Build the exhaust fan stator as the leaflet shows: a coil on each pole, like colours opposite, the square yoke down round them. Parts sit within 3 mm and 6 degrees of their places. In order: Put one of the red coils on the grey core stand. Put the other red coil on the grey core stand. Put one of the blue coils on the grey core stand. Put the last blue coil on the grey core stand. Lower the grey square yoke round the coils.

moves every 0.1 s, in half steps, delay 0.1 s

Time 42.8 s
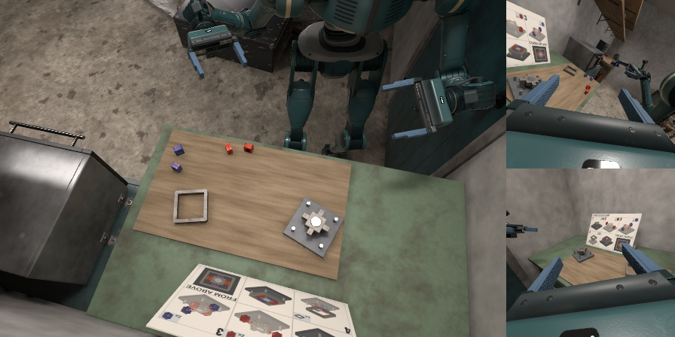C566 R471655393540507409410487459110e487698486 L572656361402507484483472595110e648701422

hold
B500499499
B501495497
B501490495
B502484492
B502480489
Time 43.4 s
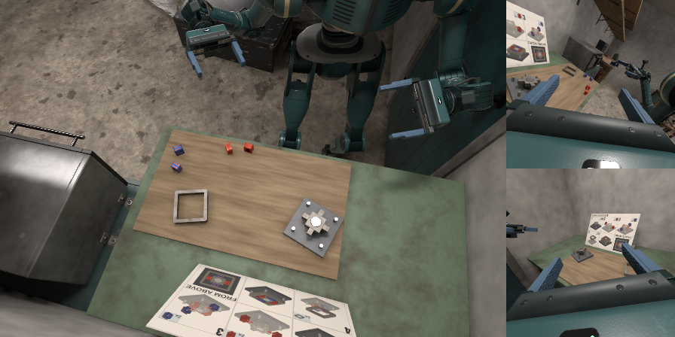C566 R468654393540507408409486460110e483698487 L569656360401507485484472595110e644701421

B503476486
B503472484
B504468482
B504465481
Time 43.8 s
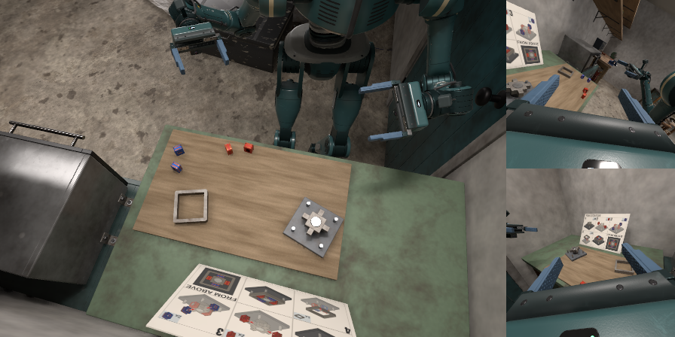C566 R457654396536507407408486463110e476698489 L556656359401507488487472595110e635701417

B504463479
B504462479
B504462478
B504462478
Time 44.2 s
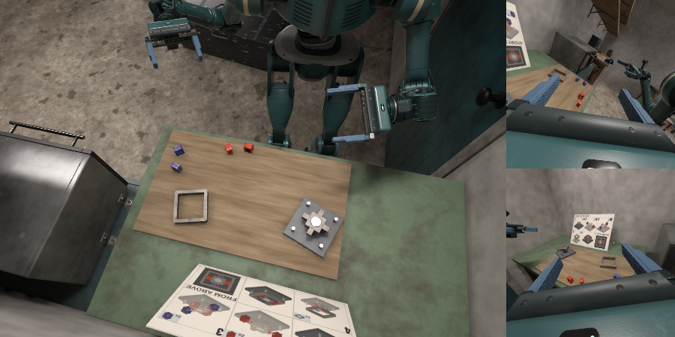C566 R435655402530507405406487469110e459698493 L532656359400507495493472596110e612701411

B504462479
B504464480
B504466481
B504469482
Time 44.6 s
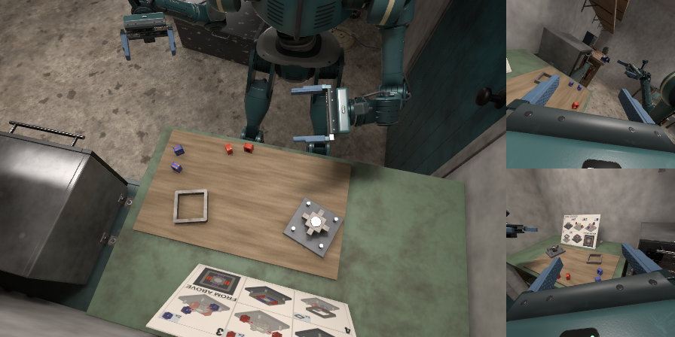C566 R416655408524507403404487475110e446698498 L510656359400507501499472596110e593701406

B503472484
B503476486
B502480489
B502485492
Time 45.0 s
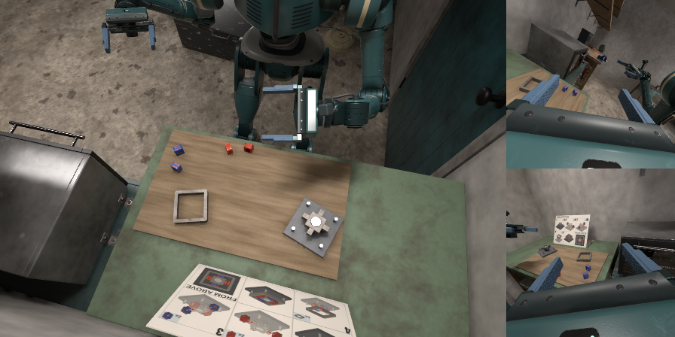C566 R402655414520507402403487479110e437698502 L494656361400507506504472596110e580701404

B501490494
B501495497
hold
hold
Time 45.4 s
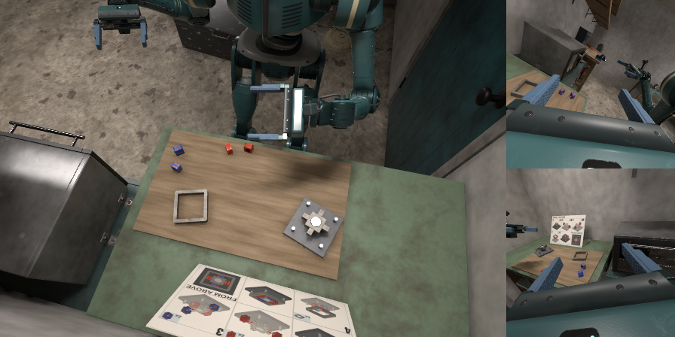C566 R398655416518507402403487481110e435698503 L489656361400507507505472596110e577701404

hold
hold
L489524505496496491460
L478548511491490481460
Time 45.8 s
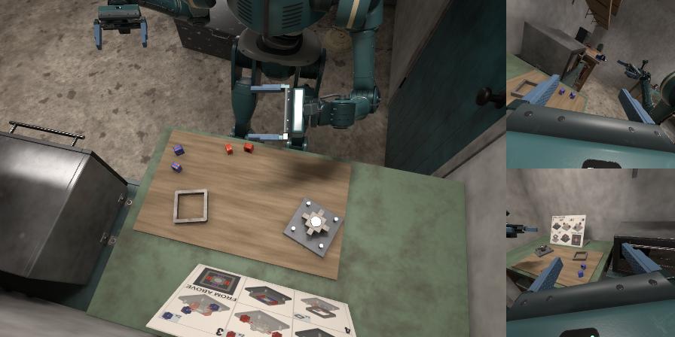C566 R398654416518507402403487481110e435698503 L489656361400507507504473596110e578701404

L472562516490488475460
L473566517490486473460
L472568516490486473460
L473570517492484471464e491510519
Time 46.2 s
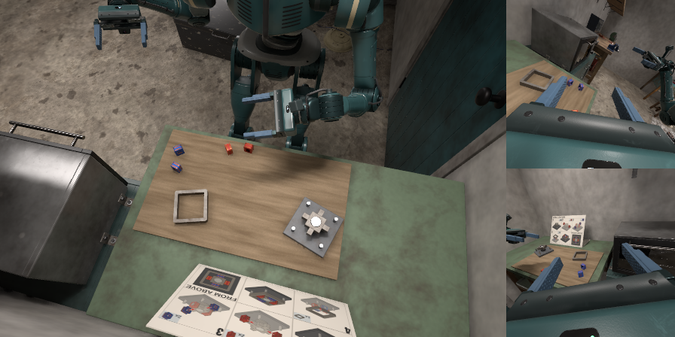C566 R398654416518507402403487481110e435698503 L484668364403522498493479598080e579702406

L473570517493484470500e482512520
L473568517493484470500
L472570516493482470500
L473570514495482469500
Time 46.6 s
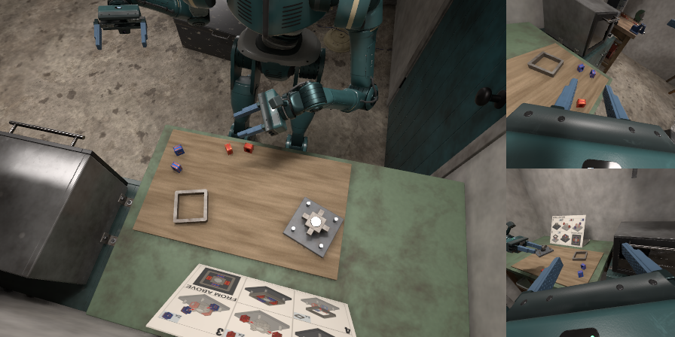C566 R398654416518507402403487481110e435698503 L477684368411544484477489597044e575705411

L475570510497480468500
L476568505498480470500
L480562500498484477500
L485552493500490483500
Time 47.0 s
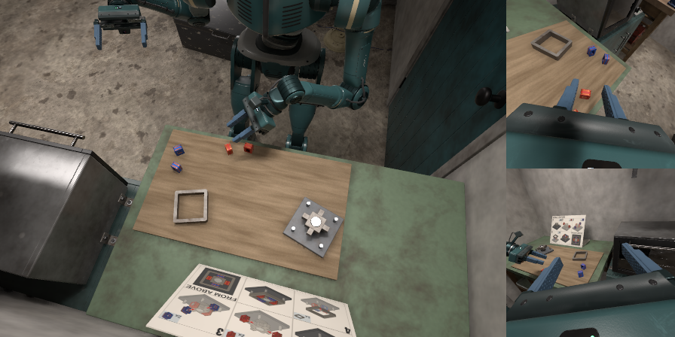C566 R398655416518507402403487481110e435698503 L472698370426560471462498593044e568707414

L493532493
hold
L500502500
hold
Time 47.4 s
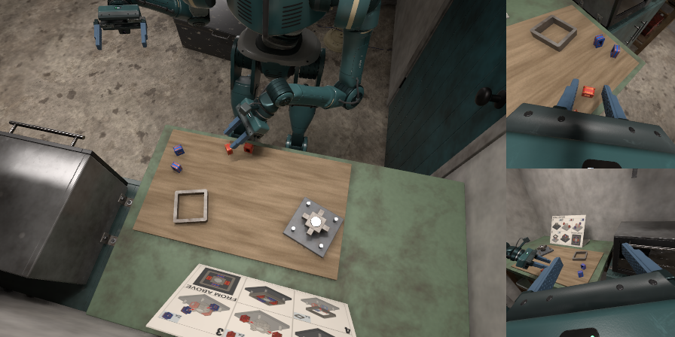C566 R398654416518507402403487481110e435698503 L470704369430564469460500591044e567707414

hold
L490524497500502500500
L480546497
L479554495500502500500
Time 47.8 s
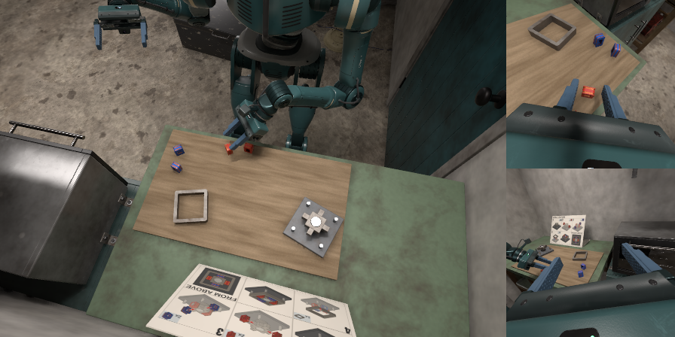C566 R398654416518507402403487481110e435698503 L468708368430564470460500592044e567707415

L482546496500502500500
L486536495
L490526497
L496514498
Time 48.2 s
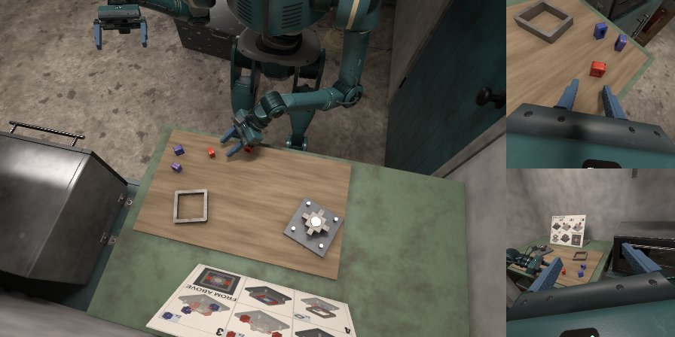C566 R398654416518507402403487481110e435698503 L465716368430565470461500592044e566708416

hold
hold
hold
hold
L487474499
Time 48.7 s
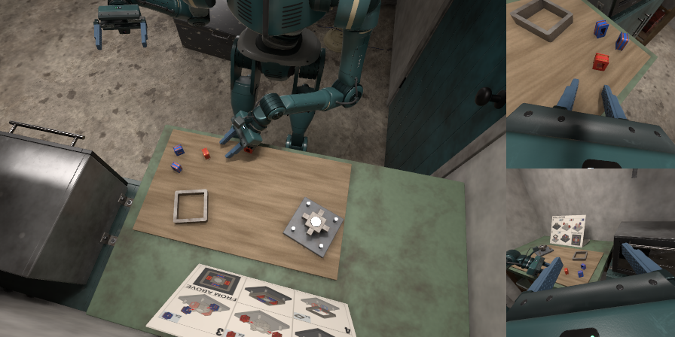C566 R398654416518507402403487481110e435698503 L465717368430564470461500592044e566708417

L473446497500498500500e455498486
L455430496
L446440494500496500500e435486465
L451478491500496500500e465484461
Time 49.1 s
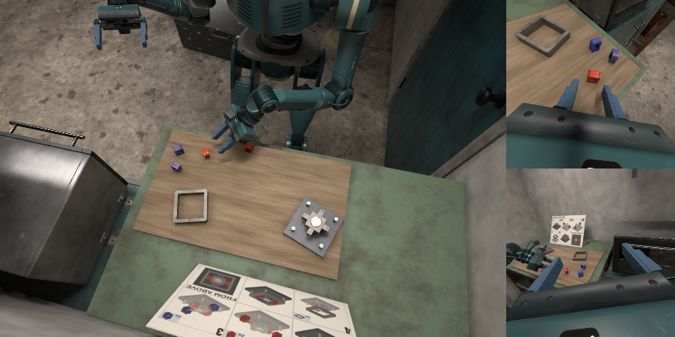C566 R398655416518507402403487481110e435698503 L458706367430564470460500592044e558707414

L467516489500496500500e495488466
L485524493e509494481
hold
L500500500
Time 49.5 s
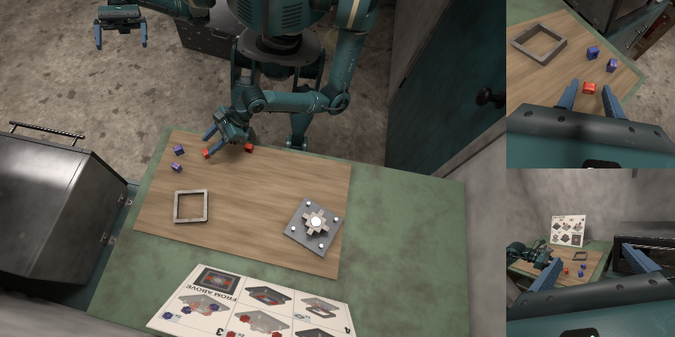C566 R398654416518507402403486481110e435698503 L453708366431564468458500591044e554705407

hold
hold
L486516495e505494484
L476532490498498501500e507486468
L475538489e507486468
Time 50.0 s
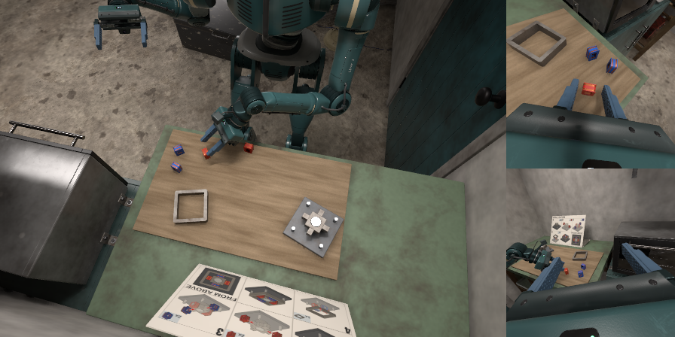C566 R398655416518507402403487481110e435698503 L450711364431564467458500591044e555703404

L481534491e502488476
L488526494e499492486
L492520496e499496491
L496510498e499498496
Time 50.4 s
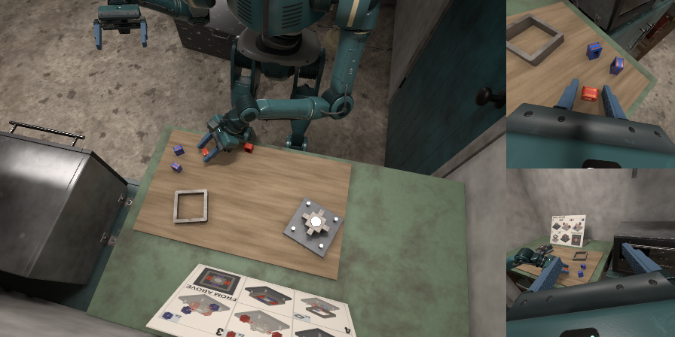C566 R398655416518507402403487481110e435698503 L447717363431564467457500590044e555701400

L497504500
hold
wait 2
L500500500500500500460
L500500500500500500460
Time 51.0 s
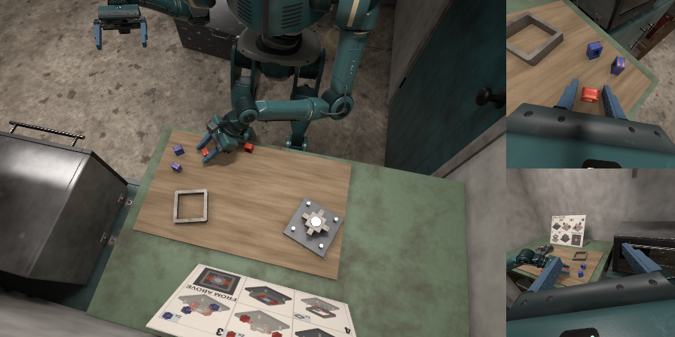C566 R398654416518507402403487481110e435698503 L447717363431564467457500590044e555701400

L500500500500500500461
hold
hold
hold
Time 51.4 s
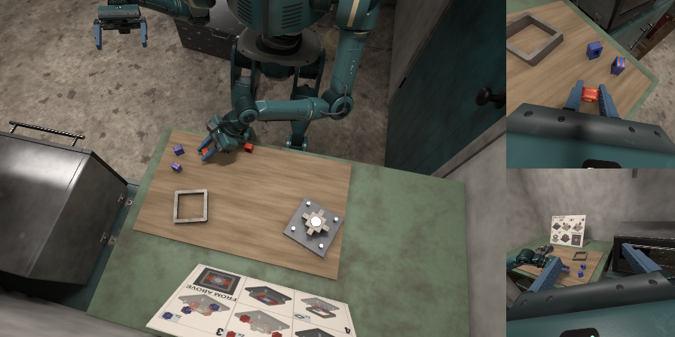C566 R398654416518507402403487481110e435698503 L447717363431564467457500590028e555701400

L500484500
L500454500500498500500
L516434491500496500500
L544438478500494500500
L573452464500492500500
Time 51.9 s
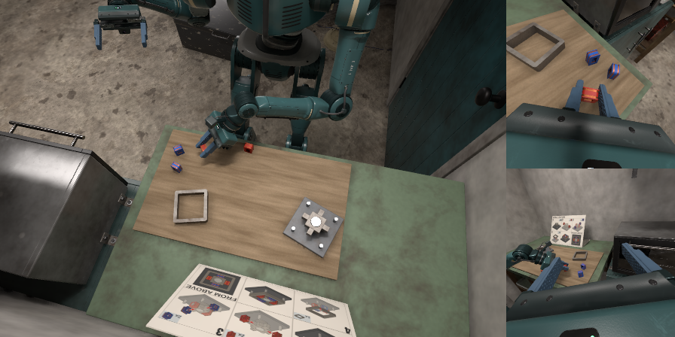C566 R398655416518507402403487481110e435698503 L449708362431564466456501590028e556700397

L590470457500490500500
L598482451500488500500
L600486450500488500500
L600486450500488500500
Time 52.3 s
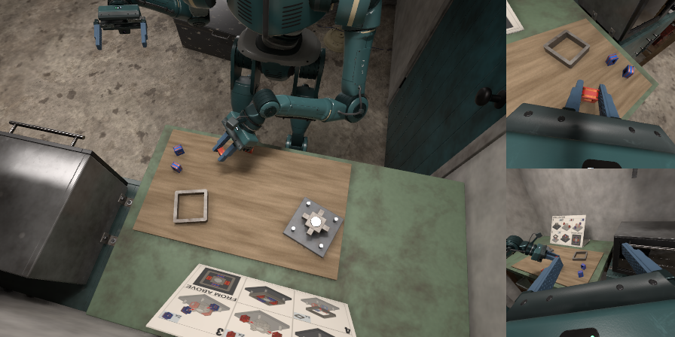C566 R398655416519507402403487481110e435698503 L465702354433564461450500587028e567698395

L598486451500486500500
L598486451500486500500
L601486452500486500500
L602486450500484500500
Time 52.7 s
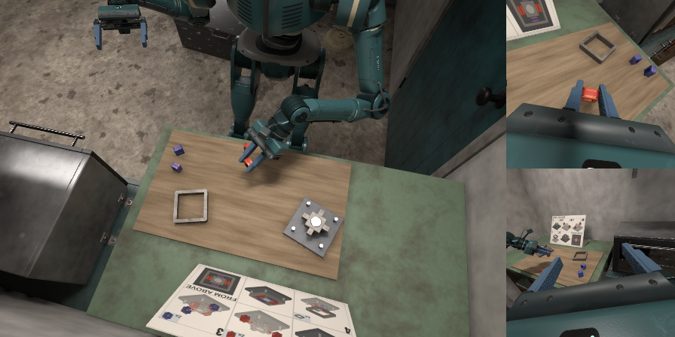C566 R398654416519507402403487481110e435698503 L486699344437564455442500582028e583695396

L601486452500482500500
L600486450500482500500
L600484450500482500500
L601486452502480499500
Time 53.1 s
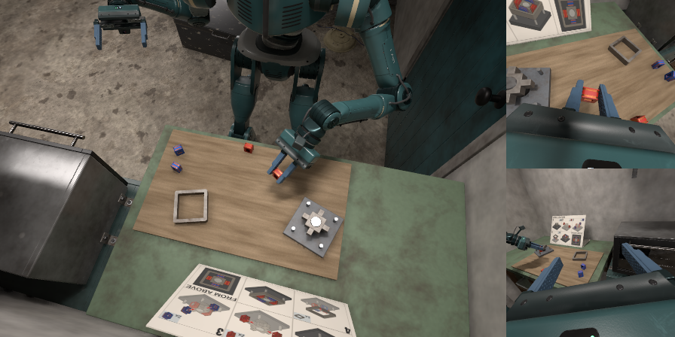C566 R398654416518507402403487481110e435698503 L507696333443564448433500574028e597690398

L601486452499478498500
L598488451499476498500
L592490456500478500500
L573496464500480500500
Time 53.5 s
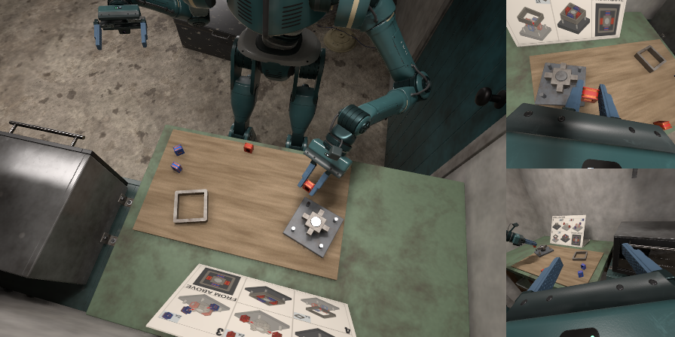C566 R398654416518507402403487481110e435698503 L530693322453564439421500561028e610683402

L551510475500484500500
L528516487500490500500
L511510495500494500500
hold
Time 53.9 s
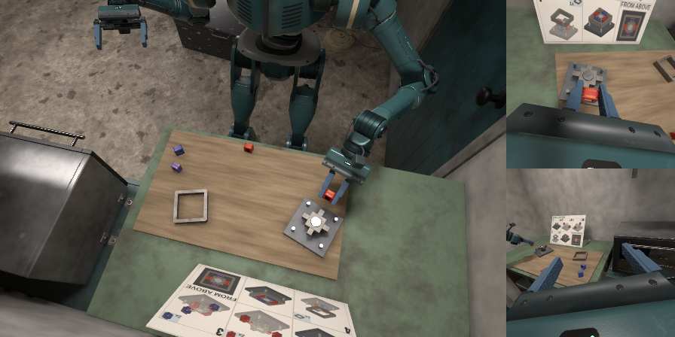C566 R398654416518507402403487481110e435698503 L539695317459564435415500553028e612682404

hold
hold
hold
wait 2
L486486478
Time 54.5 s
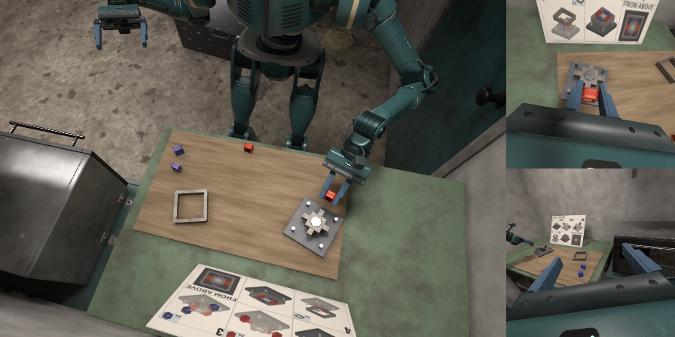C566 R398654416518507402403487481110e435698503 L539695317459564435415500553028e611682404

L472474454
L458478432
L452494421500502500500
L449518416
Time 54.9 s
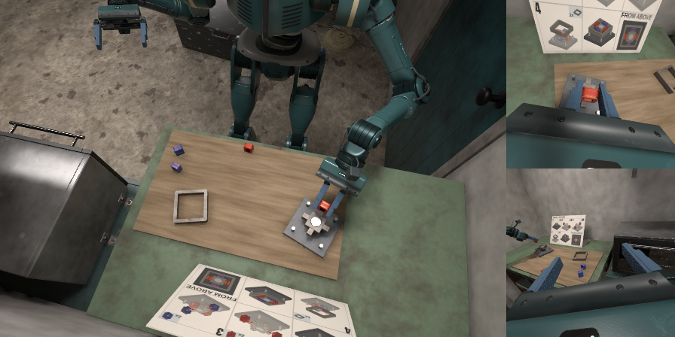C566 R398655416518507402403487481110e435698503 L533691307459564435415500553028e604683396

L452538421
L463558443
L477566465
L493566487
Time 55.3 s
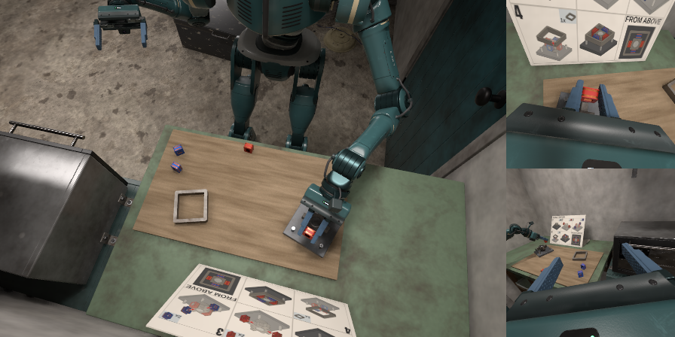C566 R398655416518507402403487481110e435698503 L523702292459564435416500554028e589685386

L503554500
L504532505
hold
hold
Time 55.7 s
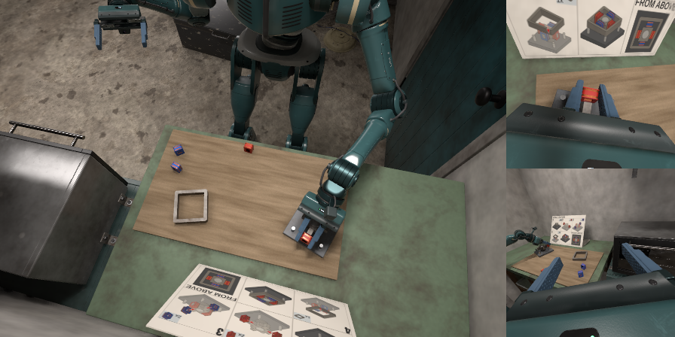C566 R398655416518507402403487481110e435698503 L524709292459564435416500554028e589687388

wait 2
L503500500500502500500
L504502502
L506502505
L506500508
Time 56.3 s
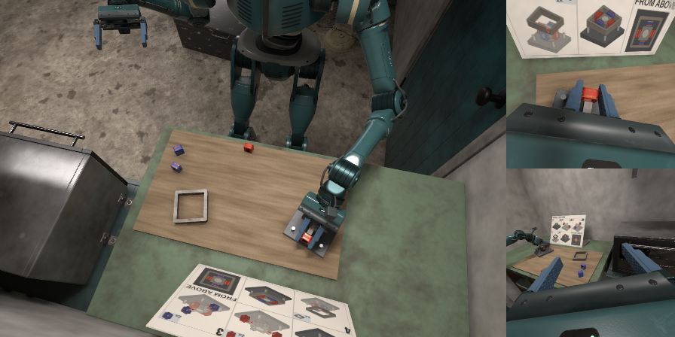C566 R398654416518507402403487481110e435698503 L524709292458564436416500554028e590687389

L506498508
L504498509
L505500511499500498500
L505500511
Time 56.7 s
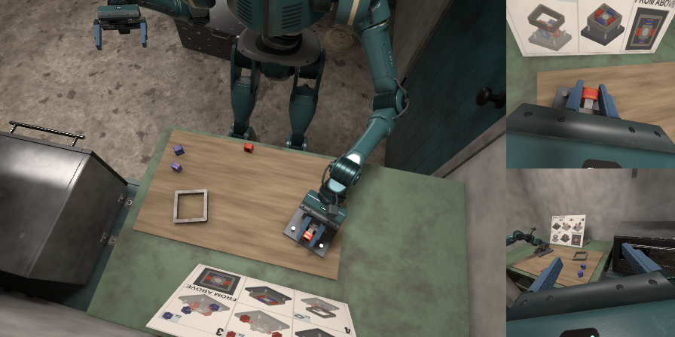C566 R398655415518507402403487481110e435698503 L525709294458564436416500554028e591687390

L506500508
L506500508
L506498508
L506500508
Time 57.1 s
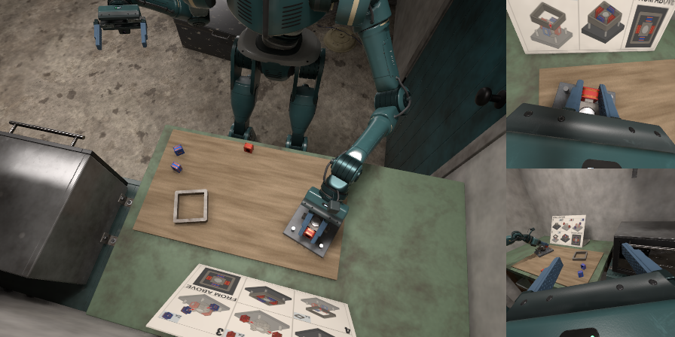C566 R398655416518507402403487481110e435698503 L526709296459564435416501554028e593687391

L505500506
hold
hold
hold
L501498502500500500500
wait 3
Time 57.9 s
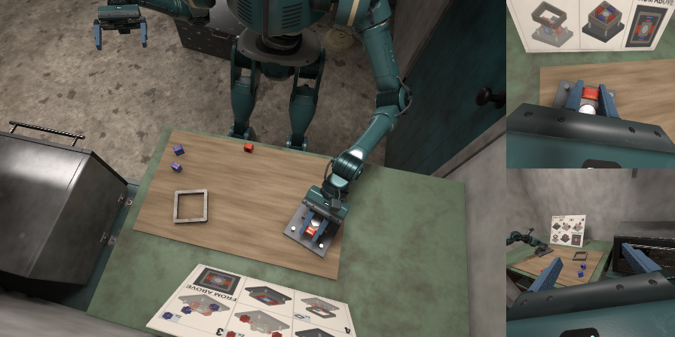C566 R398655415518507402403487481110e435698503 L527709296459564435416500554028e593687392

L500500500
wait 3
L501500502500500500516
hold
hold
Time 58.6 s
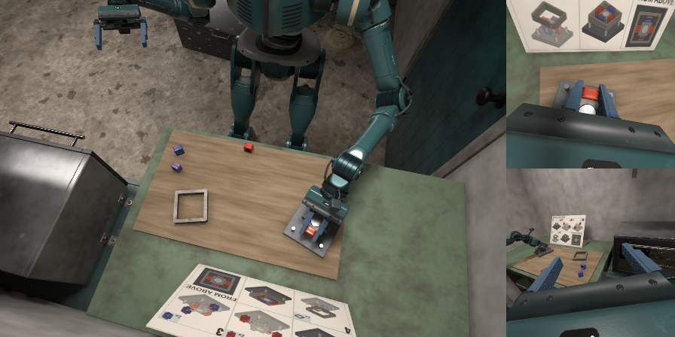C566 R398655416518507402403487481110e435698503 L527709296459564435416501554033e593687392

hold
L501494502
L505470511
L506444525
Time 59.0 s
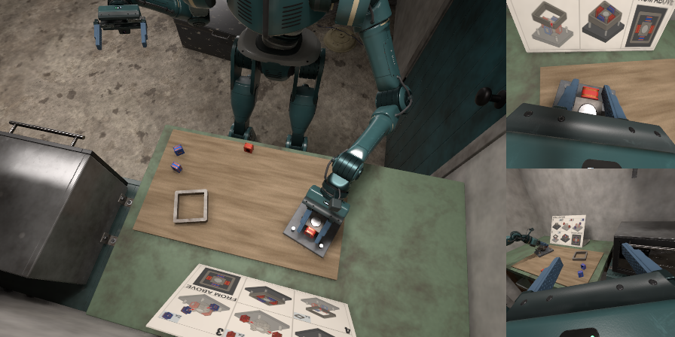C566 R398655416518507402403487481110e435698503 L527709296459564435416501554044e594687392

L487434544502500499500
L465436557503500498500
L445440564505498496500
L434450570506498495500
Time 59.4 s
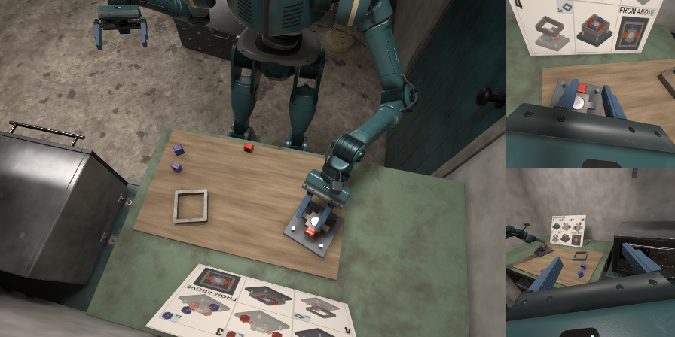C566 R398654416518507402403487481110e435698503 L523695306459565436416501554044e595686391

L427464573508498497500
L425478574509496496500
L421492575513496493500
L418502574514496492500
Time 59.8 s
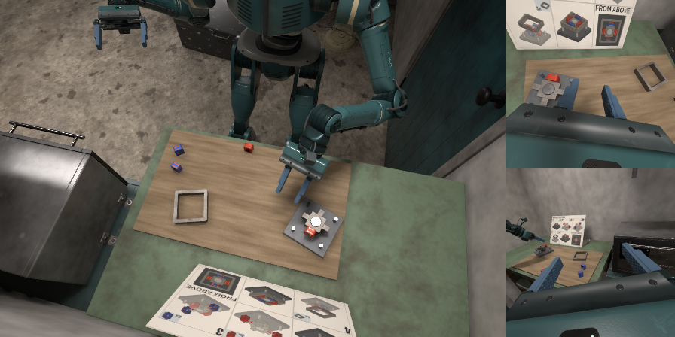C566 R398654416518507402403487481110e435698503 L509688322463570438414501552044e584688387

L417512573516496491500e437490467
L420518573517496490500e447470454
L424524572522496489500e448458449
L428528574523494488500e442456453
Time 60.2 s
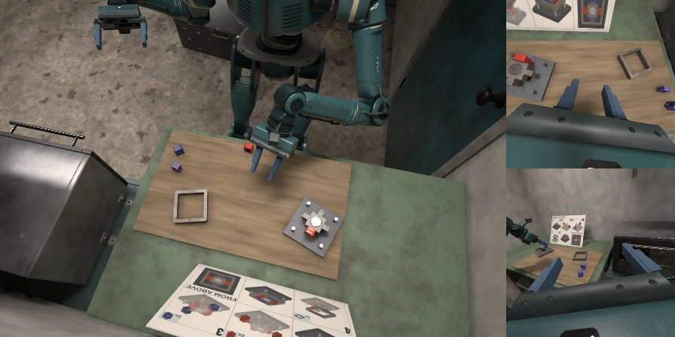C566 R398655416518507402403487481110e435698503 L494690335469577445413501550044e574685381

L436528579525494487500e439456460
L446528586528494487500e442458468
L466530593528492487500e454462474
L490528599523490491500e473466480
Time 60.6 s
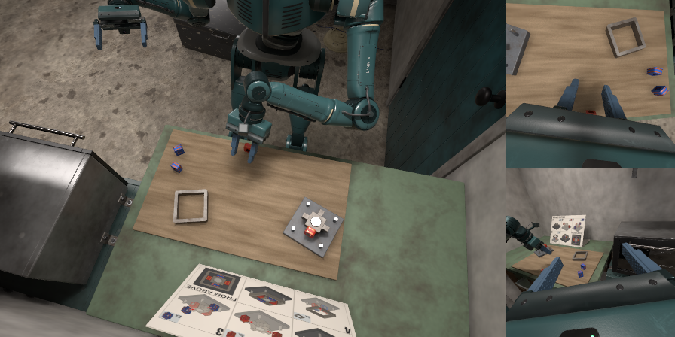C566 R398654416518507402403487481110e435698503 L480696352479588458411501546044e562676373

L518524596512490496500e501470482
L535522586498492501500e520470483
L536518563483492507500e522476486
L526514543472494513500e517482490
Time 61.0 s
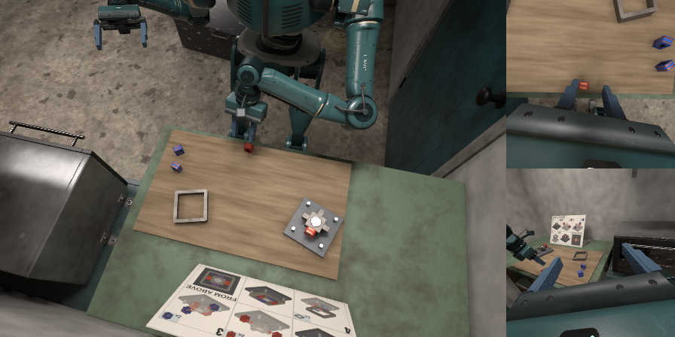C566 R398654416518507402403487481110e435698503 L484702373485592463408501539044e561668368

L516518523466496515500e507484493
L509522509468496513500e497482492
L501530494474496512500e491482491
L497532485480498507500e490484493
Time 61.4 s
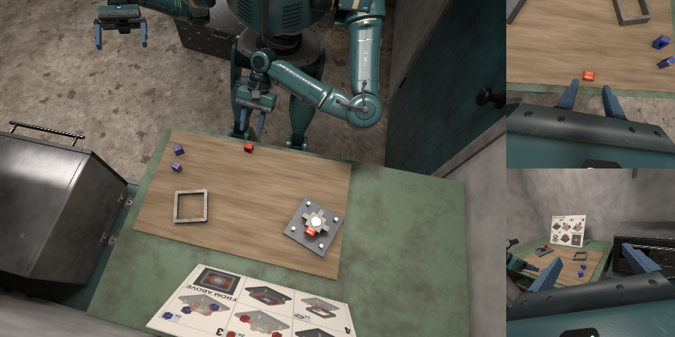C566 R398654416518507402403486481110e435698503 L487706377478579442406500535044e561665366

L498522487490498503500e494490495
L498508494
hold
L498500501
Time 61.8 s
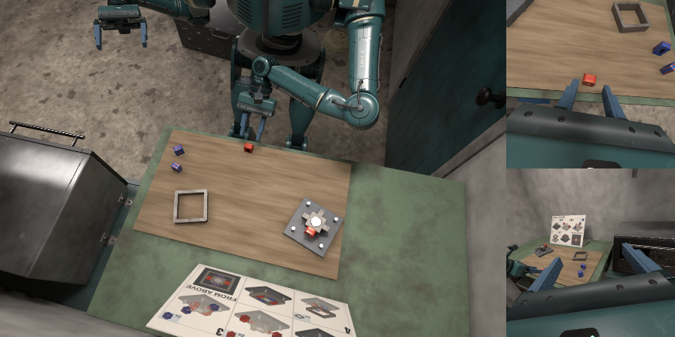C566 R398655416518507402403487481110e435698503 L486710375477574437406500534044e560664366

hold
hold
L502504499
L500524490e501488494
L499544481498500501500e495474489
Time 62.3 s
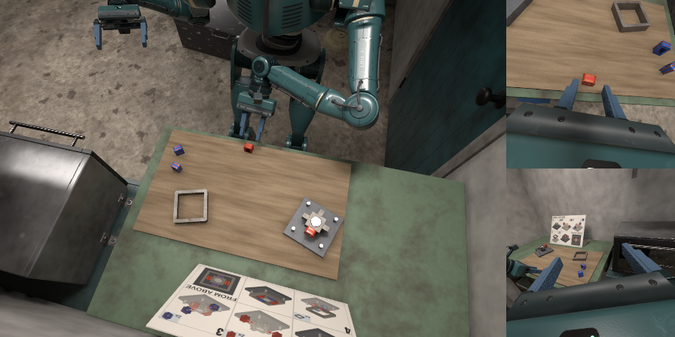C566 R398654416518507402403487481110e435698503 L486710375477574437406500534044e560664366

L496544478e489470488
L495534484e493484493
L497518492
hold
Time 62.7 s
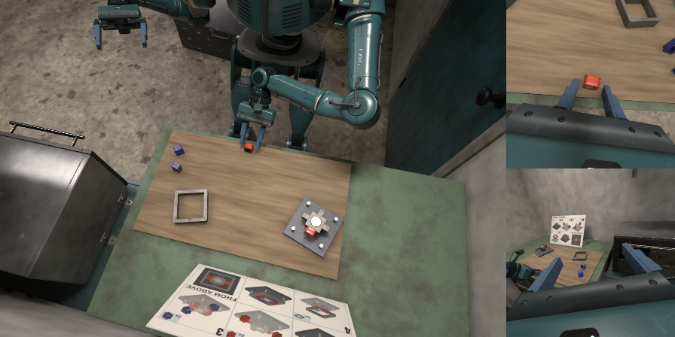C566 R398655416518507402403487481110e435698503 L486719371477574437406500534044e558660364

L500500500
hold
hold
L500500500500500500460
L500500500500500500460
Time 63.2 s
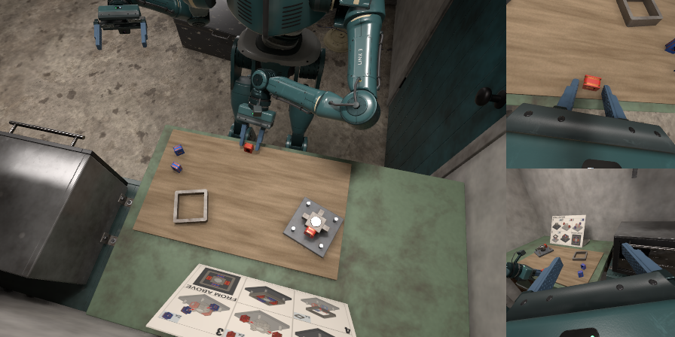C566 R398654416518507402403487481110e435698503 L486719371477574437406500534038e558660364

L500500500500500500462
hold
hold
hold
L500484500e497478492
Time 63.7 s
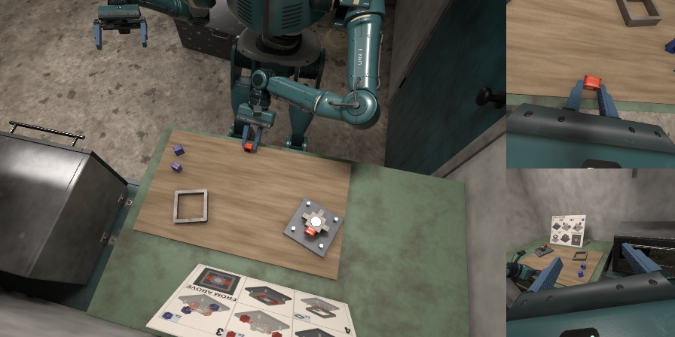C566 R398654416518507402403487481110e435698503 L486719371477574437406500534027e558660364

L500452500e491450484
L515434489500502500500e511434482
L540438466500504500500
L567456442500504500500
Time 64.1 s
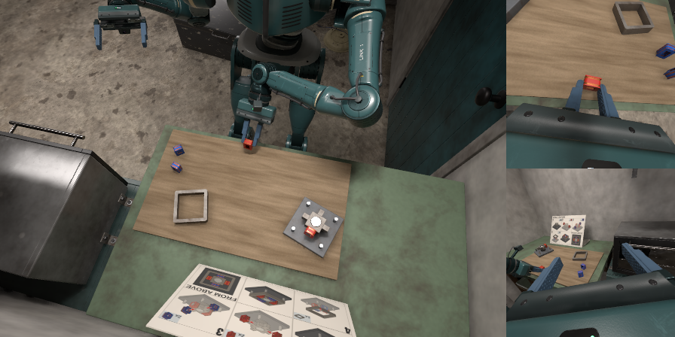C566 R398655416518507402403487481110e435698503 L488710369476574437406500535027e562648361

L580474430500506500500
L585486426500506500500e628452520
L586490425500506500500e630466536
L586490425500506500500e624474548
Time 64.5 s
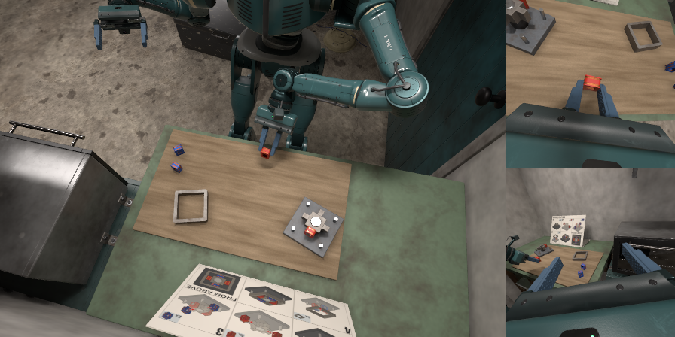C566 R398655416519507402403487481110e435698503 L502705357474574438408500538027e582641363

L588490424500506500500e613476557
L586490425499508498500e599470559
L586492425499508498500e585472559
Re503496500 L586490425500510500500e573474560
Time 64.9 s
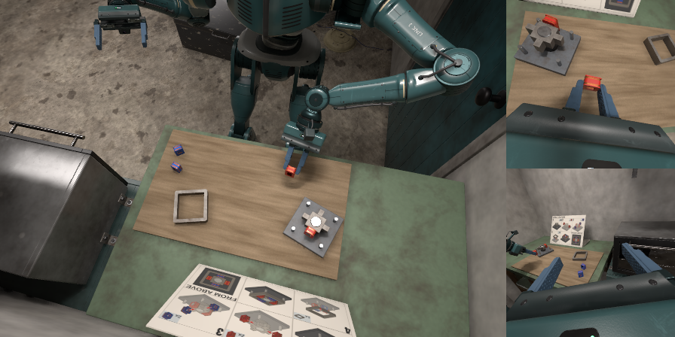C566 R398654416518507402403487481110e435698503 L522703339471574440410500544027e610634377

L586492425500510500500e561478557
L577500432500510500500
L560520439500510500500
L536538454500508500500
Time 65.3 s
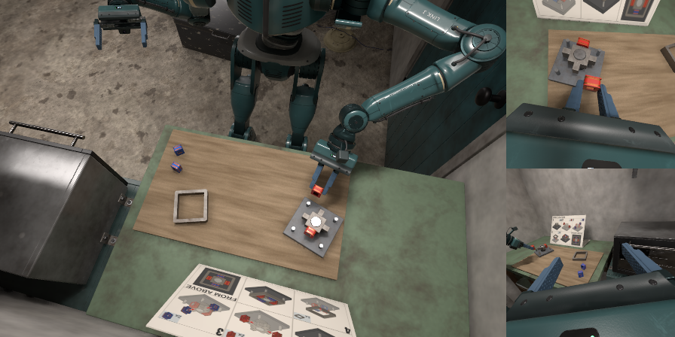C566 R398654416518507402403487481110e435698503 L537702326467574442413500549027e618631385

L513550473500506500500
L499540488499504498500
L496520498
L498504501
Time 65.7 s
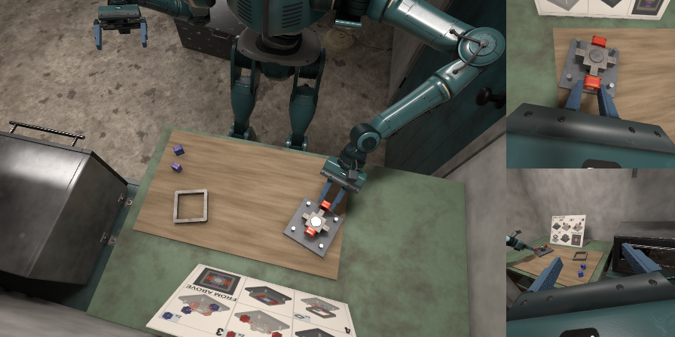C566 R398655415518507402403487481110e435698503 L541711319464574443416500554027e617634384

hold
L500500500
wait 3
L499500498
L499502496
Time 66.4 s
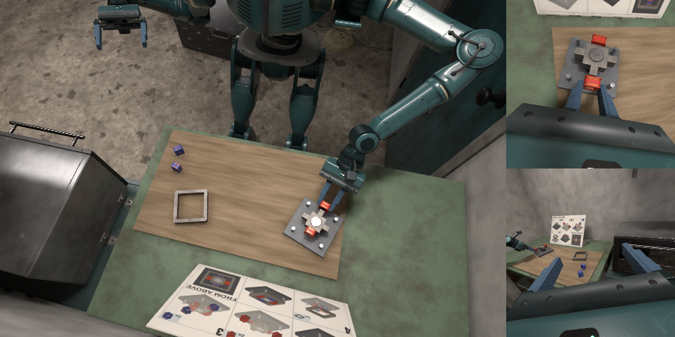C566 R398654416518507402403487481110e435698503 L541711319464574443416500554027e617634384

L497502492
L494500492
L494500492
L496500491
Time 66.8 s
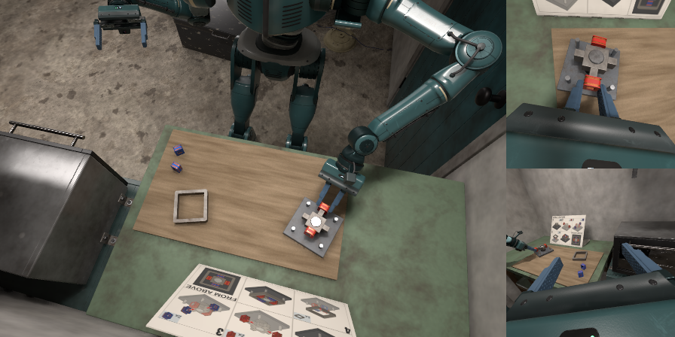C566 R398654416518507402403487481110e435698503 L540711318464574443416500554027e616634383

L496500491
L493500487
L492500489
L494500492
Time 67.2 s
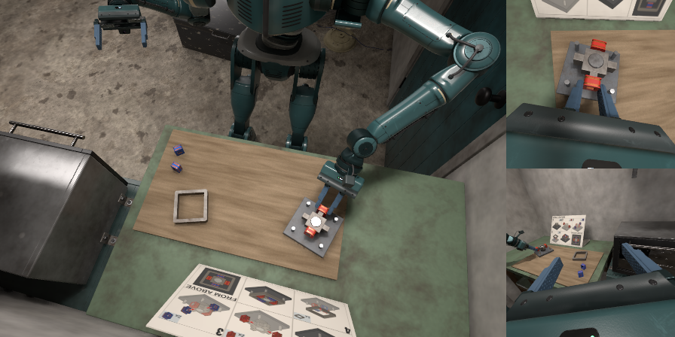C566 R398655415518507402403487481110e435698503 L539711315464574443416500554027e615634381

L494500492
L494500492
L495500494
hold
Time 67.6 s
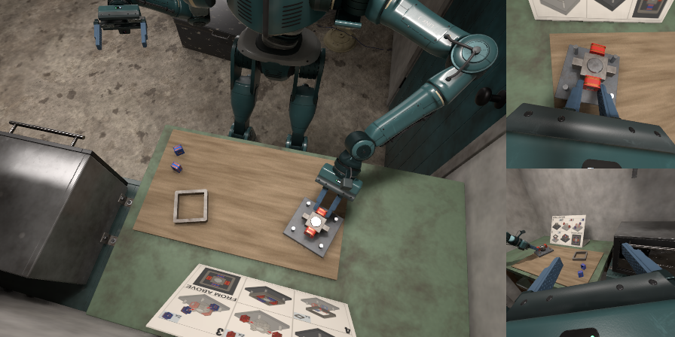C566 R398654416518507402403487481110e435698503 L538711314464574443415500553027e614634380

hold
hold
L500500500
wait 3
L499500498500500500517
hold
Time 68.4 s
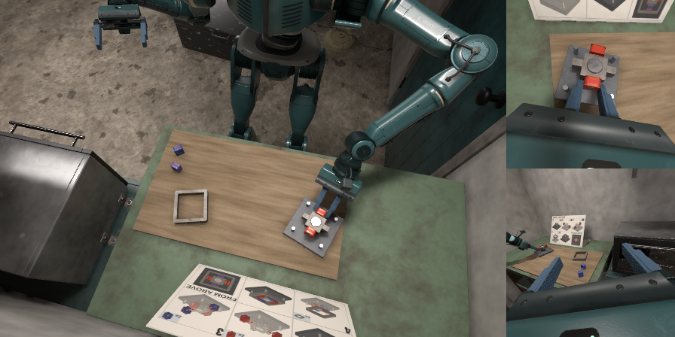C566 R398654416518507402403487481110e435698503 L538711314464574443416500553031e614634380

hold
hold
L502490503
L504462512
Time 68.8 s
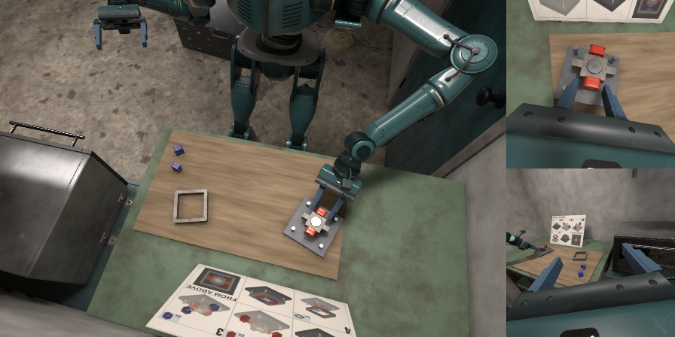C566 R398654416518507402403487481110e435698503 L538711314464574443416500553044e613634380

L492444523
L453452534498500501500
L415474539e468500469
L395490542497500502500e445506451
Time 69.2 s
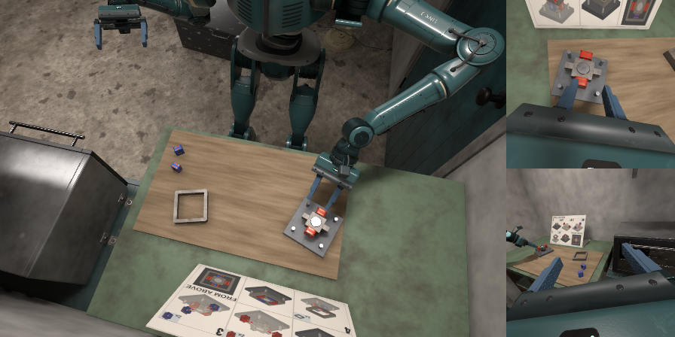C566 R398654416518507402403487481110e435698503 L530702320464574443415500553044e613632380

L391494540e433510445
L392498541497498502500e422518448
L391500540497498502500e414522449
L392500541495498504500e410522454
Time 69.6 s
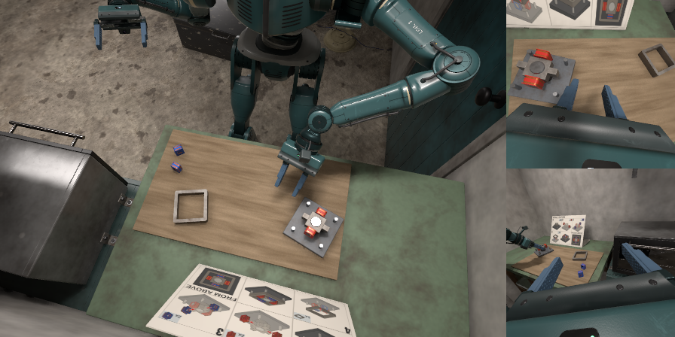C566 R398655416518507402403487481110e435698503 L507701329464572441415500552044e597635369

L391498540495498504500e406520459
L392500541495498504500e401522466
L391500540e394522473
L392498541495500504500e391524483
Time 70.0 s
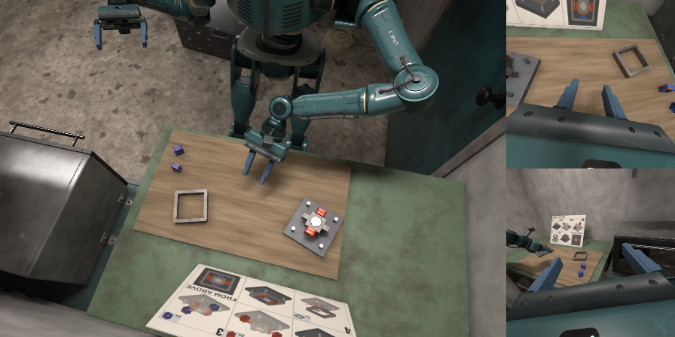C566 R398655416518507402403487481110e435698503 L485701337463569438414500551044e576639361

L393498540495498504500e390524491
L393498540495498504500e390518498
L391498540495498504500e387520508
L391498540494498505500e389520517
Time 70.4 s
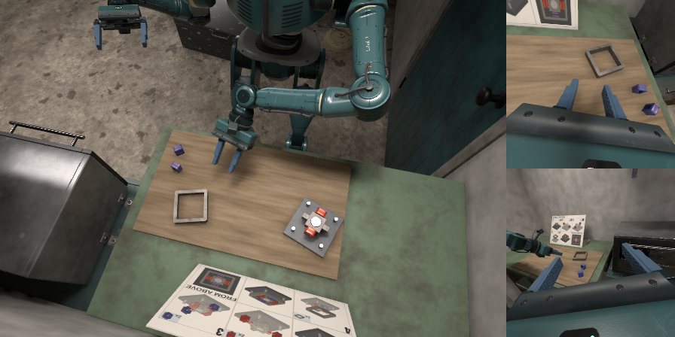C566 R398655416518507402403487481110e435698503 L462701346462566435413500550044e552644361

L393500540494498505500e390518525
L393498540494498505500
L397502538494498505500
L405512529492498503500
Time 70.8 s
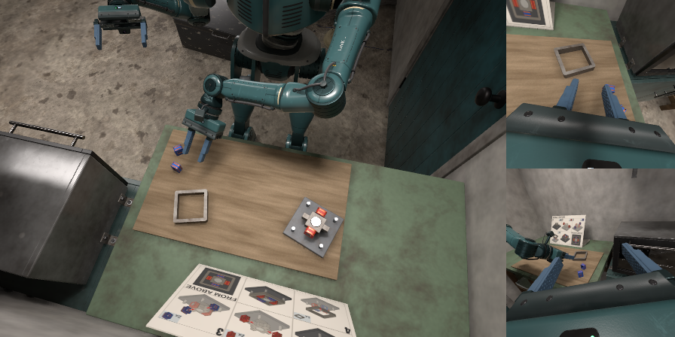C566 R398654416518507402403487481110e435698503 L442701353462562432413500549044e535647365

L423522514492498503500
L454534494495500504500
L480536482497500502500
L497524485
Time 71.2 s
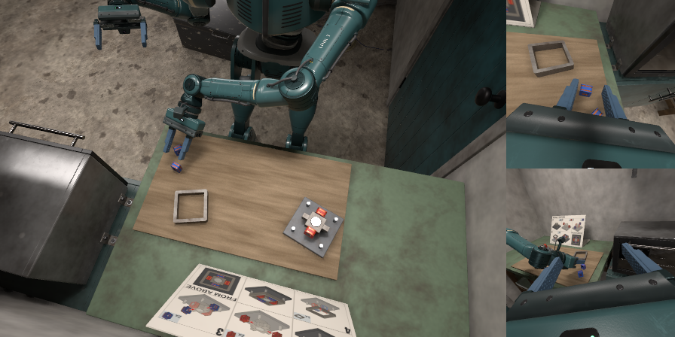C566 R398655416518507402403487481110e435698503 L428707354461558428412500547044e519653375

hold
hold
hold
hold
hold
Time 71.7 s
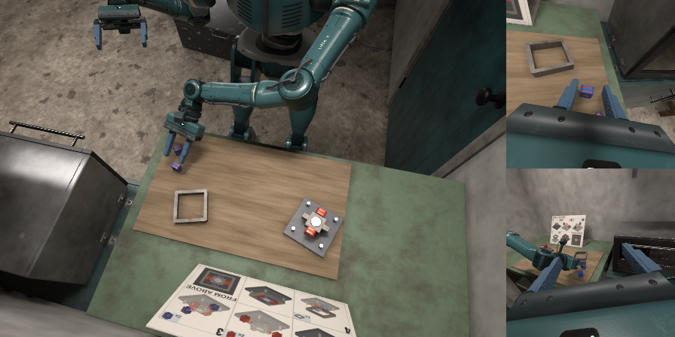C566 R398655416518507402403487481110e435698503 L428708354461558428412500547044e519653375

L495524486498502501500
L491546474
L490550473
L491536481
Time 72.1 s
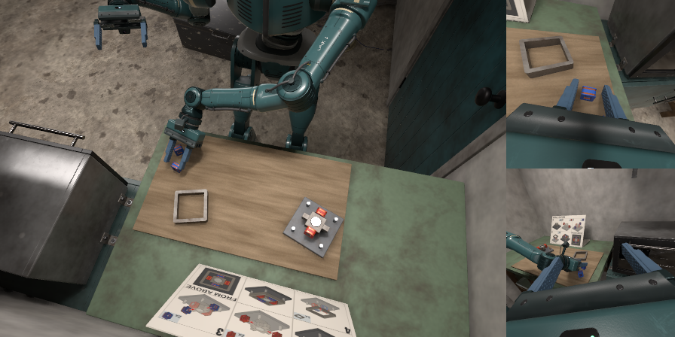C566 R398655416518507402403487481110e435698503 L427714350460557428412500548044e519656376

L496520491
hold
hold
hold
hold
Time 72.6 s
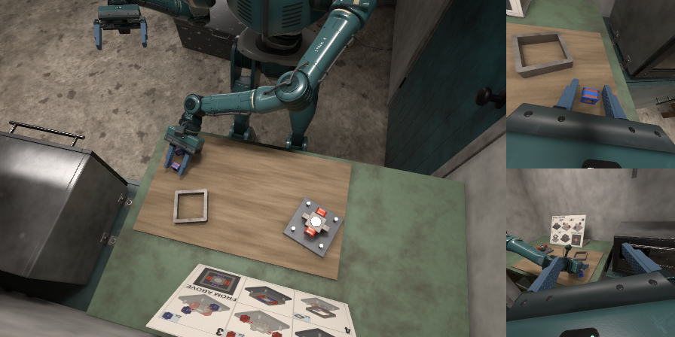C566 R398655416518507402403487481110e435698503 L426717348460557428412500548044e518659378

L500500500500500500460
L500500500500500500460
L500500500500500500460
hold
hold
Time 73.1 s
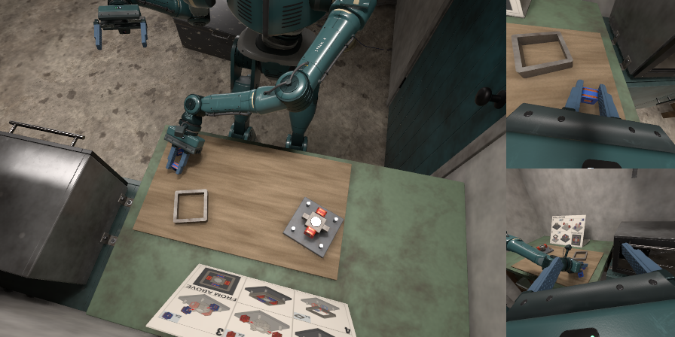C566 R398654416518507402403487481110e435698503 L426717348460557428412500548028e518659378

hold
L500484500500498500500
L500456500500494500500
L513438493500486500500
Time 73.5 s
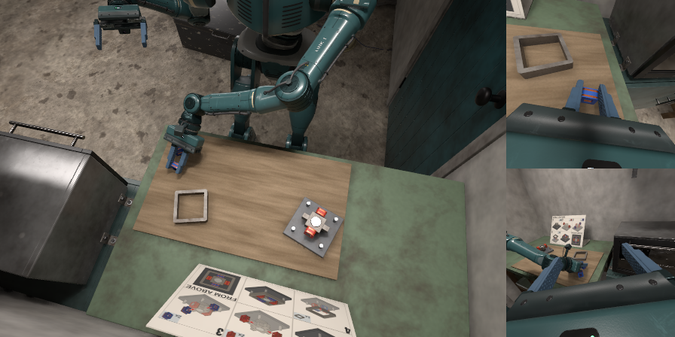C566 R398655416518507402403487481110e435698503 L426713349461557428412500547028e518657377

L537440483500476500500e507466483
L560454474500468500500
L577470469500464500500
L584484466500464500500e524474478
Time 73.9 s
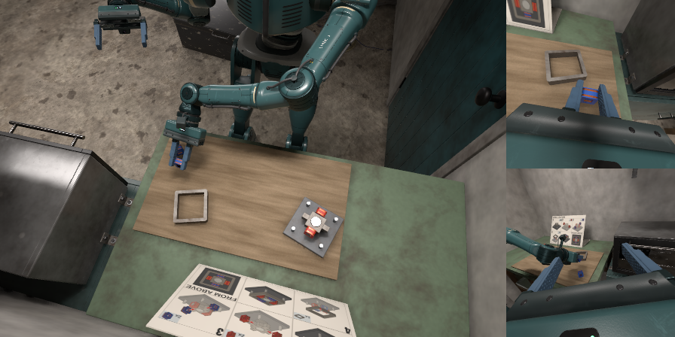C566 R398655416518507402403487481110e435698503 L437703344477557421404500528028e521652373

L586488465500464500500e524472478
L586488465500462500500e526480481
L587490467502462499500e529480482
L587490467500464500500e524474482
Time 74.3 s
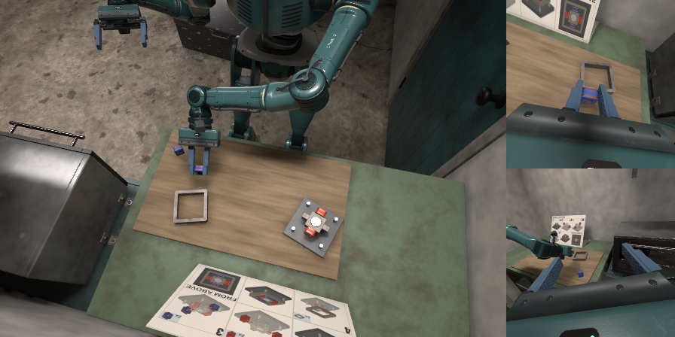C566 R398654416518507402403487481110e435698503 L455701337498558418400499502028e527646369

L585490468500464500500e523466484
L587490469500464500500e525468484
L585488468502464499500e522466486
L585490471502464499500e523468488
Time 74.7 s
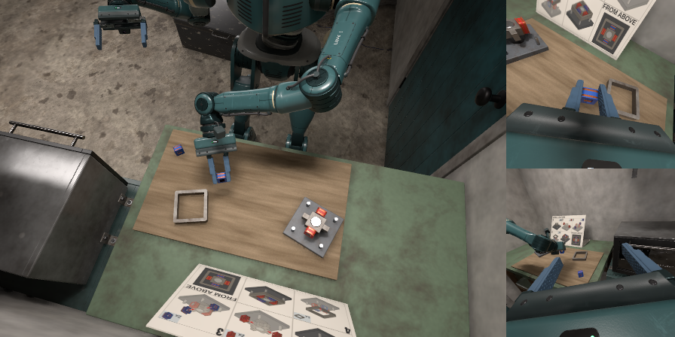C566 R398655416518507402403487481110e435698503 L473699330519558420403499477028e532640365

L585488471500462500500e526482488
L585490471500464500500
L584488469500464500500
L585488471500464500500e527478490
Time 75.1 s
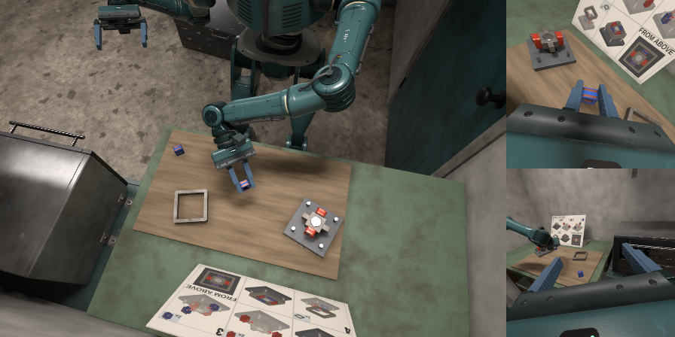C566 R398655416518507402403487481110e435698503 L488697324536558427411499455028e537637363

L584490473500464500500e529478492
L583488472500464500500e529486492
L584490473502464499500
L582490473502466499500
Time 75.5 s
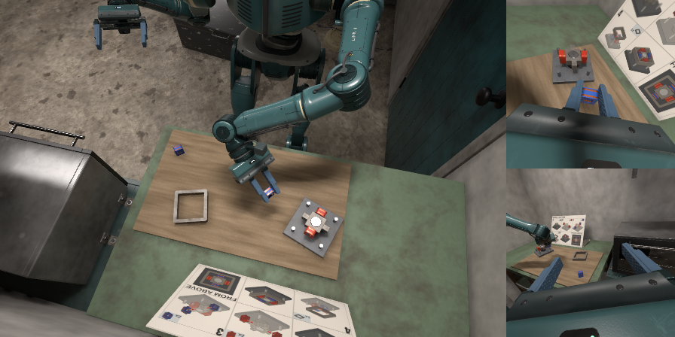C566 R398654416518507402403487481110e435698503 L506694318554558439426499433028e544634361

L578490475500466500500
L565498480500470500500e518490497
L547510486499476498500e504494499
L526514491499486498500e496500501
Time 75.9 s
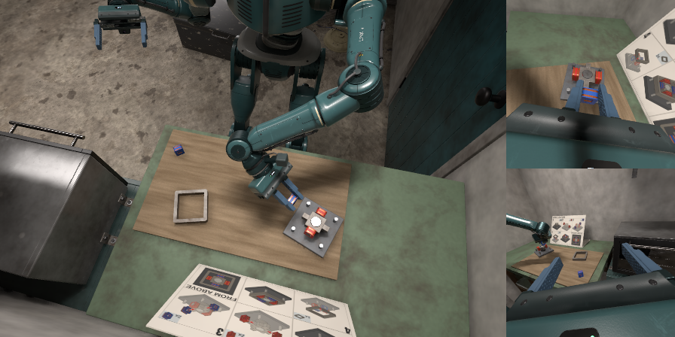C566 R398654416519507402403487481110e436697503 L522694313568557454444500417028e550633360

L510510497500494500500
hold
hold
hold
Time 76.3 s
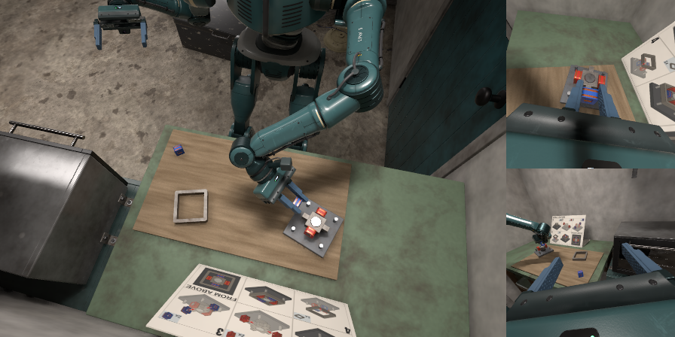C566 R398655416518507402403487481110e435698503 L523695313569557456446500416028e550633360

hold
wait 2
L519486486
L543474471
L570476457
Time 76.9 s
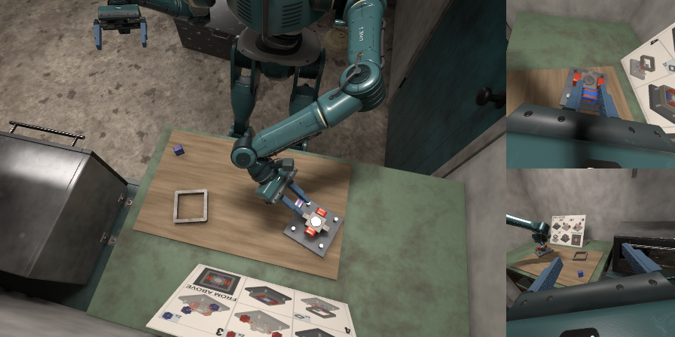C566 R398655416518507402403487481110e435698503 L527692310569557456446500416028e554631360

L582494450
L584516446
L578536448
L559556462
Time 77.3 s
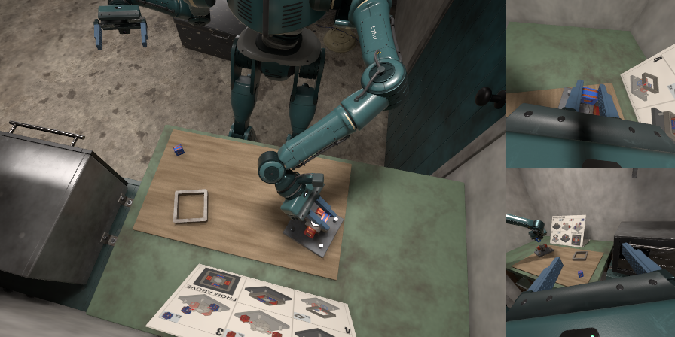C566 R398654416518507402403487481110e435698503 L542694300569558456447500415028e562630360

L535564477499500498500
L514564492
L500552500
L495530504
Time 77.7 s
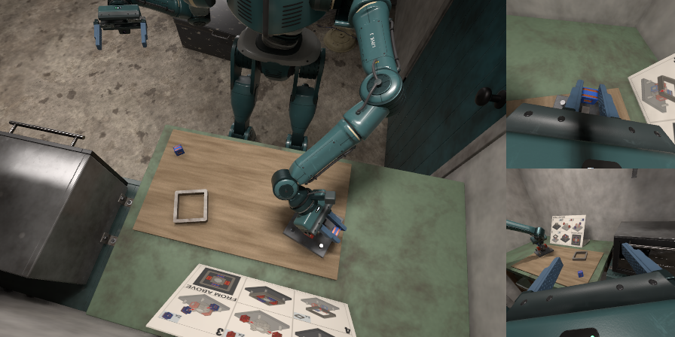C566 R398655416518507402403487481110e435698503 L549707296570557456447500415028e563639360

hold
hold
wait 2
L498500501
L497500502
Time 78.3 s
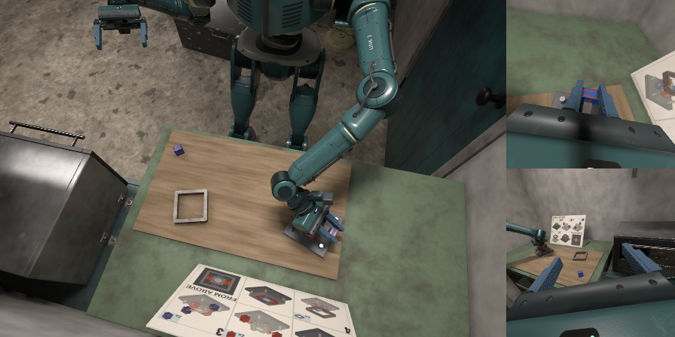C566 R398655416518507402403487481110e435698503 L549709296569557456447500415028e563640360

L494502505
L492502506
L492500506
L492498506
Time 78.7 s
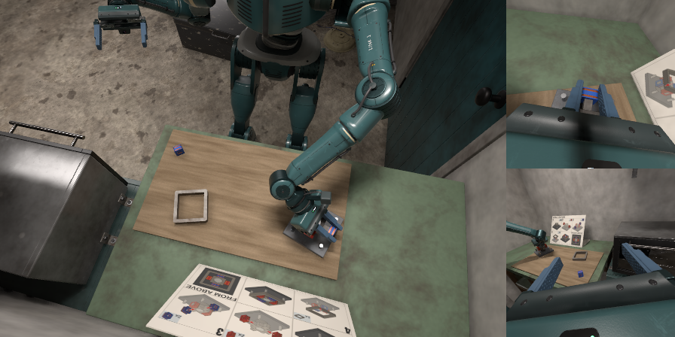C566 R398655416518507402403487481110e435698503 L547709298569557456447500415028e562640360

L492498506
L489500505
L489500505
L490500507
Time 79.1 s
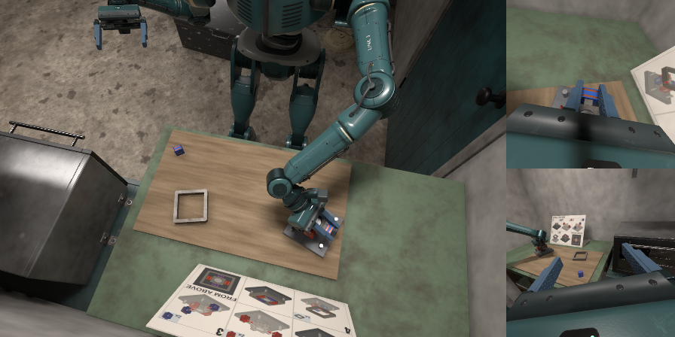C566 R398654416518507402403487481110e435698503 L545709299570557456447500415028e561641360

L492500506
L492500506
L494500505
L495500504
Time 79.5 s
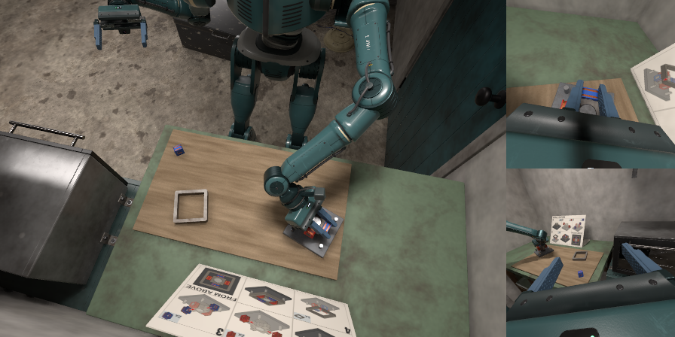C566 R398654415518507402403487481110e435698503 L544709300570557456447500415028e560641360

hold
hold
L500500500500500500500
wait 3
R500500500500500500460 L498500501500500500516
R500500500500500500460
R500500500500500500460
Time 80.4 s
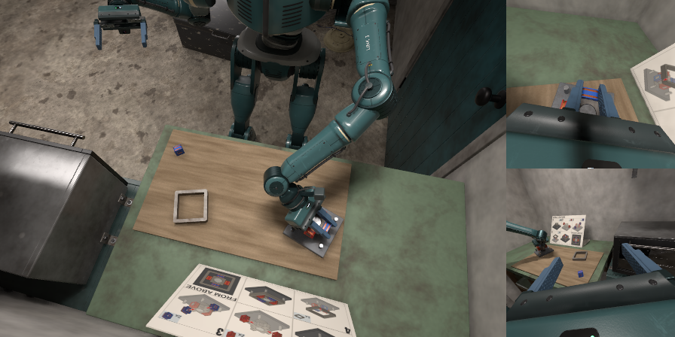C566 R398654416518507402403487481101e435698503 L544709300570557456447500415028e560641360

R500500500500500500460
R500500500500500500460
R500500500500500500465
hold
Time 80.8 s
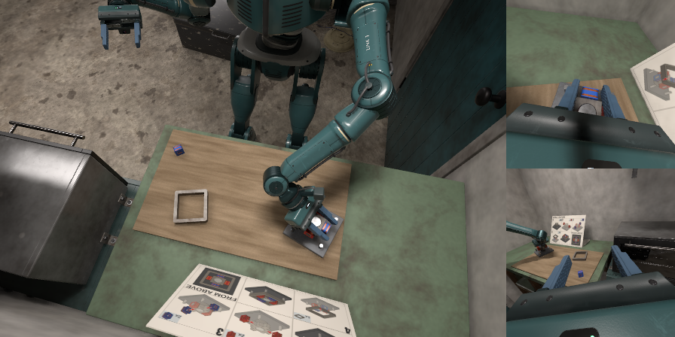C566 R398654416518507402403487481065e435698503 L544709300570557456447500415044e560641360

hold
hold
hold
R504506495503500500500 L497488502
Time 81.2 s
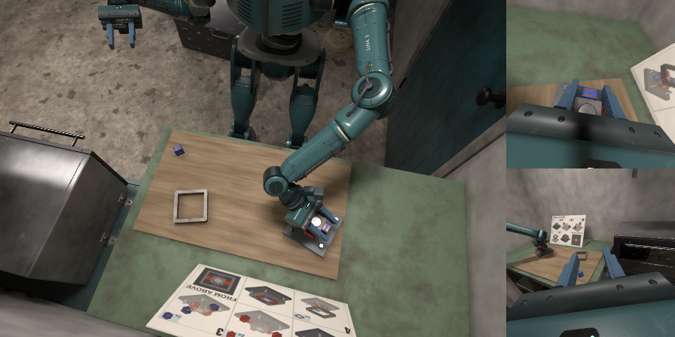C566 R398654416518507402403487481044e435698503 L544709300570557456447500415044e560641360

R514524478507498500500 L485462511
R525542460514496499500 L493442517
R534558448519494499500 L532440521
R541564443520494500500 L577448521
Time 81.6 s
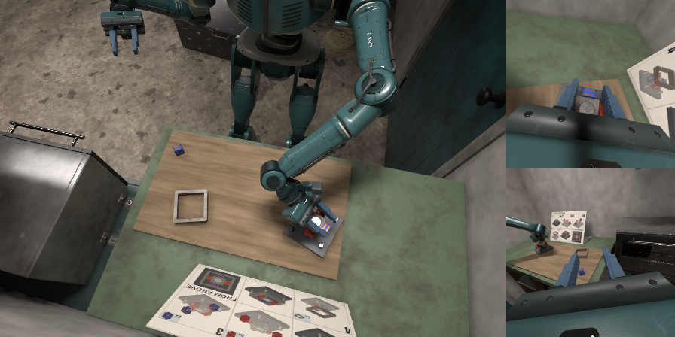C566 R401661410520514403403488478044e435698503 L543700302569557456446500416044e565634360

R543568439523492501500 L604456521
R543568439524492502500 L610462522
R541570438524492502500 L607466521
R543568439523492501500 L606466520e595468540
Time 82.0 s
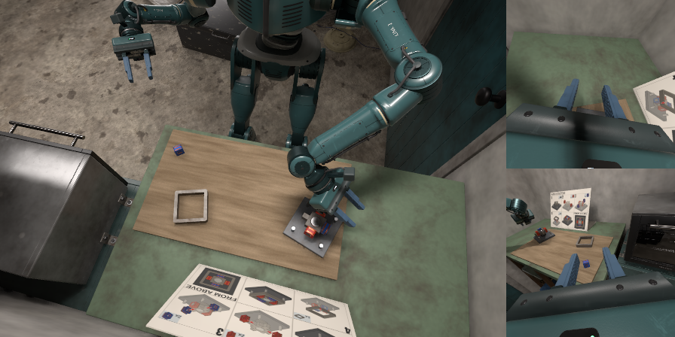C566 R409673398525527407405492472044e431698502 L561692306569557456446500416044e582628363

R541568441524492502500 L608466520e593472546
R540570439524492502500 L608464520e590478553
R540570439524492502500 L607466521e588486560
R538570443522492504500 L601468520e580490563
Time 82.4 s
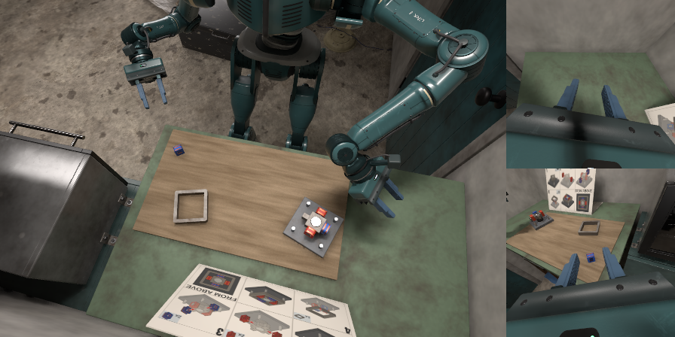C566 R419689384531544416407496464044e422700492 L586684311569557456447500415044e607621376

R530568453521492505500 L592472517e569496561
R523562464518492504500 L571478516e550500548
R516552474511496502500 L537488507
R508540484506498501500
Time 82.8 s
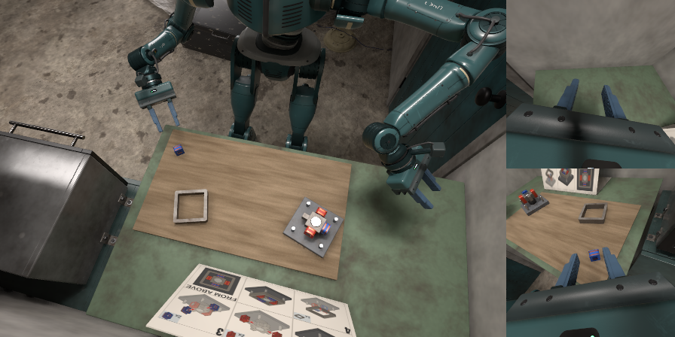C566 R425703374534556424409499458044e419701483 L603679314569557456447500415044e618621386

R503522493
R500506497
hold
hold
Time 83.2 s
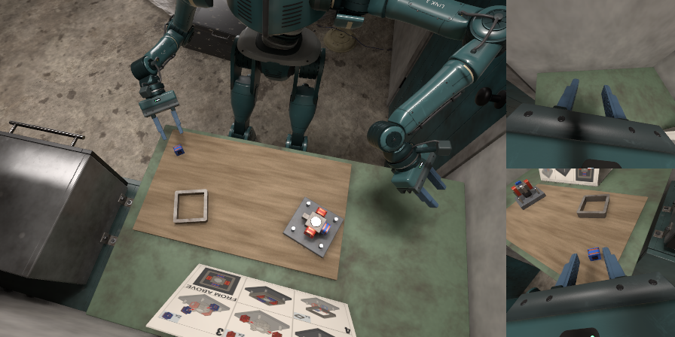C566 R426707373534557425409500458044e420702483 L603679314570557456447500415044e618621385

hold
R501520487
R502540476e513512481
R503546473502500499500e515512479
R505540479e514508485
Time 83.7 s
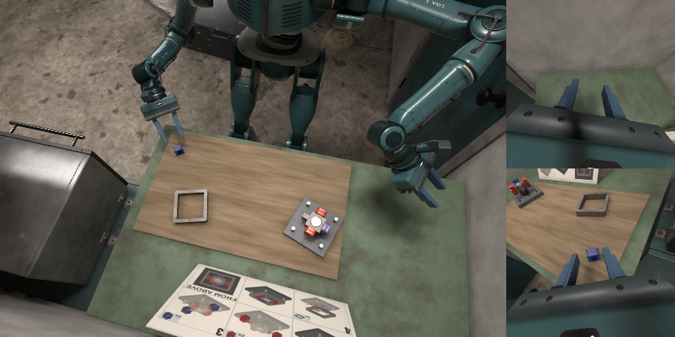C566 R426712370535557426409500458044e422703480 L603679314570557456447500415044e618621385

R505532486
R506524491
R503512493
hold
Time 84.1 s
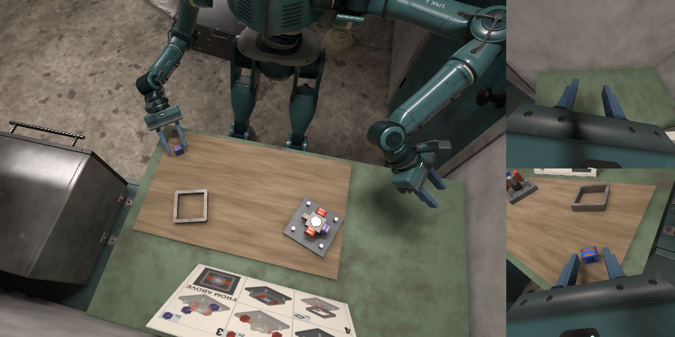C566 R427718367535557426409501458044e423704479 L603679314570557456447500415044e618621385

hold
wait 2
R500500500500500500460
R500500500500500500460
R500500500500500500460
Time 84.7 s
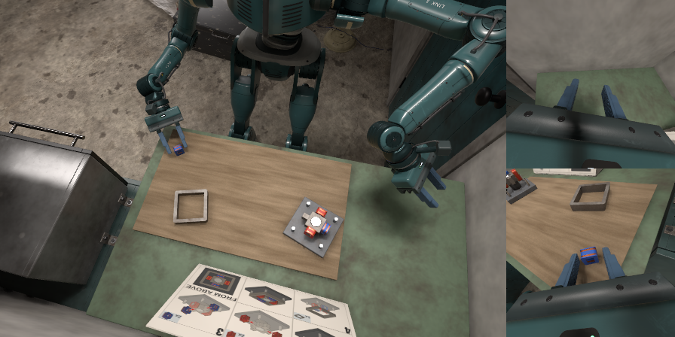C566 R427718367535557426409500458035e423704479 L603679314570557456447500415044e618621385

hold
hold
hold
R500486500
R500458500500498500500
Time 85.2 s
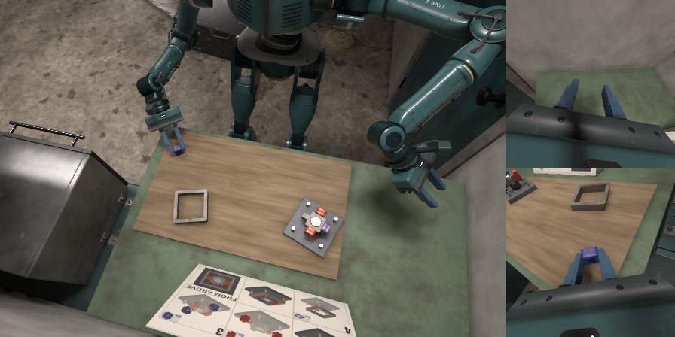C566 R427718367535557426409500458027e423704479 L603679314570557456447500415044e618621385

R514438492500496500500
R542440477500494500500
R568456461500492500500
R582474450500490500500e521514430
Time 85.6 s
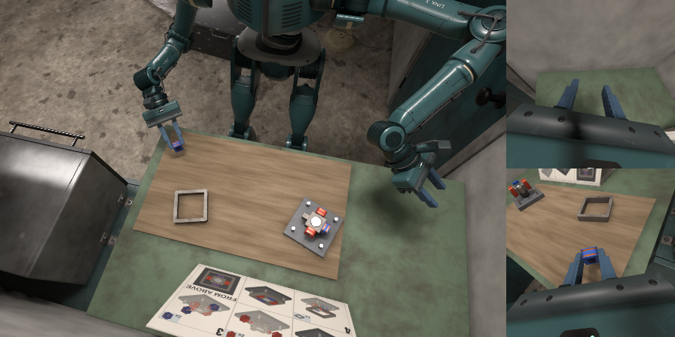C566 R433707363537558427411500455027e421704471 L603679314570557456447500415044e618621385

R590488447500490500500e533516429
R594492446500490500500e536512430
R594492446500488500500e536508430
R593492445500488500500
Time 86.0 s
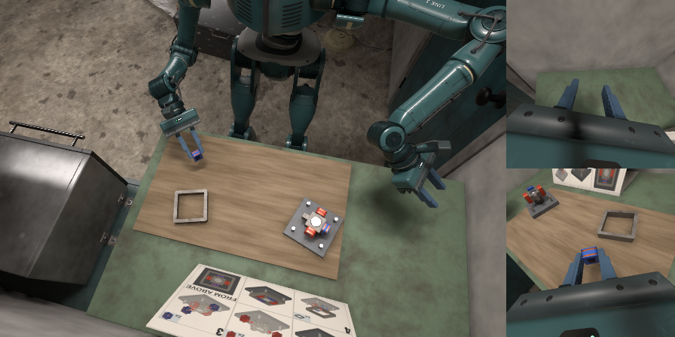C566 R452704352542558430414500449027e428707455 L603679314570557456447500415044e618621385

R593494445500488500500
R592494446499488498500
R593494447499486498500e543492434
R593494447498486501500e545486433
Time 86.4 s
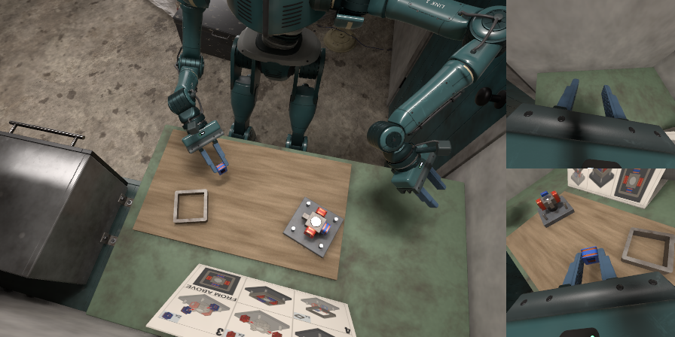C566 R471703340549558434419501441027e436706441 L603679314570557456447500415044e618621385

R593494445498484501500e545480433
R593494445500484500500e542476432
R593494447500482500500e542472432
R593492447500482500500e542466432
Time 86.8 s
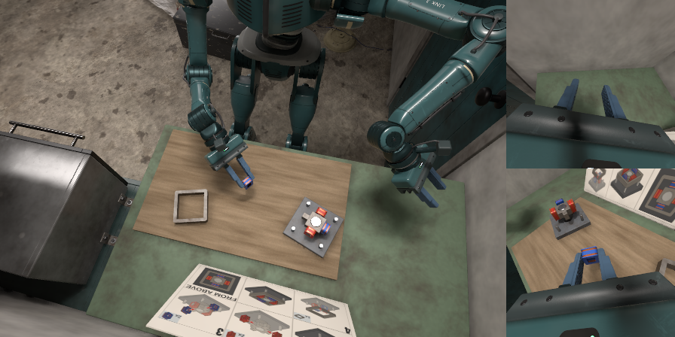C566 R491702329556558440427500432027e445701426 L603679314570557456447500415044e618621385

R592494446499482498500e543458434
R593496447499480498500e531450430
R584508452500478500500e519448434
R565526460500480500500e521454448
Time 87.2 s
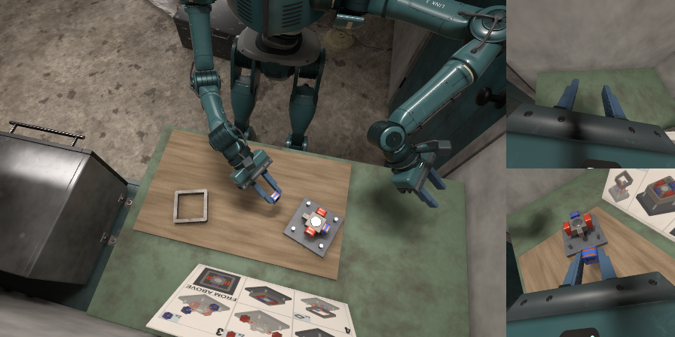C566 R511700318564558449438500422027e452691411 L603679314570557456447500415044e618621385

R544540473499484498500
R524546485499490498500
R510540493
R502522499500498500500
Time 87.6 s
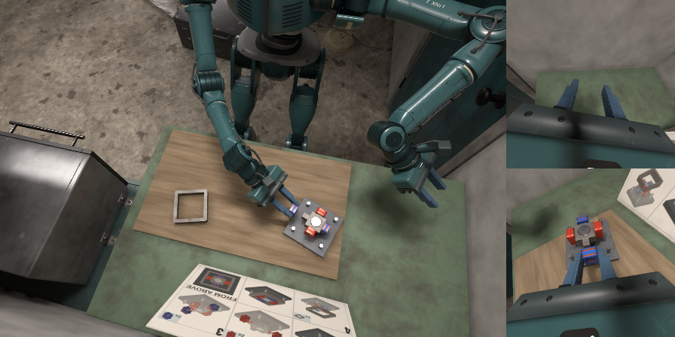C566 R520707313569558456446500416027e455686407 L603679314570557456447500415044e618621385

R500506500
hold
hold
hold
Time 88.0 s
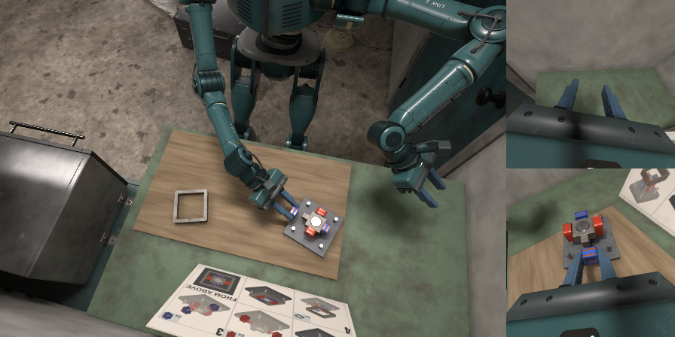C566 R520710313569558457447500415027e456686407 L603679314570557456447500415044e618621385

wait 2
R501500502
R503498500
R507498500
R510496500
R508496501
R508496501
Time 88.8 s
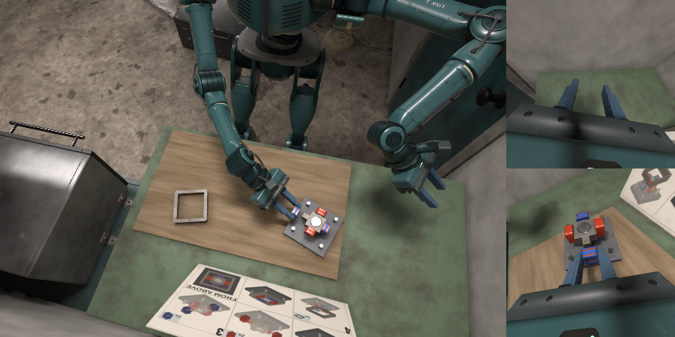C566 R521709313569558457447500415027e456686407 L603679314570557456447500415044e618621385

R509498499502498499500
R509498496
R508498494
R508500494
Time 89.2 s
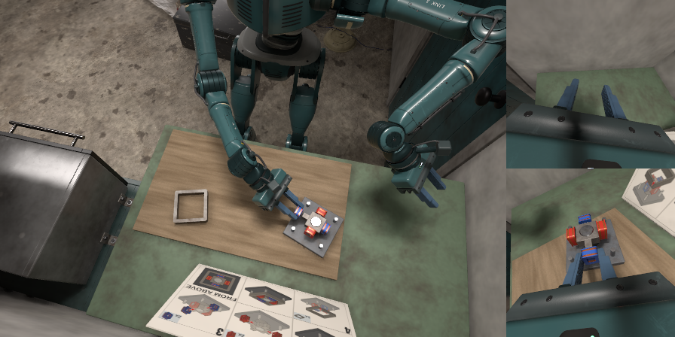C566 R523709312570558458448501415027e458684406 L603679314570557456447500415044e618621385

R508500494
R509500496
R509500496
R510498493
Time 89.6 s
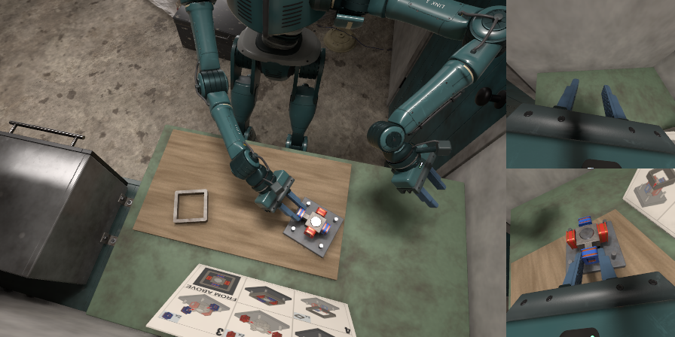C566 R525709312570558458448501415027e459683405 L603679314570557456447500415044e618621385

R510498493
R510498493
R508498494
R508498494
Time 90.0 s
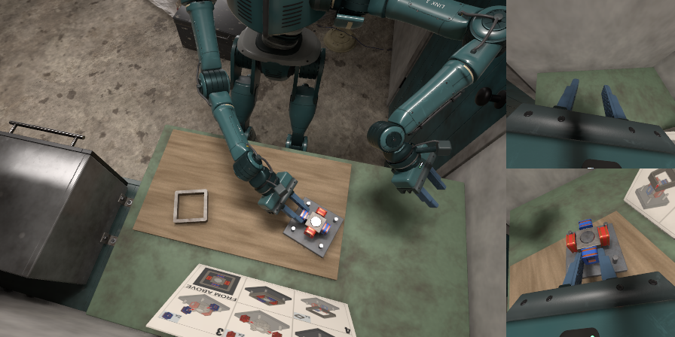C566 R527709310570558458448501415027e461681403 L603679314570557456447500415044e618621385

R506498495
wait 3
R502500499
R503500498
R505502496
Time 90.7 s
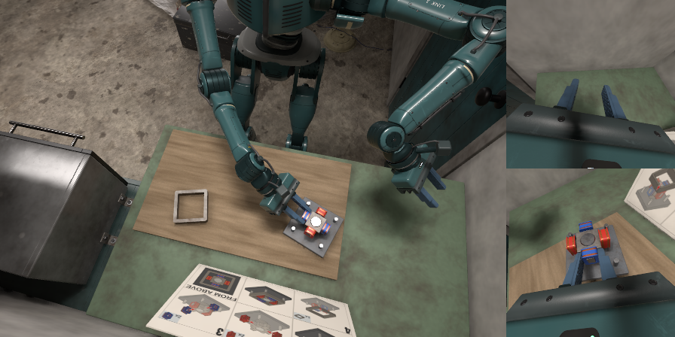C566 R528709310570558458448501415027e461680403 L603679314570557456447500415044e618621385

R508502494
hold
R506500498
R502500503
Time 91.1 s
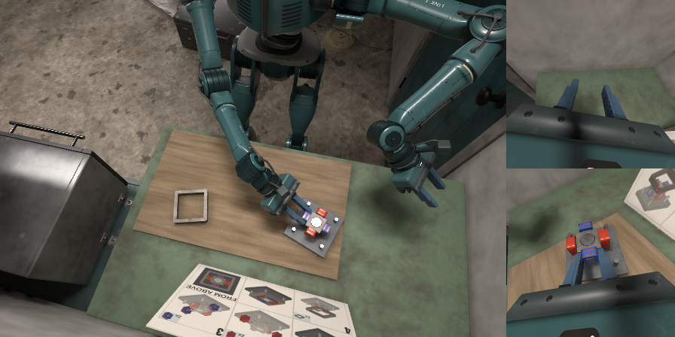C566 R528709309570558458448501415027e462679402 L603679314570557456447500415044e618621385

hold
hold
hold
R504500499
R508500497
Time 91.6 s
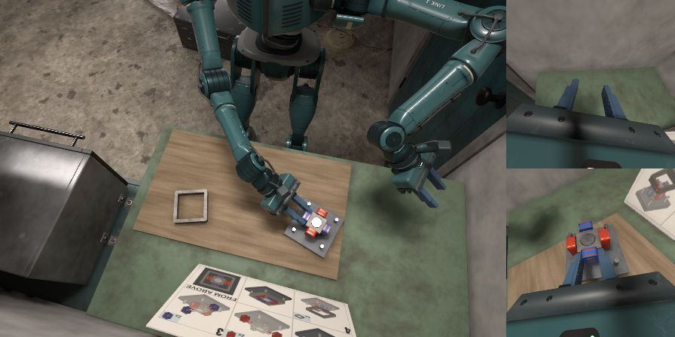C566 R528709309570558457448501415027e462680402 L603679314570557456447500415044e618621385

R509500496
hold
R508500497
hold
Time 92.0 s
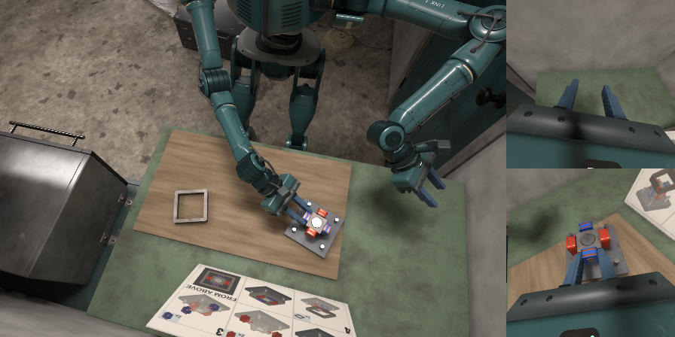C566 R529709309570558458448501415027e462679402 L603679314570557456447500415044e618621385

hold
R500500500500500500500
hold
hold
hold
R500500500
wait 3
R500500500500500500517 L500500500500500500540
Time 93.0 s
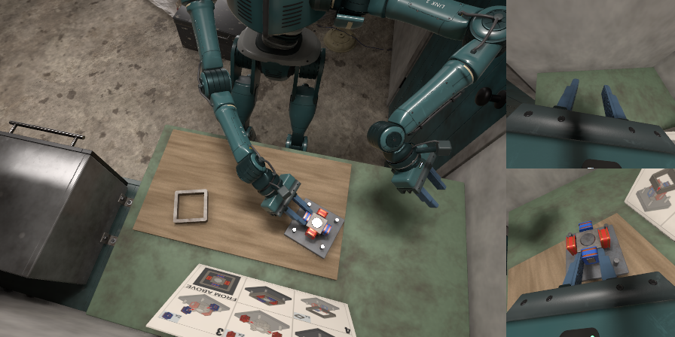C566 R529709309570558458448501415027e462679402 L603679314570557456447500415044e618621385

L500500500500500500540
L500500500500500500540
L500500500500500500540
L500500500500500500540
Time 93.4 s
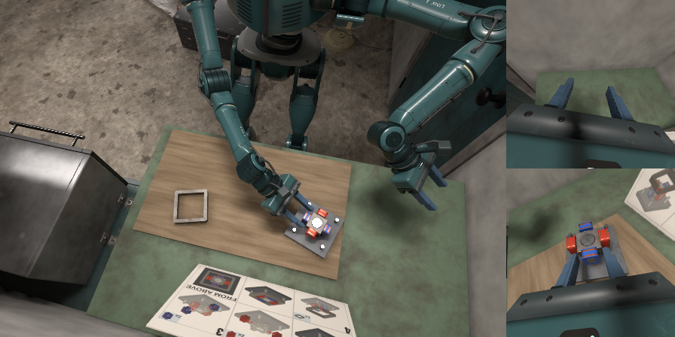C566 R529709309570558458448501415044e462679402 L603679314570557456447500415069e618621385

L500500500500500500536
hold
hold
hold
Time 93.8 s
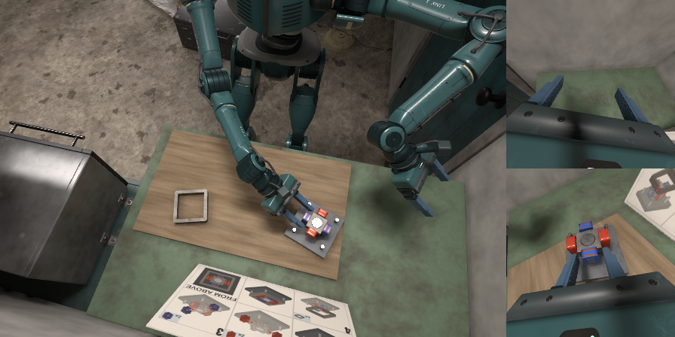C566 R529709309570558458448501415044e462679402 L603679314570557456447500415101e618621385

hold
L494500499500504500500
L469496495501516502500
L443494489501528502500
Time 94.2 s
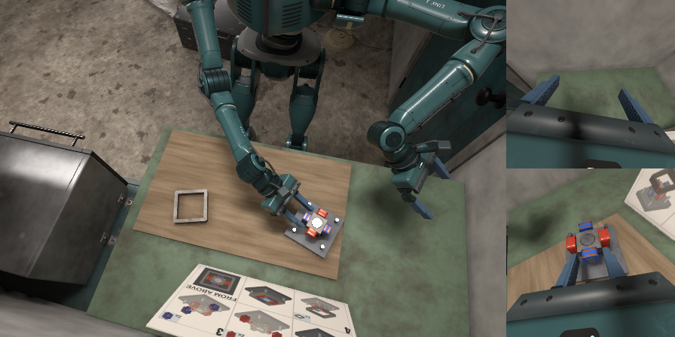C566 R529709309570558458448501415044e462679402 L603679314569557456446500416110e618621385

L429494487502536503500
R497494502 L429496487502538503500
R490470507500504500500e472510503 L432496488504538505500
R476448515500508500500e445514503 L430498489505538504500e496490498
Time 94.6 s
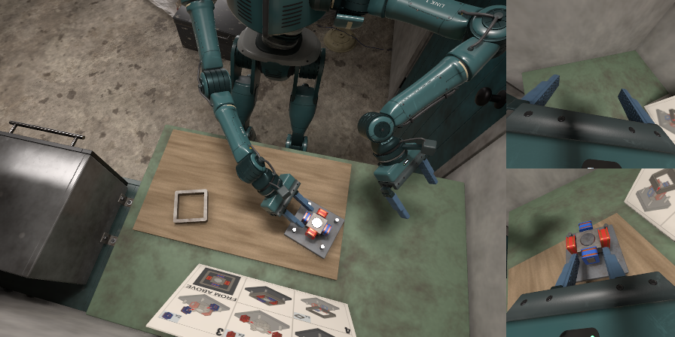C566 R528708309570558458448501415044e460680402 L588678312554559440426500433110e617620385

R453440527500514500500e426524514 L431496490505538504500e496488498
R431446535500518500500 L433496492505538504500
R417452538500520500500 L434496494505538504500
R409456539499520498500 L434498494507538503500
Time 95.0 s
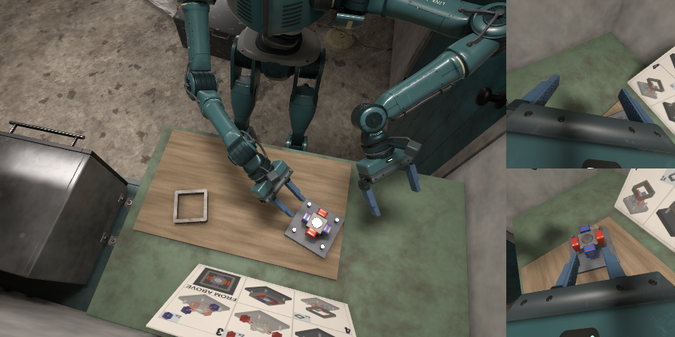C566 R517697315564558450438500421044e445686407 L574677310534563430410500456110e616619385

R405460539499520498500 L434498494507538503500
R405460539502518499500 L433498497506538501500
R405458539500516500500e446516534 L433496497506538501500e492490496
R405458539500516500500 L433498499506538501500e491486494
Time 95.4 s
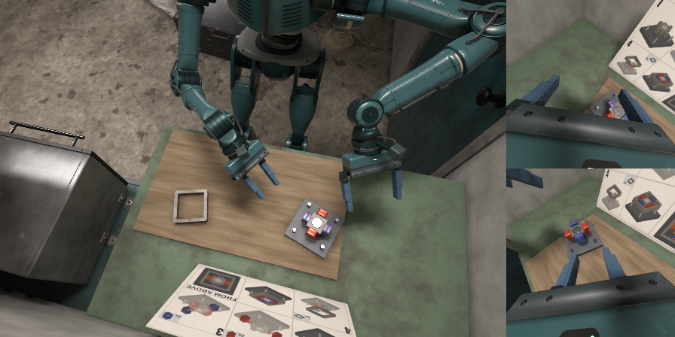C566 R497688323557557441428500431044e432691415 L560677309514567427402501482110e615618384

R405460539500514500500 L433496499506538501500
R404458538500514500500 L431496500506538501500
R404460538501512502500 L430496499506538501500
R405460539501512502500 L427498501506538501500
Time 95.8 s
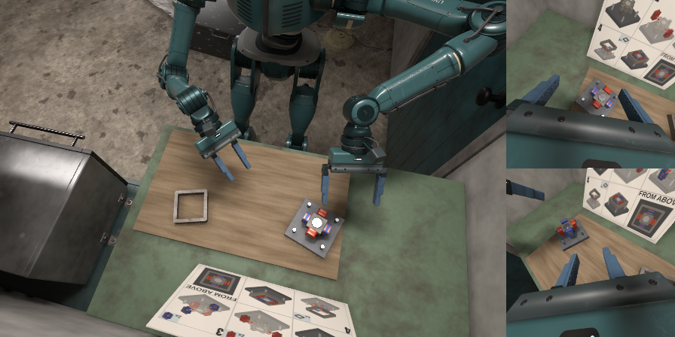C566 R478679332550557435421500439044e420692422 L546676309494570429400500509110e612616382

R405460539500510500500e449494532 L425496502504538499500e475484483
R408460537500510500500e455494533 L425496505504538499500e471482481
R417464533500508500500 L424496504503538498500e470488480
R433470527500506500500 L422498505502538499500e466490477
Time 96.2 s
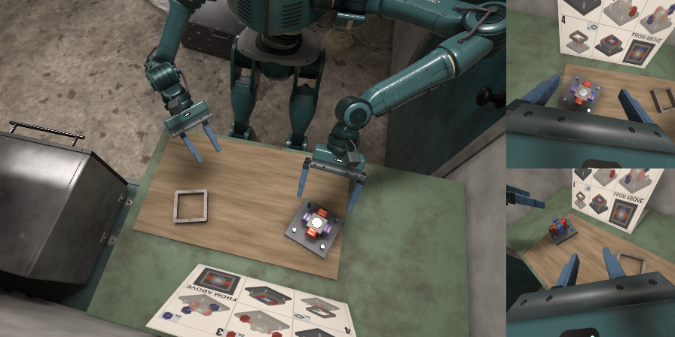C566 R459671340545557431417500445044e409690429 L530675310475572435407500536110e607613378

R462484515500504500500 L418500505502538499500e460490475
R486494505 L414500508501538502500e458490476
L411504507501538502500
L409506507498538501500
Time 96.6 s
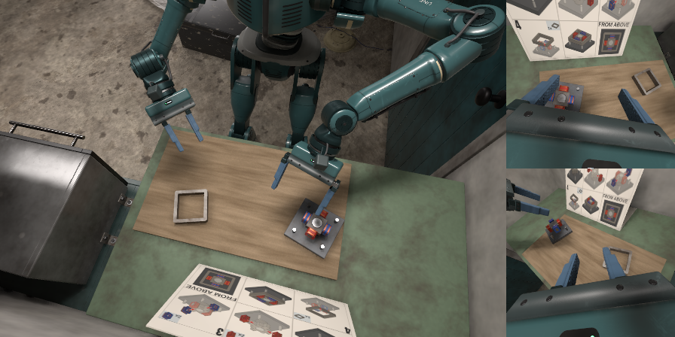C566 R452668343543557430415500447044e407689431 L515675311461573444418500557110e600611374

R499500498 L403512509497536502500
L402520512495534504500e440512469
L402528512495534506500e439518470
L403534513496534508500e437528471
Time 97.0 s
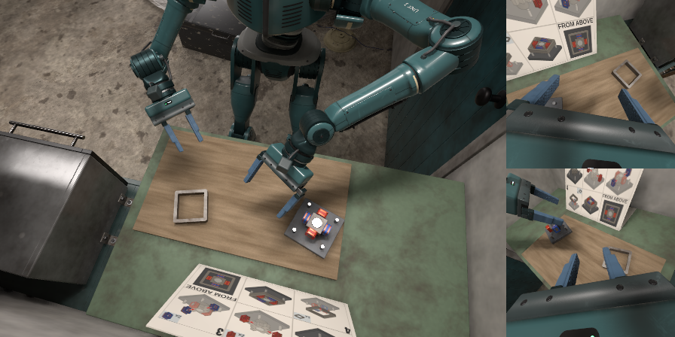C566 R452668343543557430415500447044e407689431 L495678313447571455436500576110e589613367

L406544514494532509500e440538475
L409552514494530509500e438554476
L413560516495530511500e443570479
L417564515495530511500e452590485
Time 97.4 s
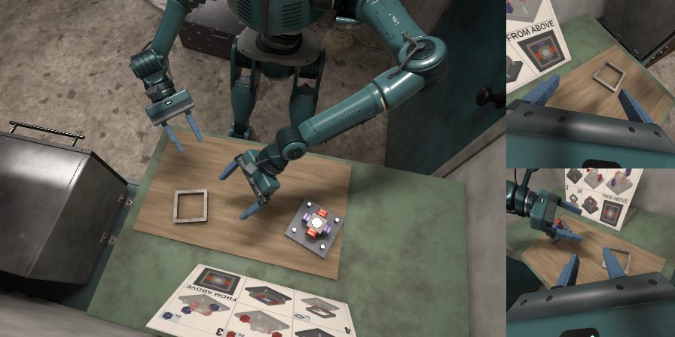C566 R452668343543557430415500447044e407689431 L473688316432566468458500591110e572625361

L420566516495530511500e455618493
L423568516497530510500
L431568513499530508500
L438562510497528507500
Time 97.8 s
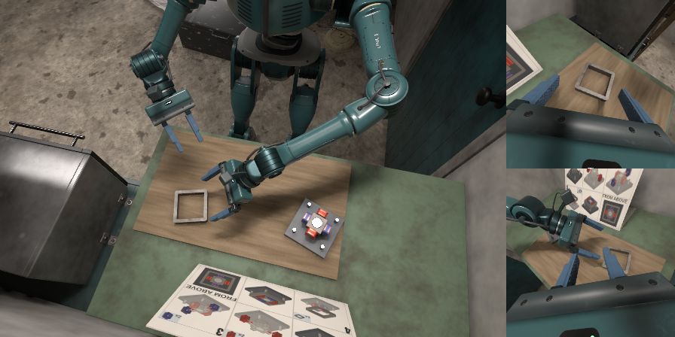C566 R452668343543557430415500447044e407689430 L456701320422560483479499598110e562650361

L453556507498522504500
L466546505498516501500
L484526502498508501500
hold
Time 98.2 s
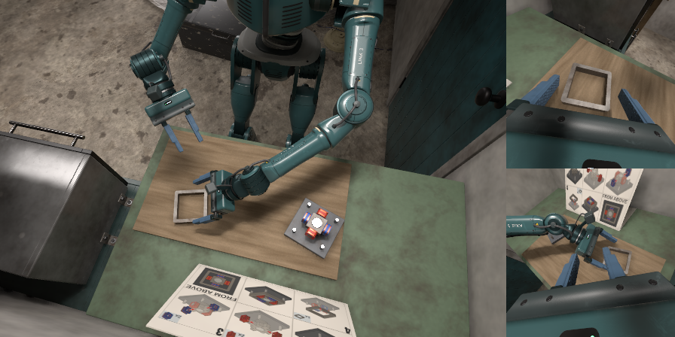C566 R452668343543557430415500447044e407689430 L446712321419558495493500600110e551662366

hold
hold
hold
L488518497
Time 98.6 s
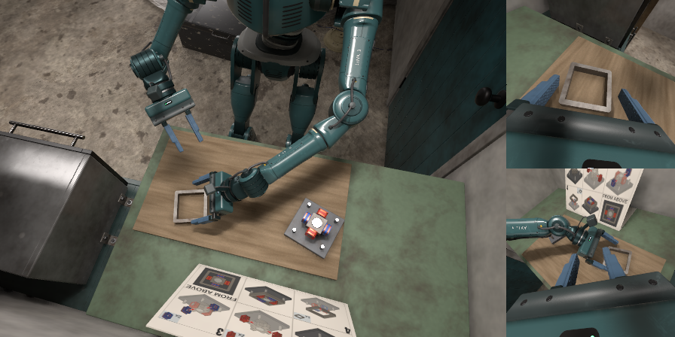C566 R452668343543557430415500447044e407689430 L446712321418557494493500600110e551662366

L476538495
L474542499
L480530500
L490516500
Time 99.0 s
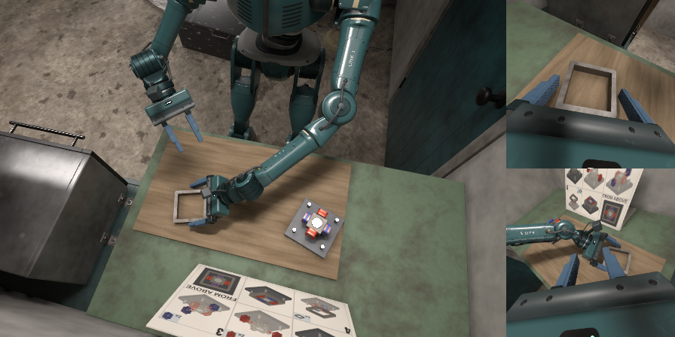C566 R452668343543557430415500447044e407689430 L442719320418557495494500600110e542666369

hold
hold
hold
hold
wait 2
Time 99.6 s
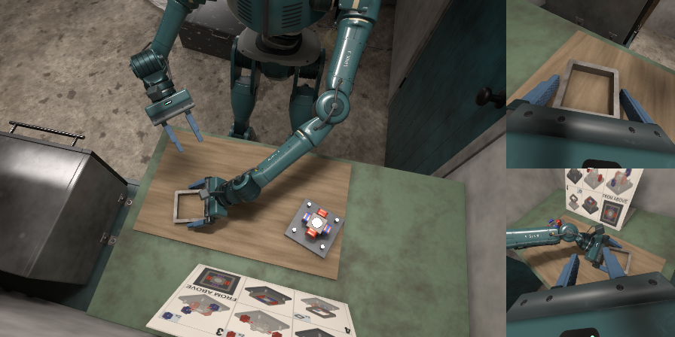C566 R452668343543557430415500447044e407689430 L441720320418557494493500600110e541666370

L500498497
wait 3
L498500501502500499460
L498500501502500499460
L500500500500500500460
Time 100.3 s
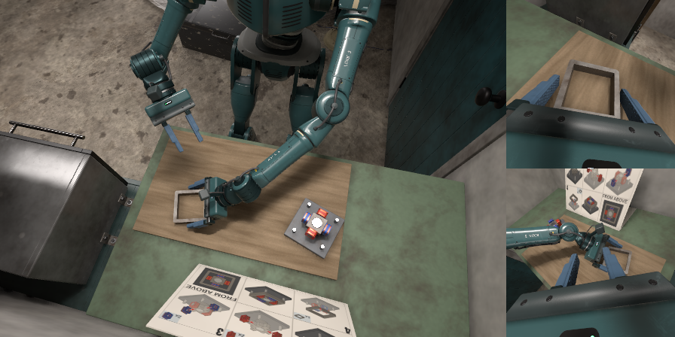C566 R452668343543557430415500447044e407689430 L441720320418558494493500600110e541666370

L502500499498500501460
L502500499500500500490
L502502499500500500490
L500484497500498500490
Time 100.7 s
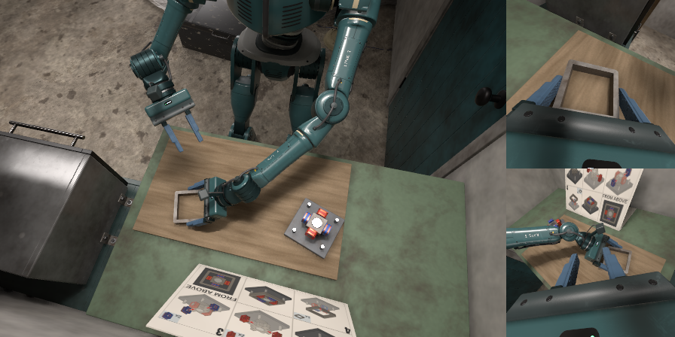C566 R452668343543557430415500447044e407689430 L441720320418558495493500600100e541666370

L500452497499496498500
L513420493499490496500
L539410492500482490500
L565420490503476483500
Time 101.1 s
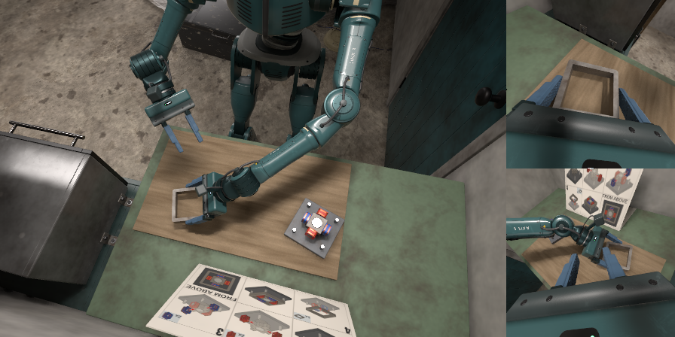C566 R452668343543557430415500447044e407689430 L445708319422562488486501599100e550655363

L579434490506474481500
L588446488506474478500
L594452486508474477500e552396497
L600458484508474480500e554414503
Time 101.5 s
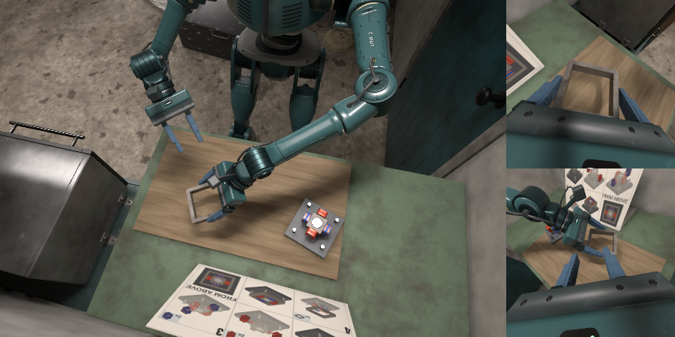C566 R452668343543557430415500447044e407689431 L463697316436574478467500594100e562632360

L604464484507472485500e557430508
L610472485506472491500e567442513
L611474483504470495500e573452519
L611478483500470500500e579464524
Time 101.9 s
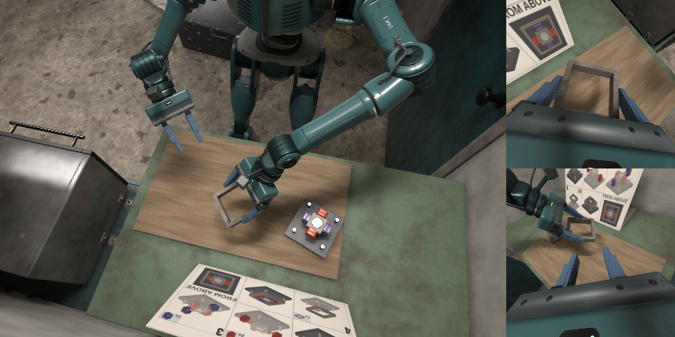C566 R452668343543557430415500447044e407689431 L482691313447579470451500587100e572621361

L610482482495472506500
L609488480489472513500e595508532
L606494480487472517500e597532536
L602504480485474516500e594544541
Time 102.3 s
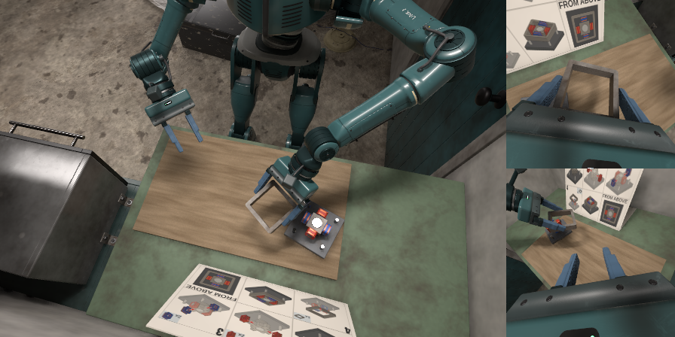C566 R452668343543557430415500447044e407689431 L508689309450573454432500573100e596619369

L598512481483474517500e587554545
L594522484482474516500e580564548
L591528483482476513500e567564548
L572534487487480509500
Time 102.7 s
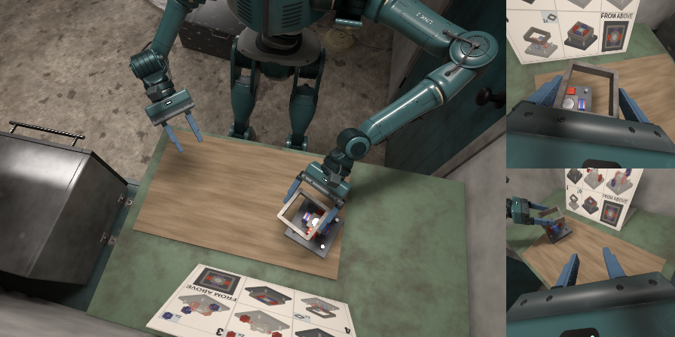C566 R452668343543557430415500447044e407689431 L527693305453561437420500560100e612631379

L541540492492484506500
L515530497494490502500
L506516501
hold
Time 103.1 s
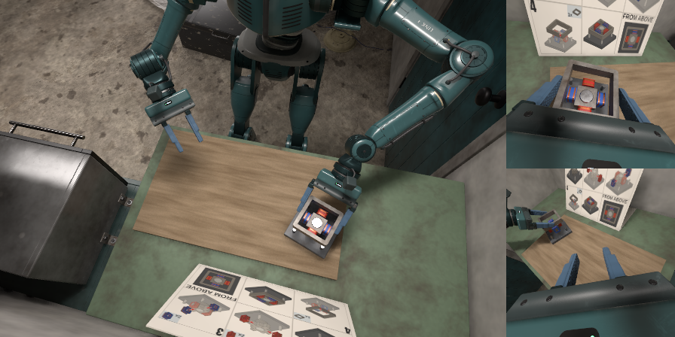C566 R452668343543557430415500447044e407690430 L533700304456558431415500553100e615639381

hold
L498498501
L498498501
hold
hold
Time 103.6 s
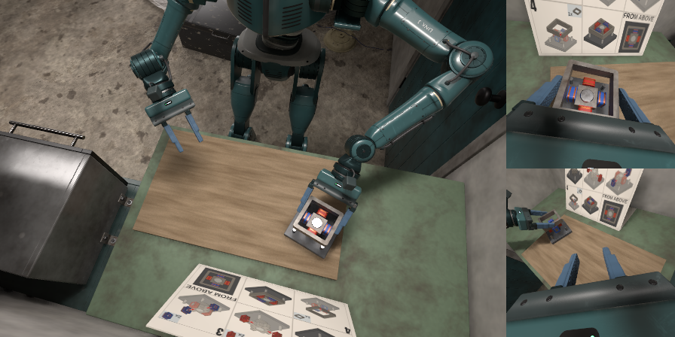C566 R452668343543557430415500447044e407690430 L533700304456558431415500553100e615639381

hold
hold
hold
L500496503
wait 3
L501498502
L501502502498498501500
L502506503
L501508502
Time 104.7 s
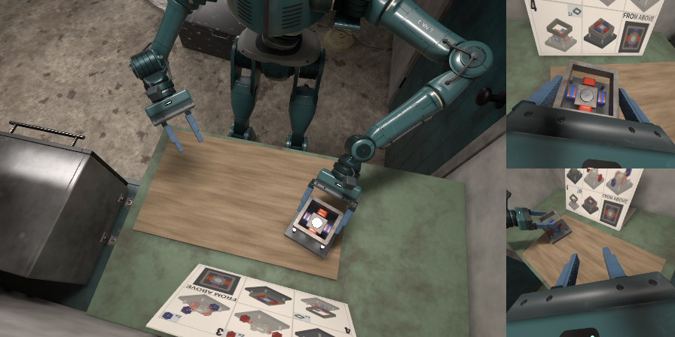C566 R452668343543557430415500447044e407690430 L533701305457557430415500553100e615640382

L501508502500500500500
L500506500
L500506500
L500508500
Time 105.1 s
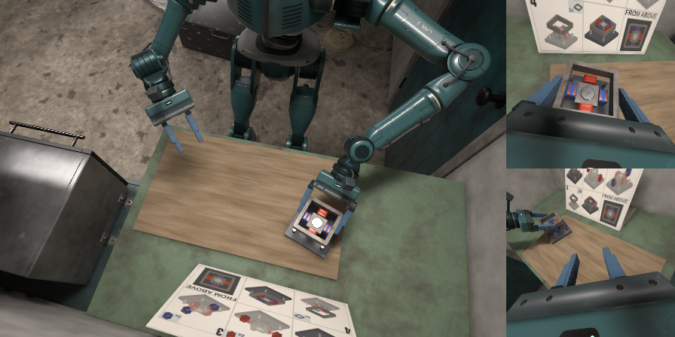C566 R452668343543557430415500447044e407690430 L533703305457557430415500553100e615641382

L500508503
L500508503
L500506500
L500508500
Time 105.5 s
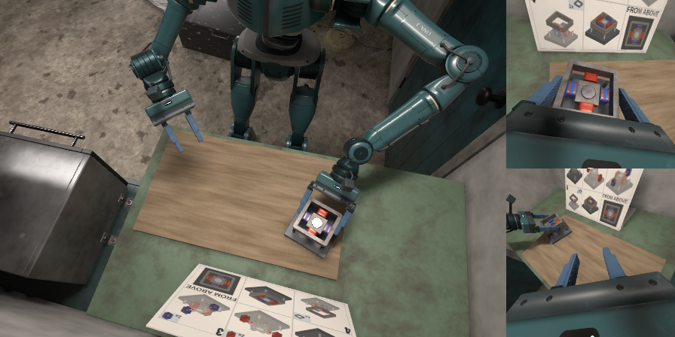C566 R452668343543557430415500447044e407690430 L533705305457557430415500553100e614643381

L501508502
L500508503
L498508501
L498508501
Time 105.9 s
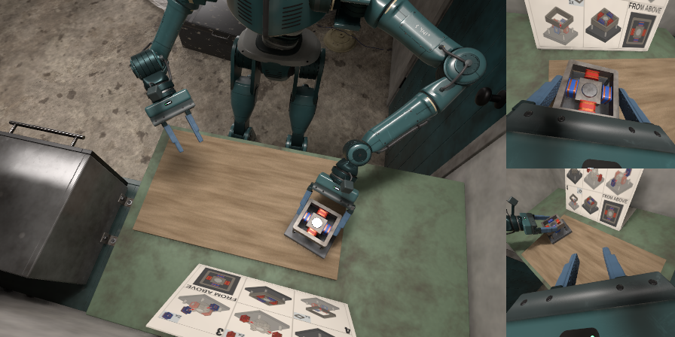C566 R452668343543557430415500447044e407690430 L533707305457557430415500552100e614645381

L498508501
L500506503
L500508503
L500508503
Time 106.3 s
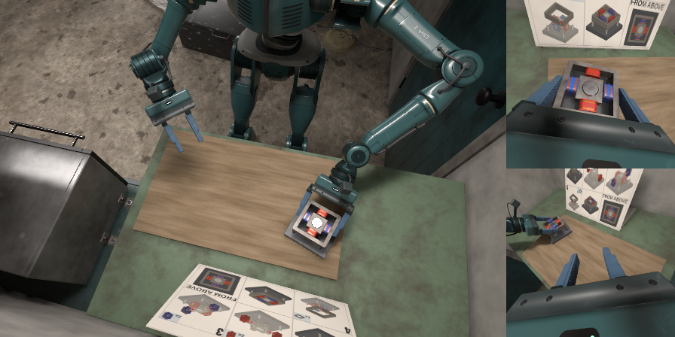C566 R452668343543557430415500447044e407690430 L533709305457557430415500552100e613646381

L498506501
hold
hold
hold
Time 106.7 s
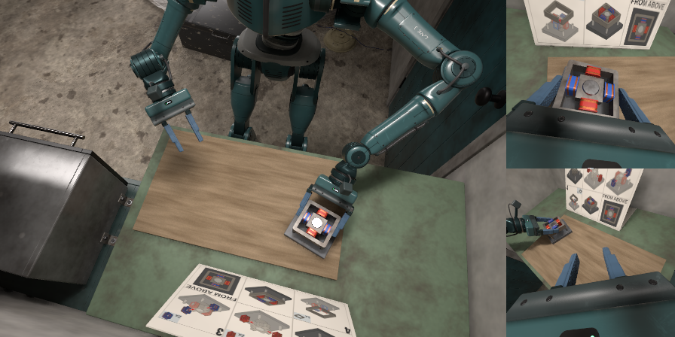C566 R452668343543557430415500447044e407690430 L533710305457557430415499553100e613646381

L500498500500500500500
hold
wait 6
L500500500500500500510
hold
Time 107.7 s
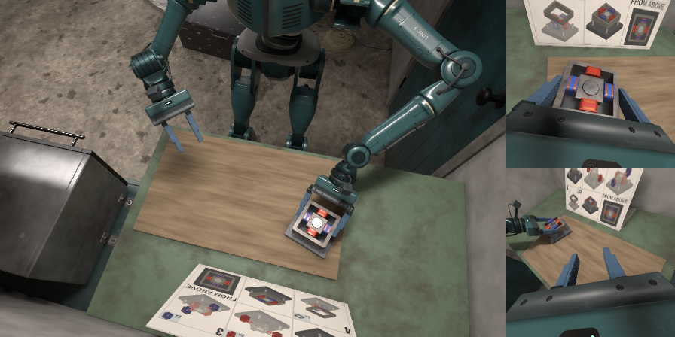C566 R452668343543557430415500447044e407690430 L533710305457557430415499553100e613646381

L501502502
hold
L502496503
L508478511e515496514
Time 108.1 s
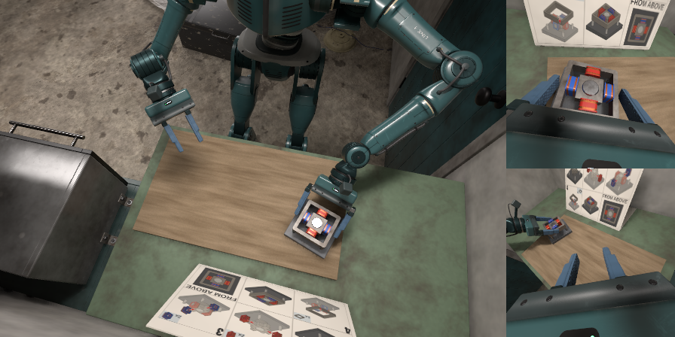C566 R452668343543557430415500447044e407690430 L533710305457557430415499553110e614646382

L512456521e528486524
L515438534e534470530
L512426543
L509424550
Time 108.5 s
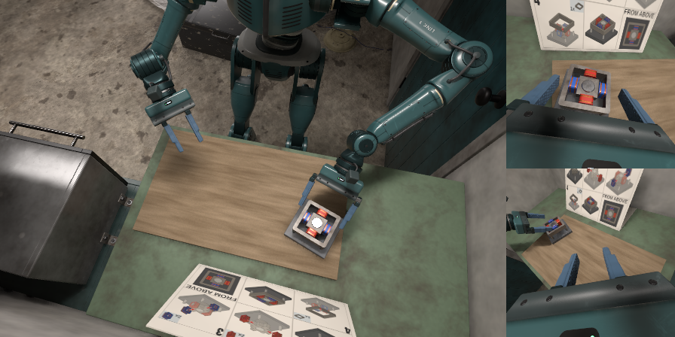C566 R452668343543557430415500447044e407690430 L536698311457557430415499552110e620641387

L508428551
L504436546
L503448538
L501470522
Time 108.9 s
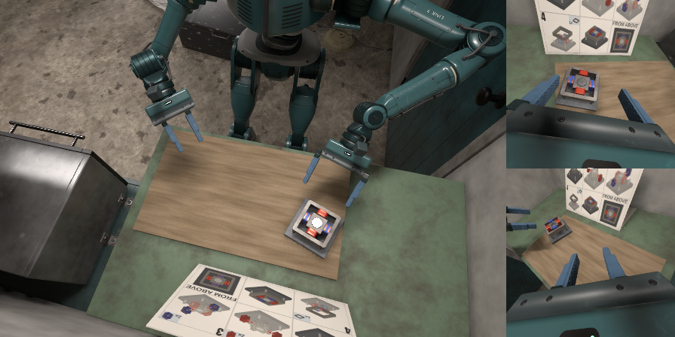C566 R452668343543557430415500447044e407690430 L537684321457557430415499552110e626637394

hold
L500500500
hold
hold
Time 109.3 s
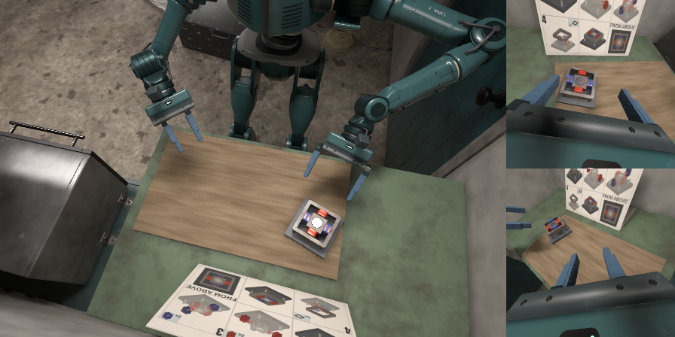C566 R452668343543557430415500447044e407690430 L537683322457557430415499552110e626636395

hold
hold
hold
hold
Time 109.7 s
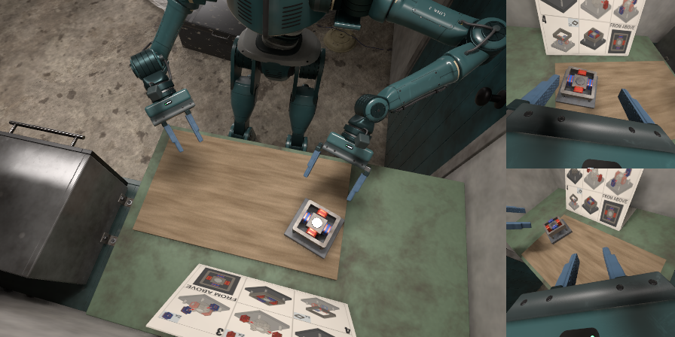C566 R452668343543557430415500447044e407690430 L537683322457557430415499552110e626636395

hold
hold
hold
hold
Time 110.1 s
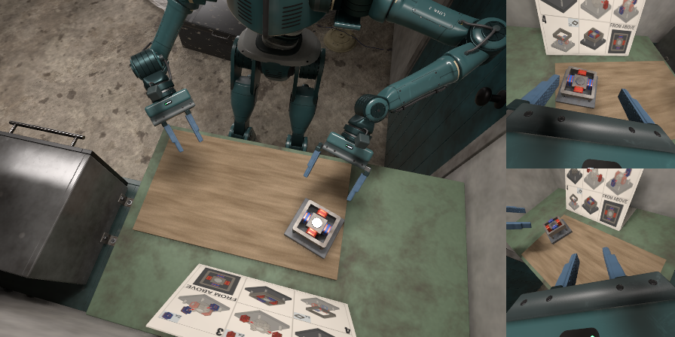C566 R452668343543557430415500447044e407690430 L537683322457557430415499552110e626636395

done
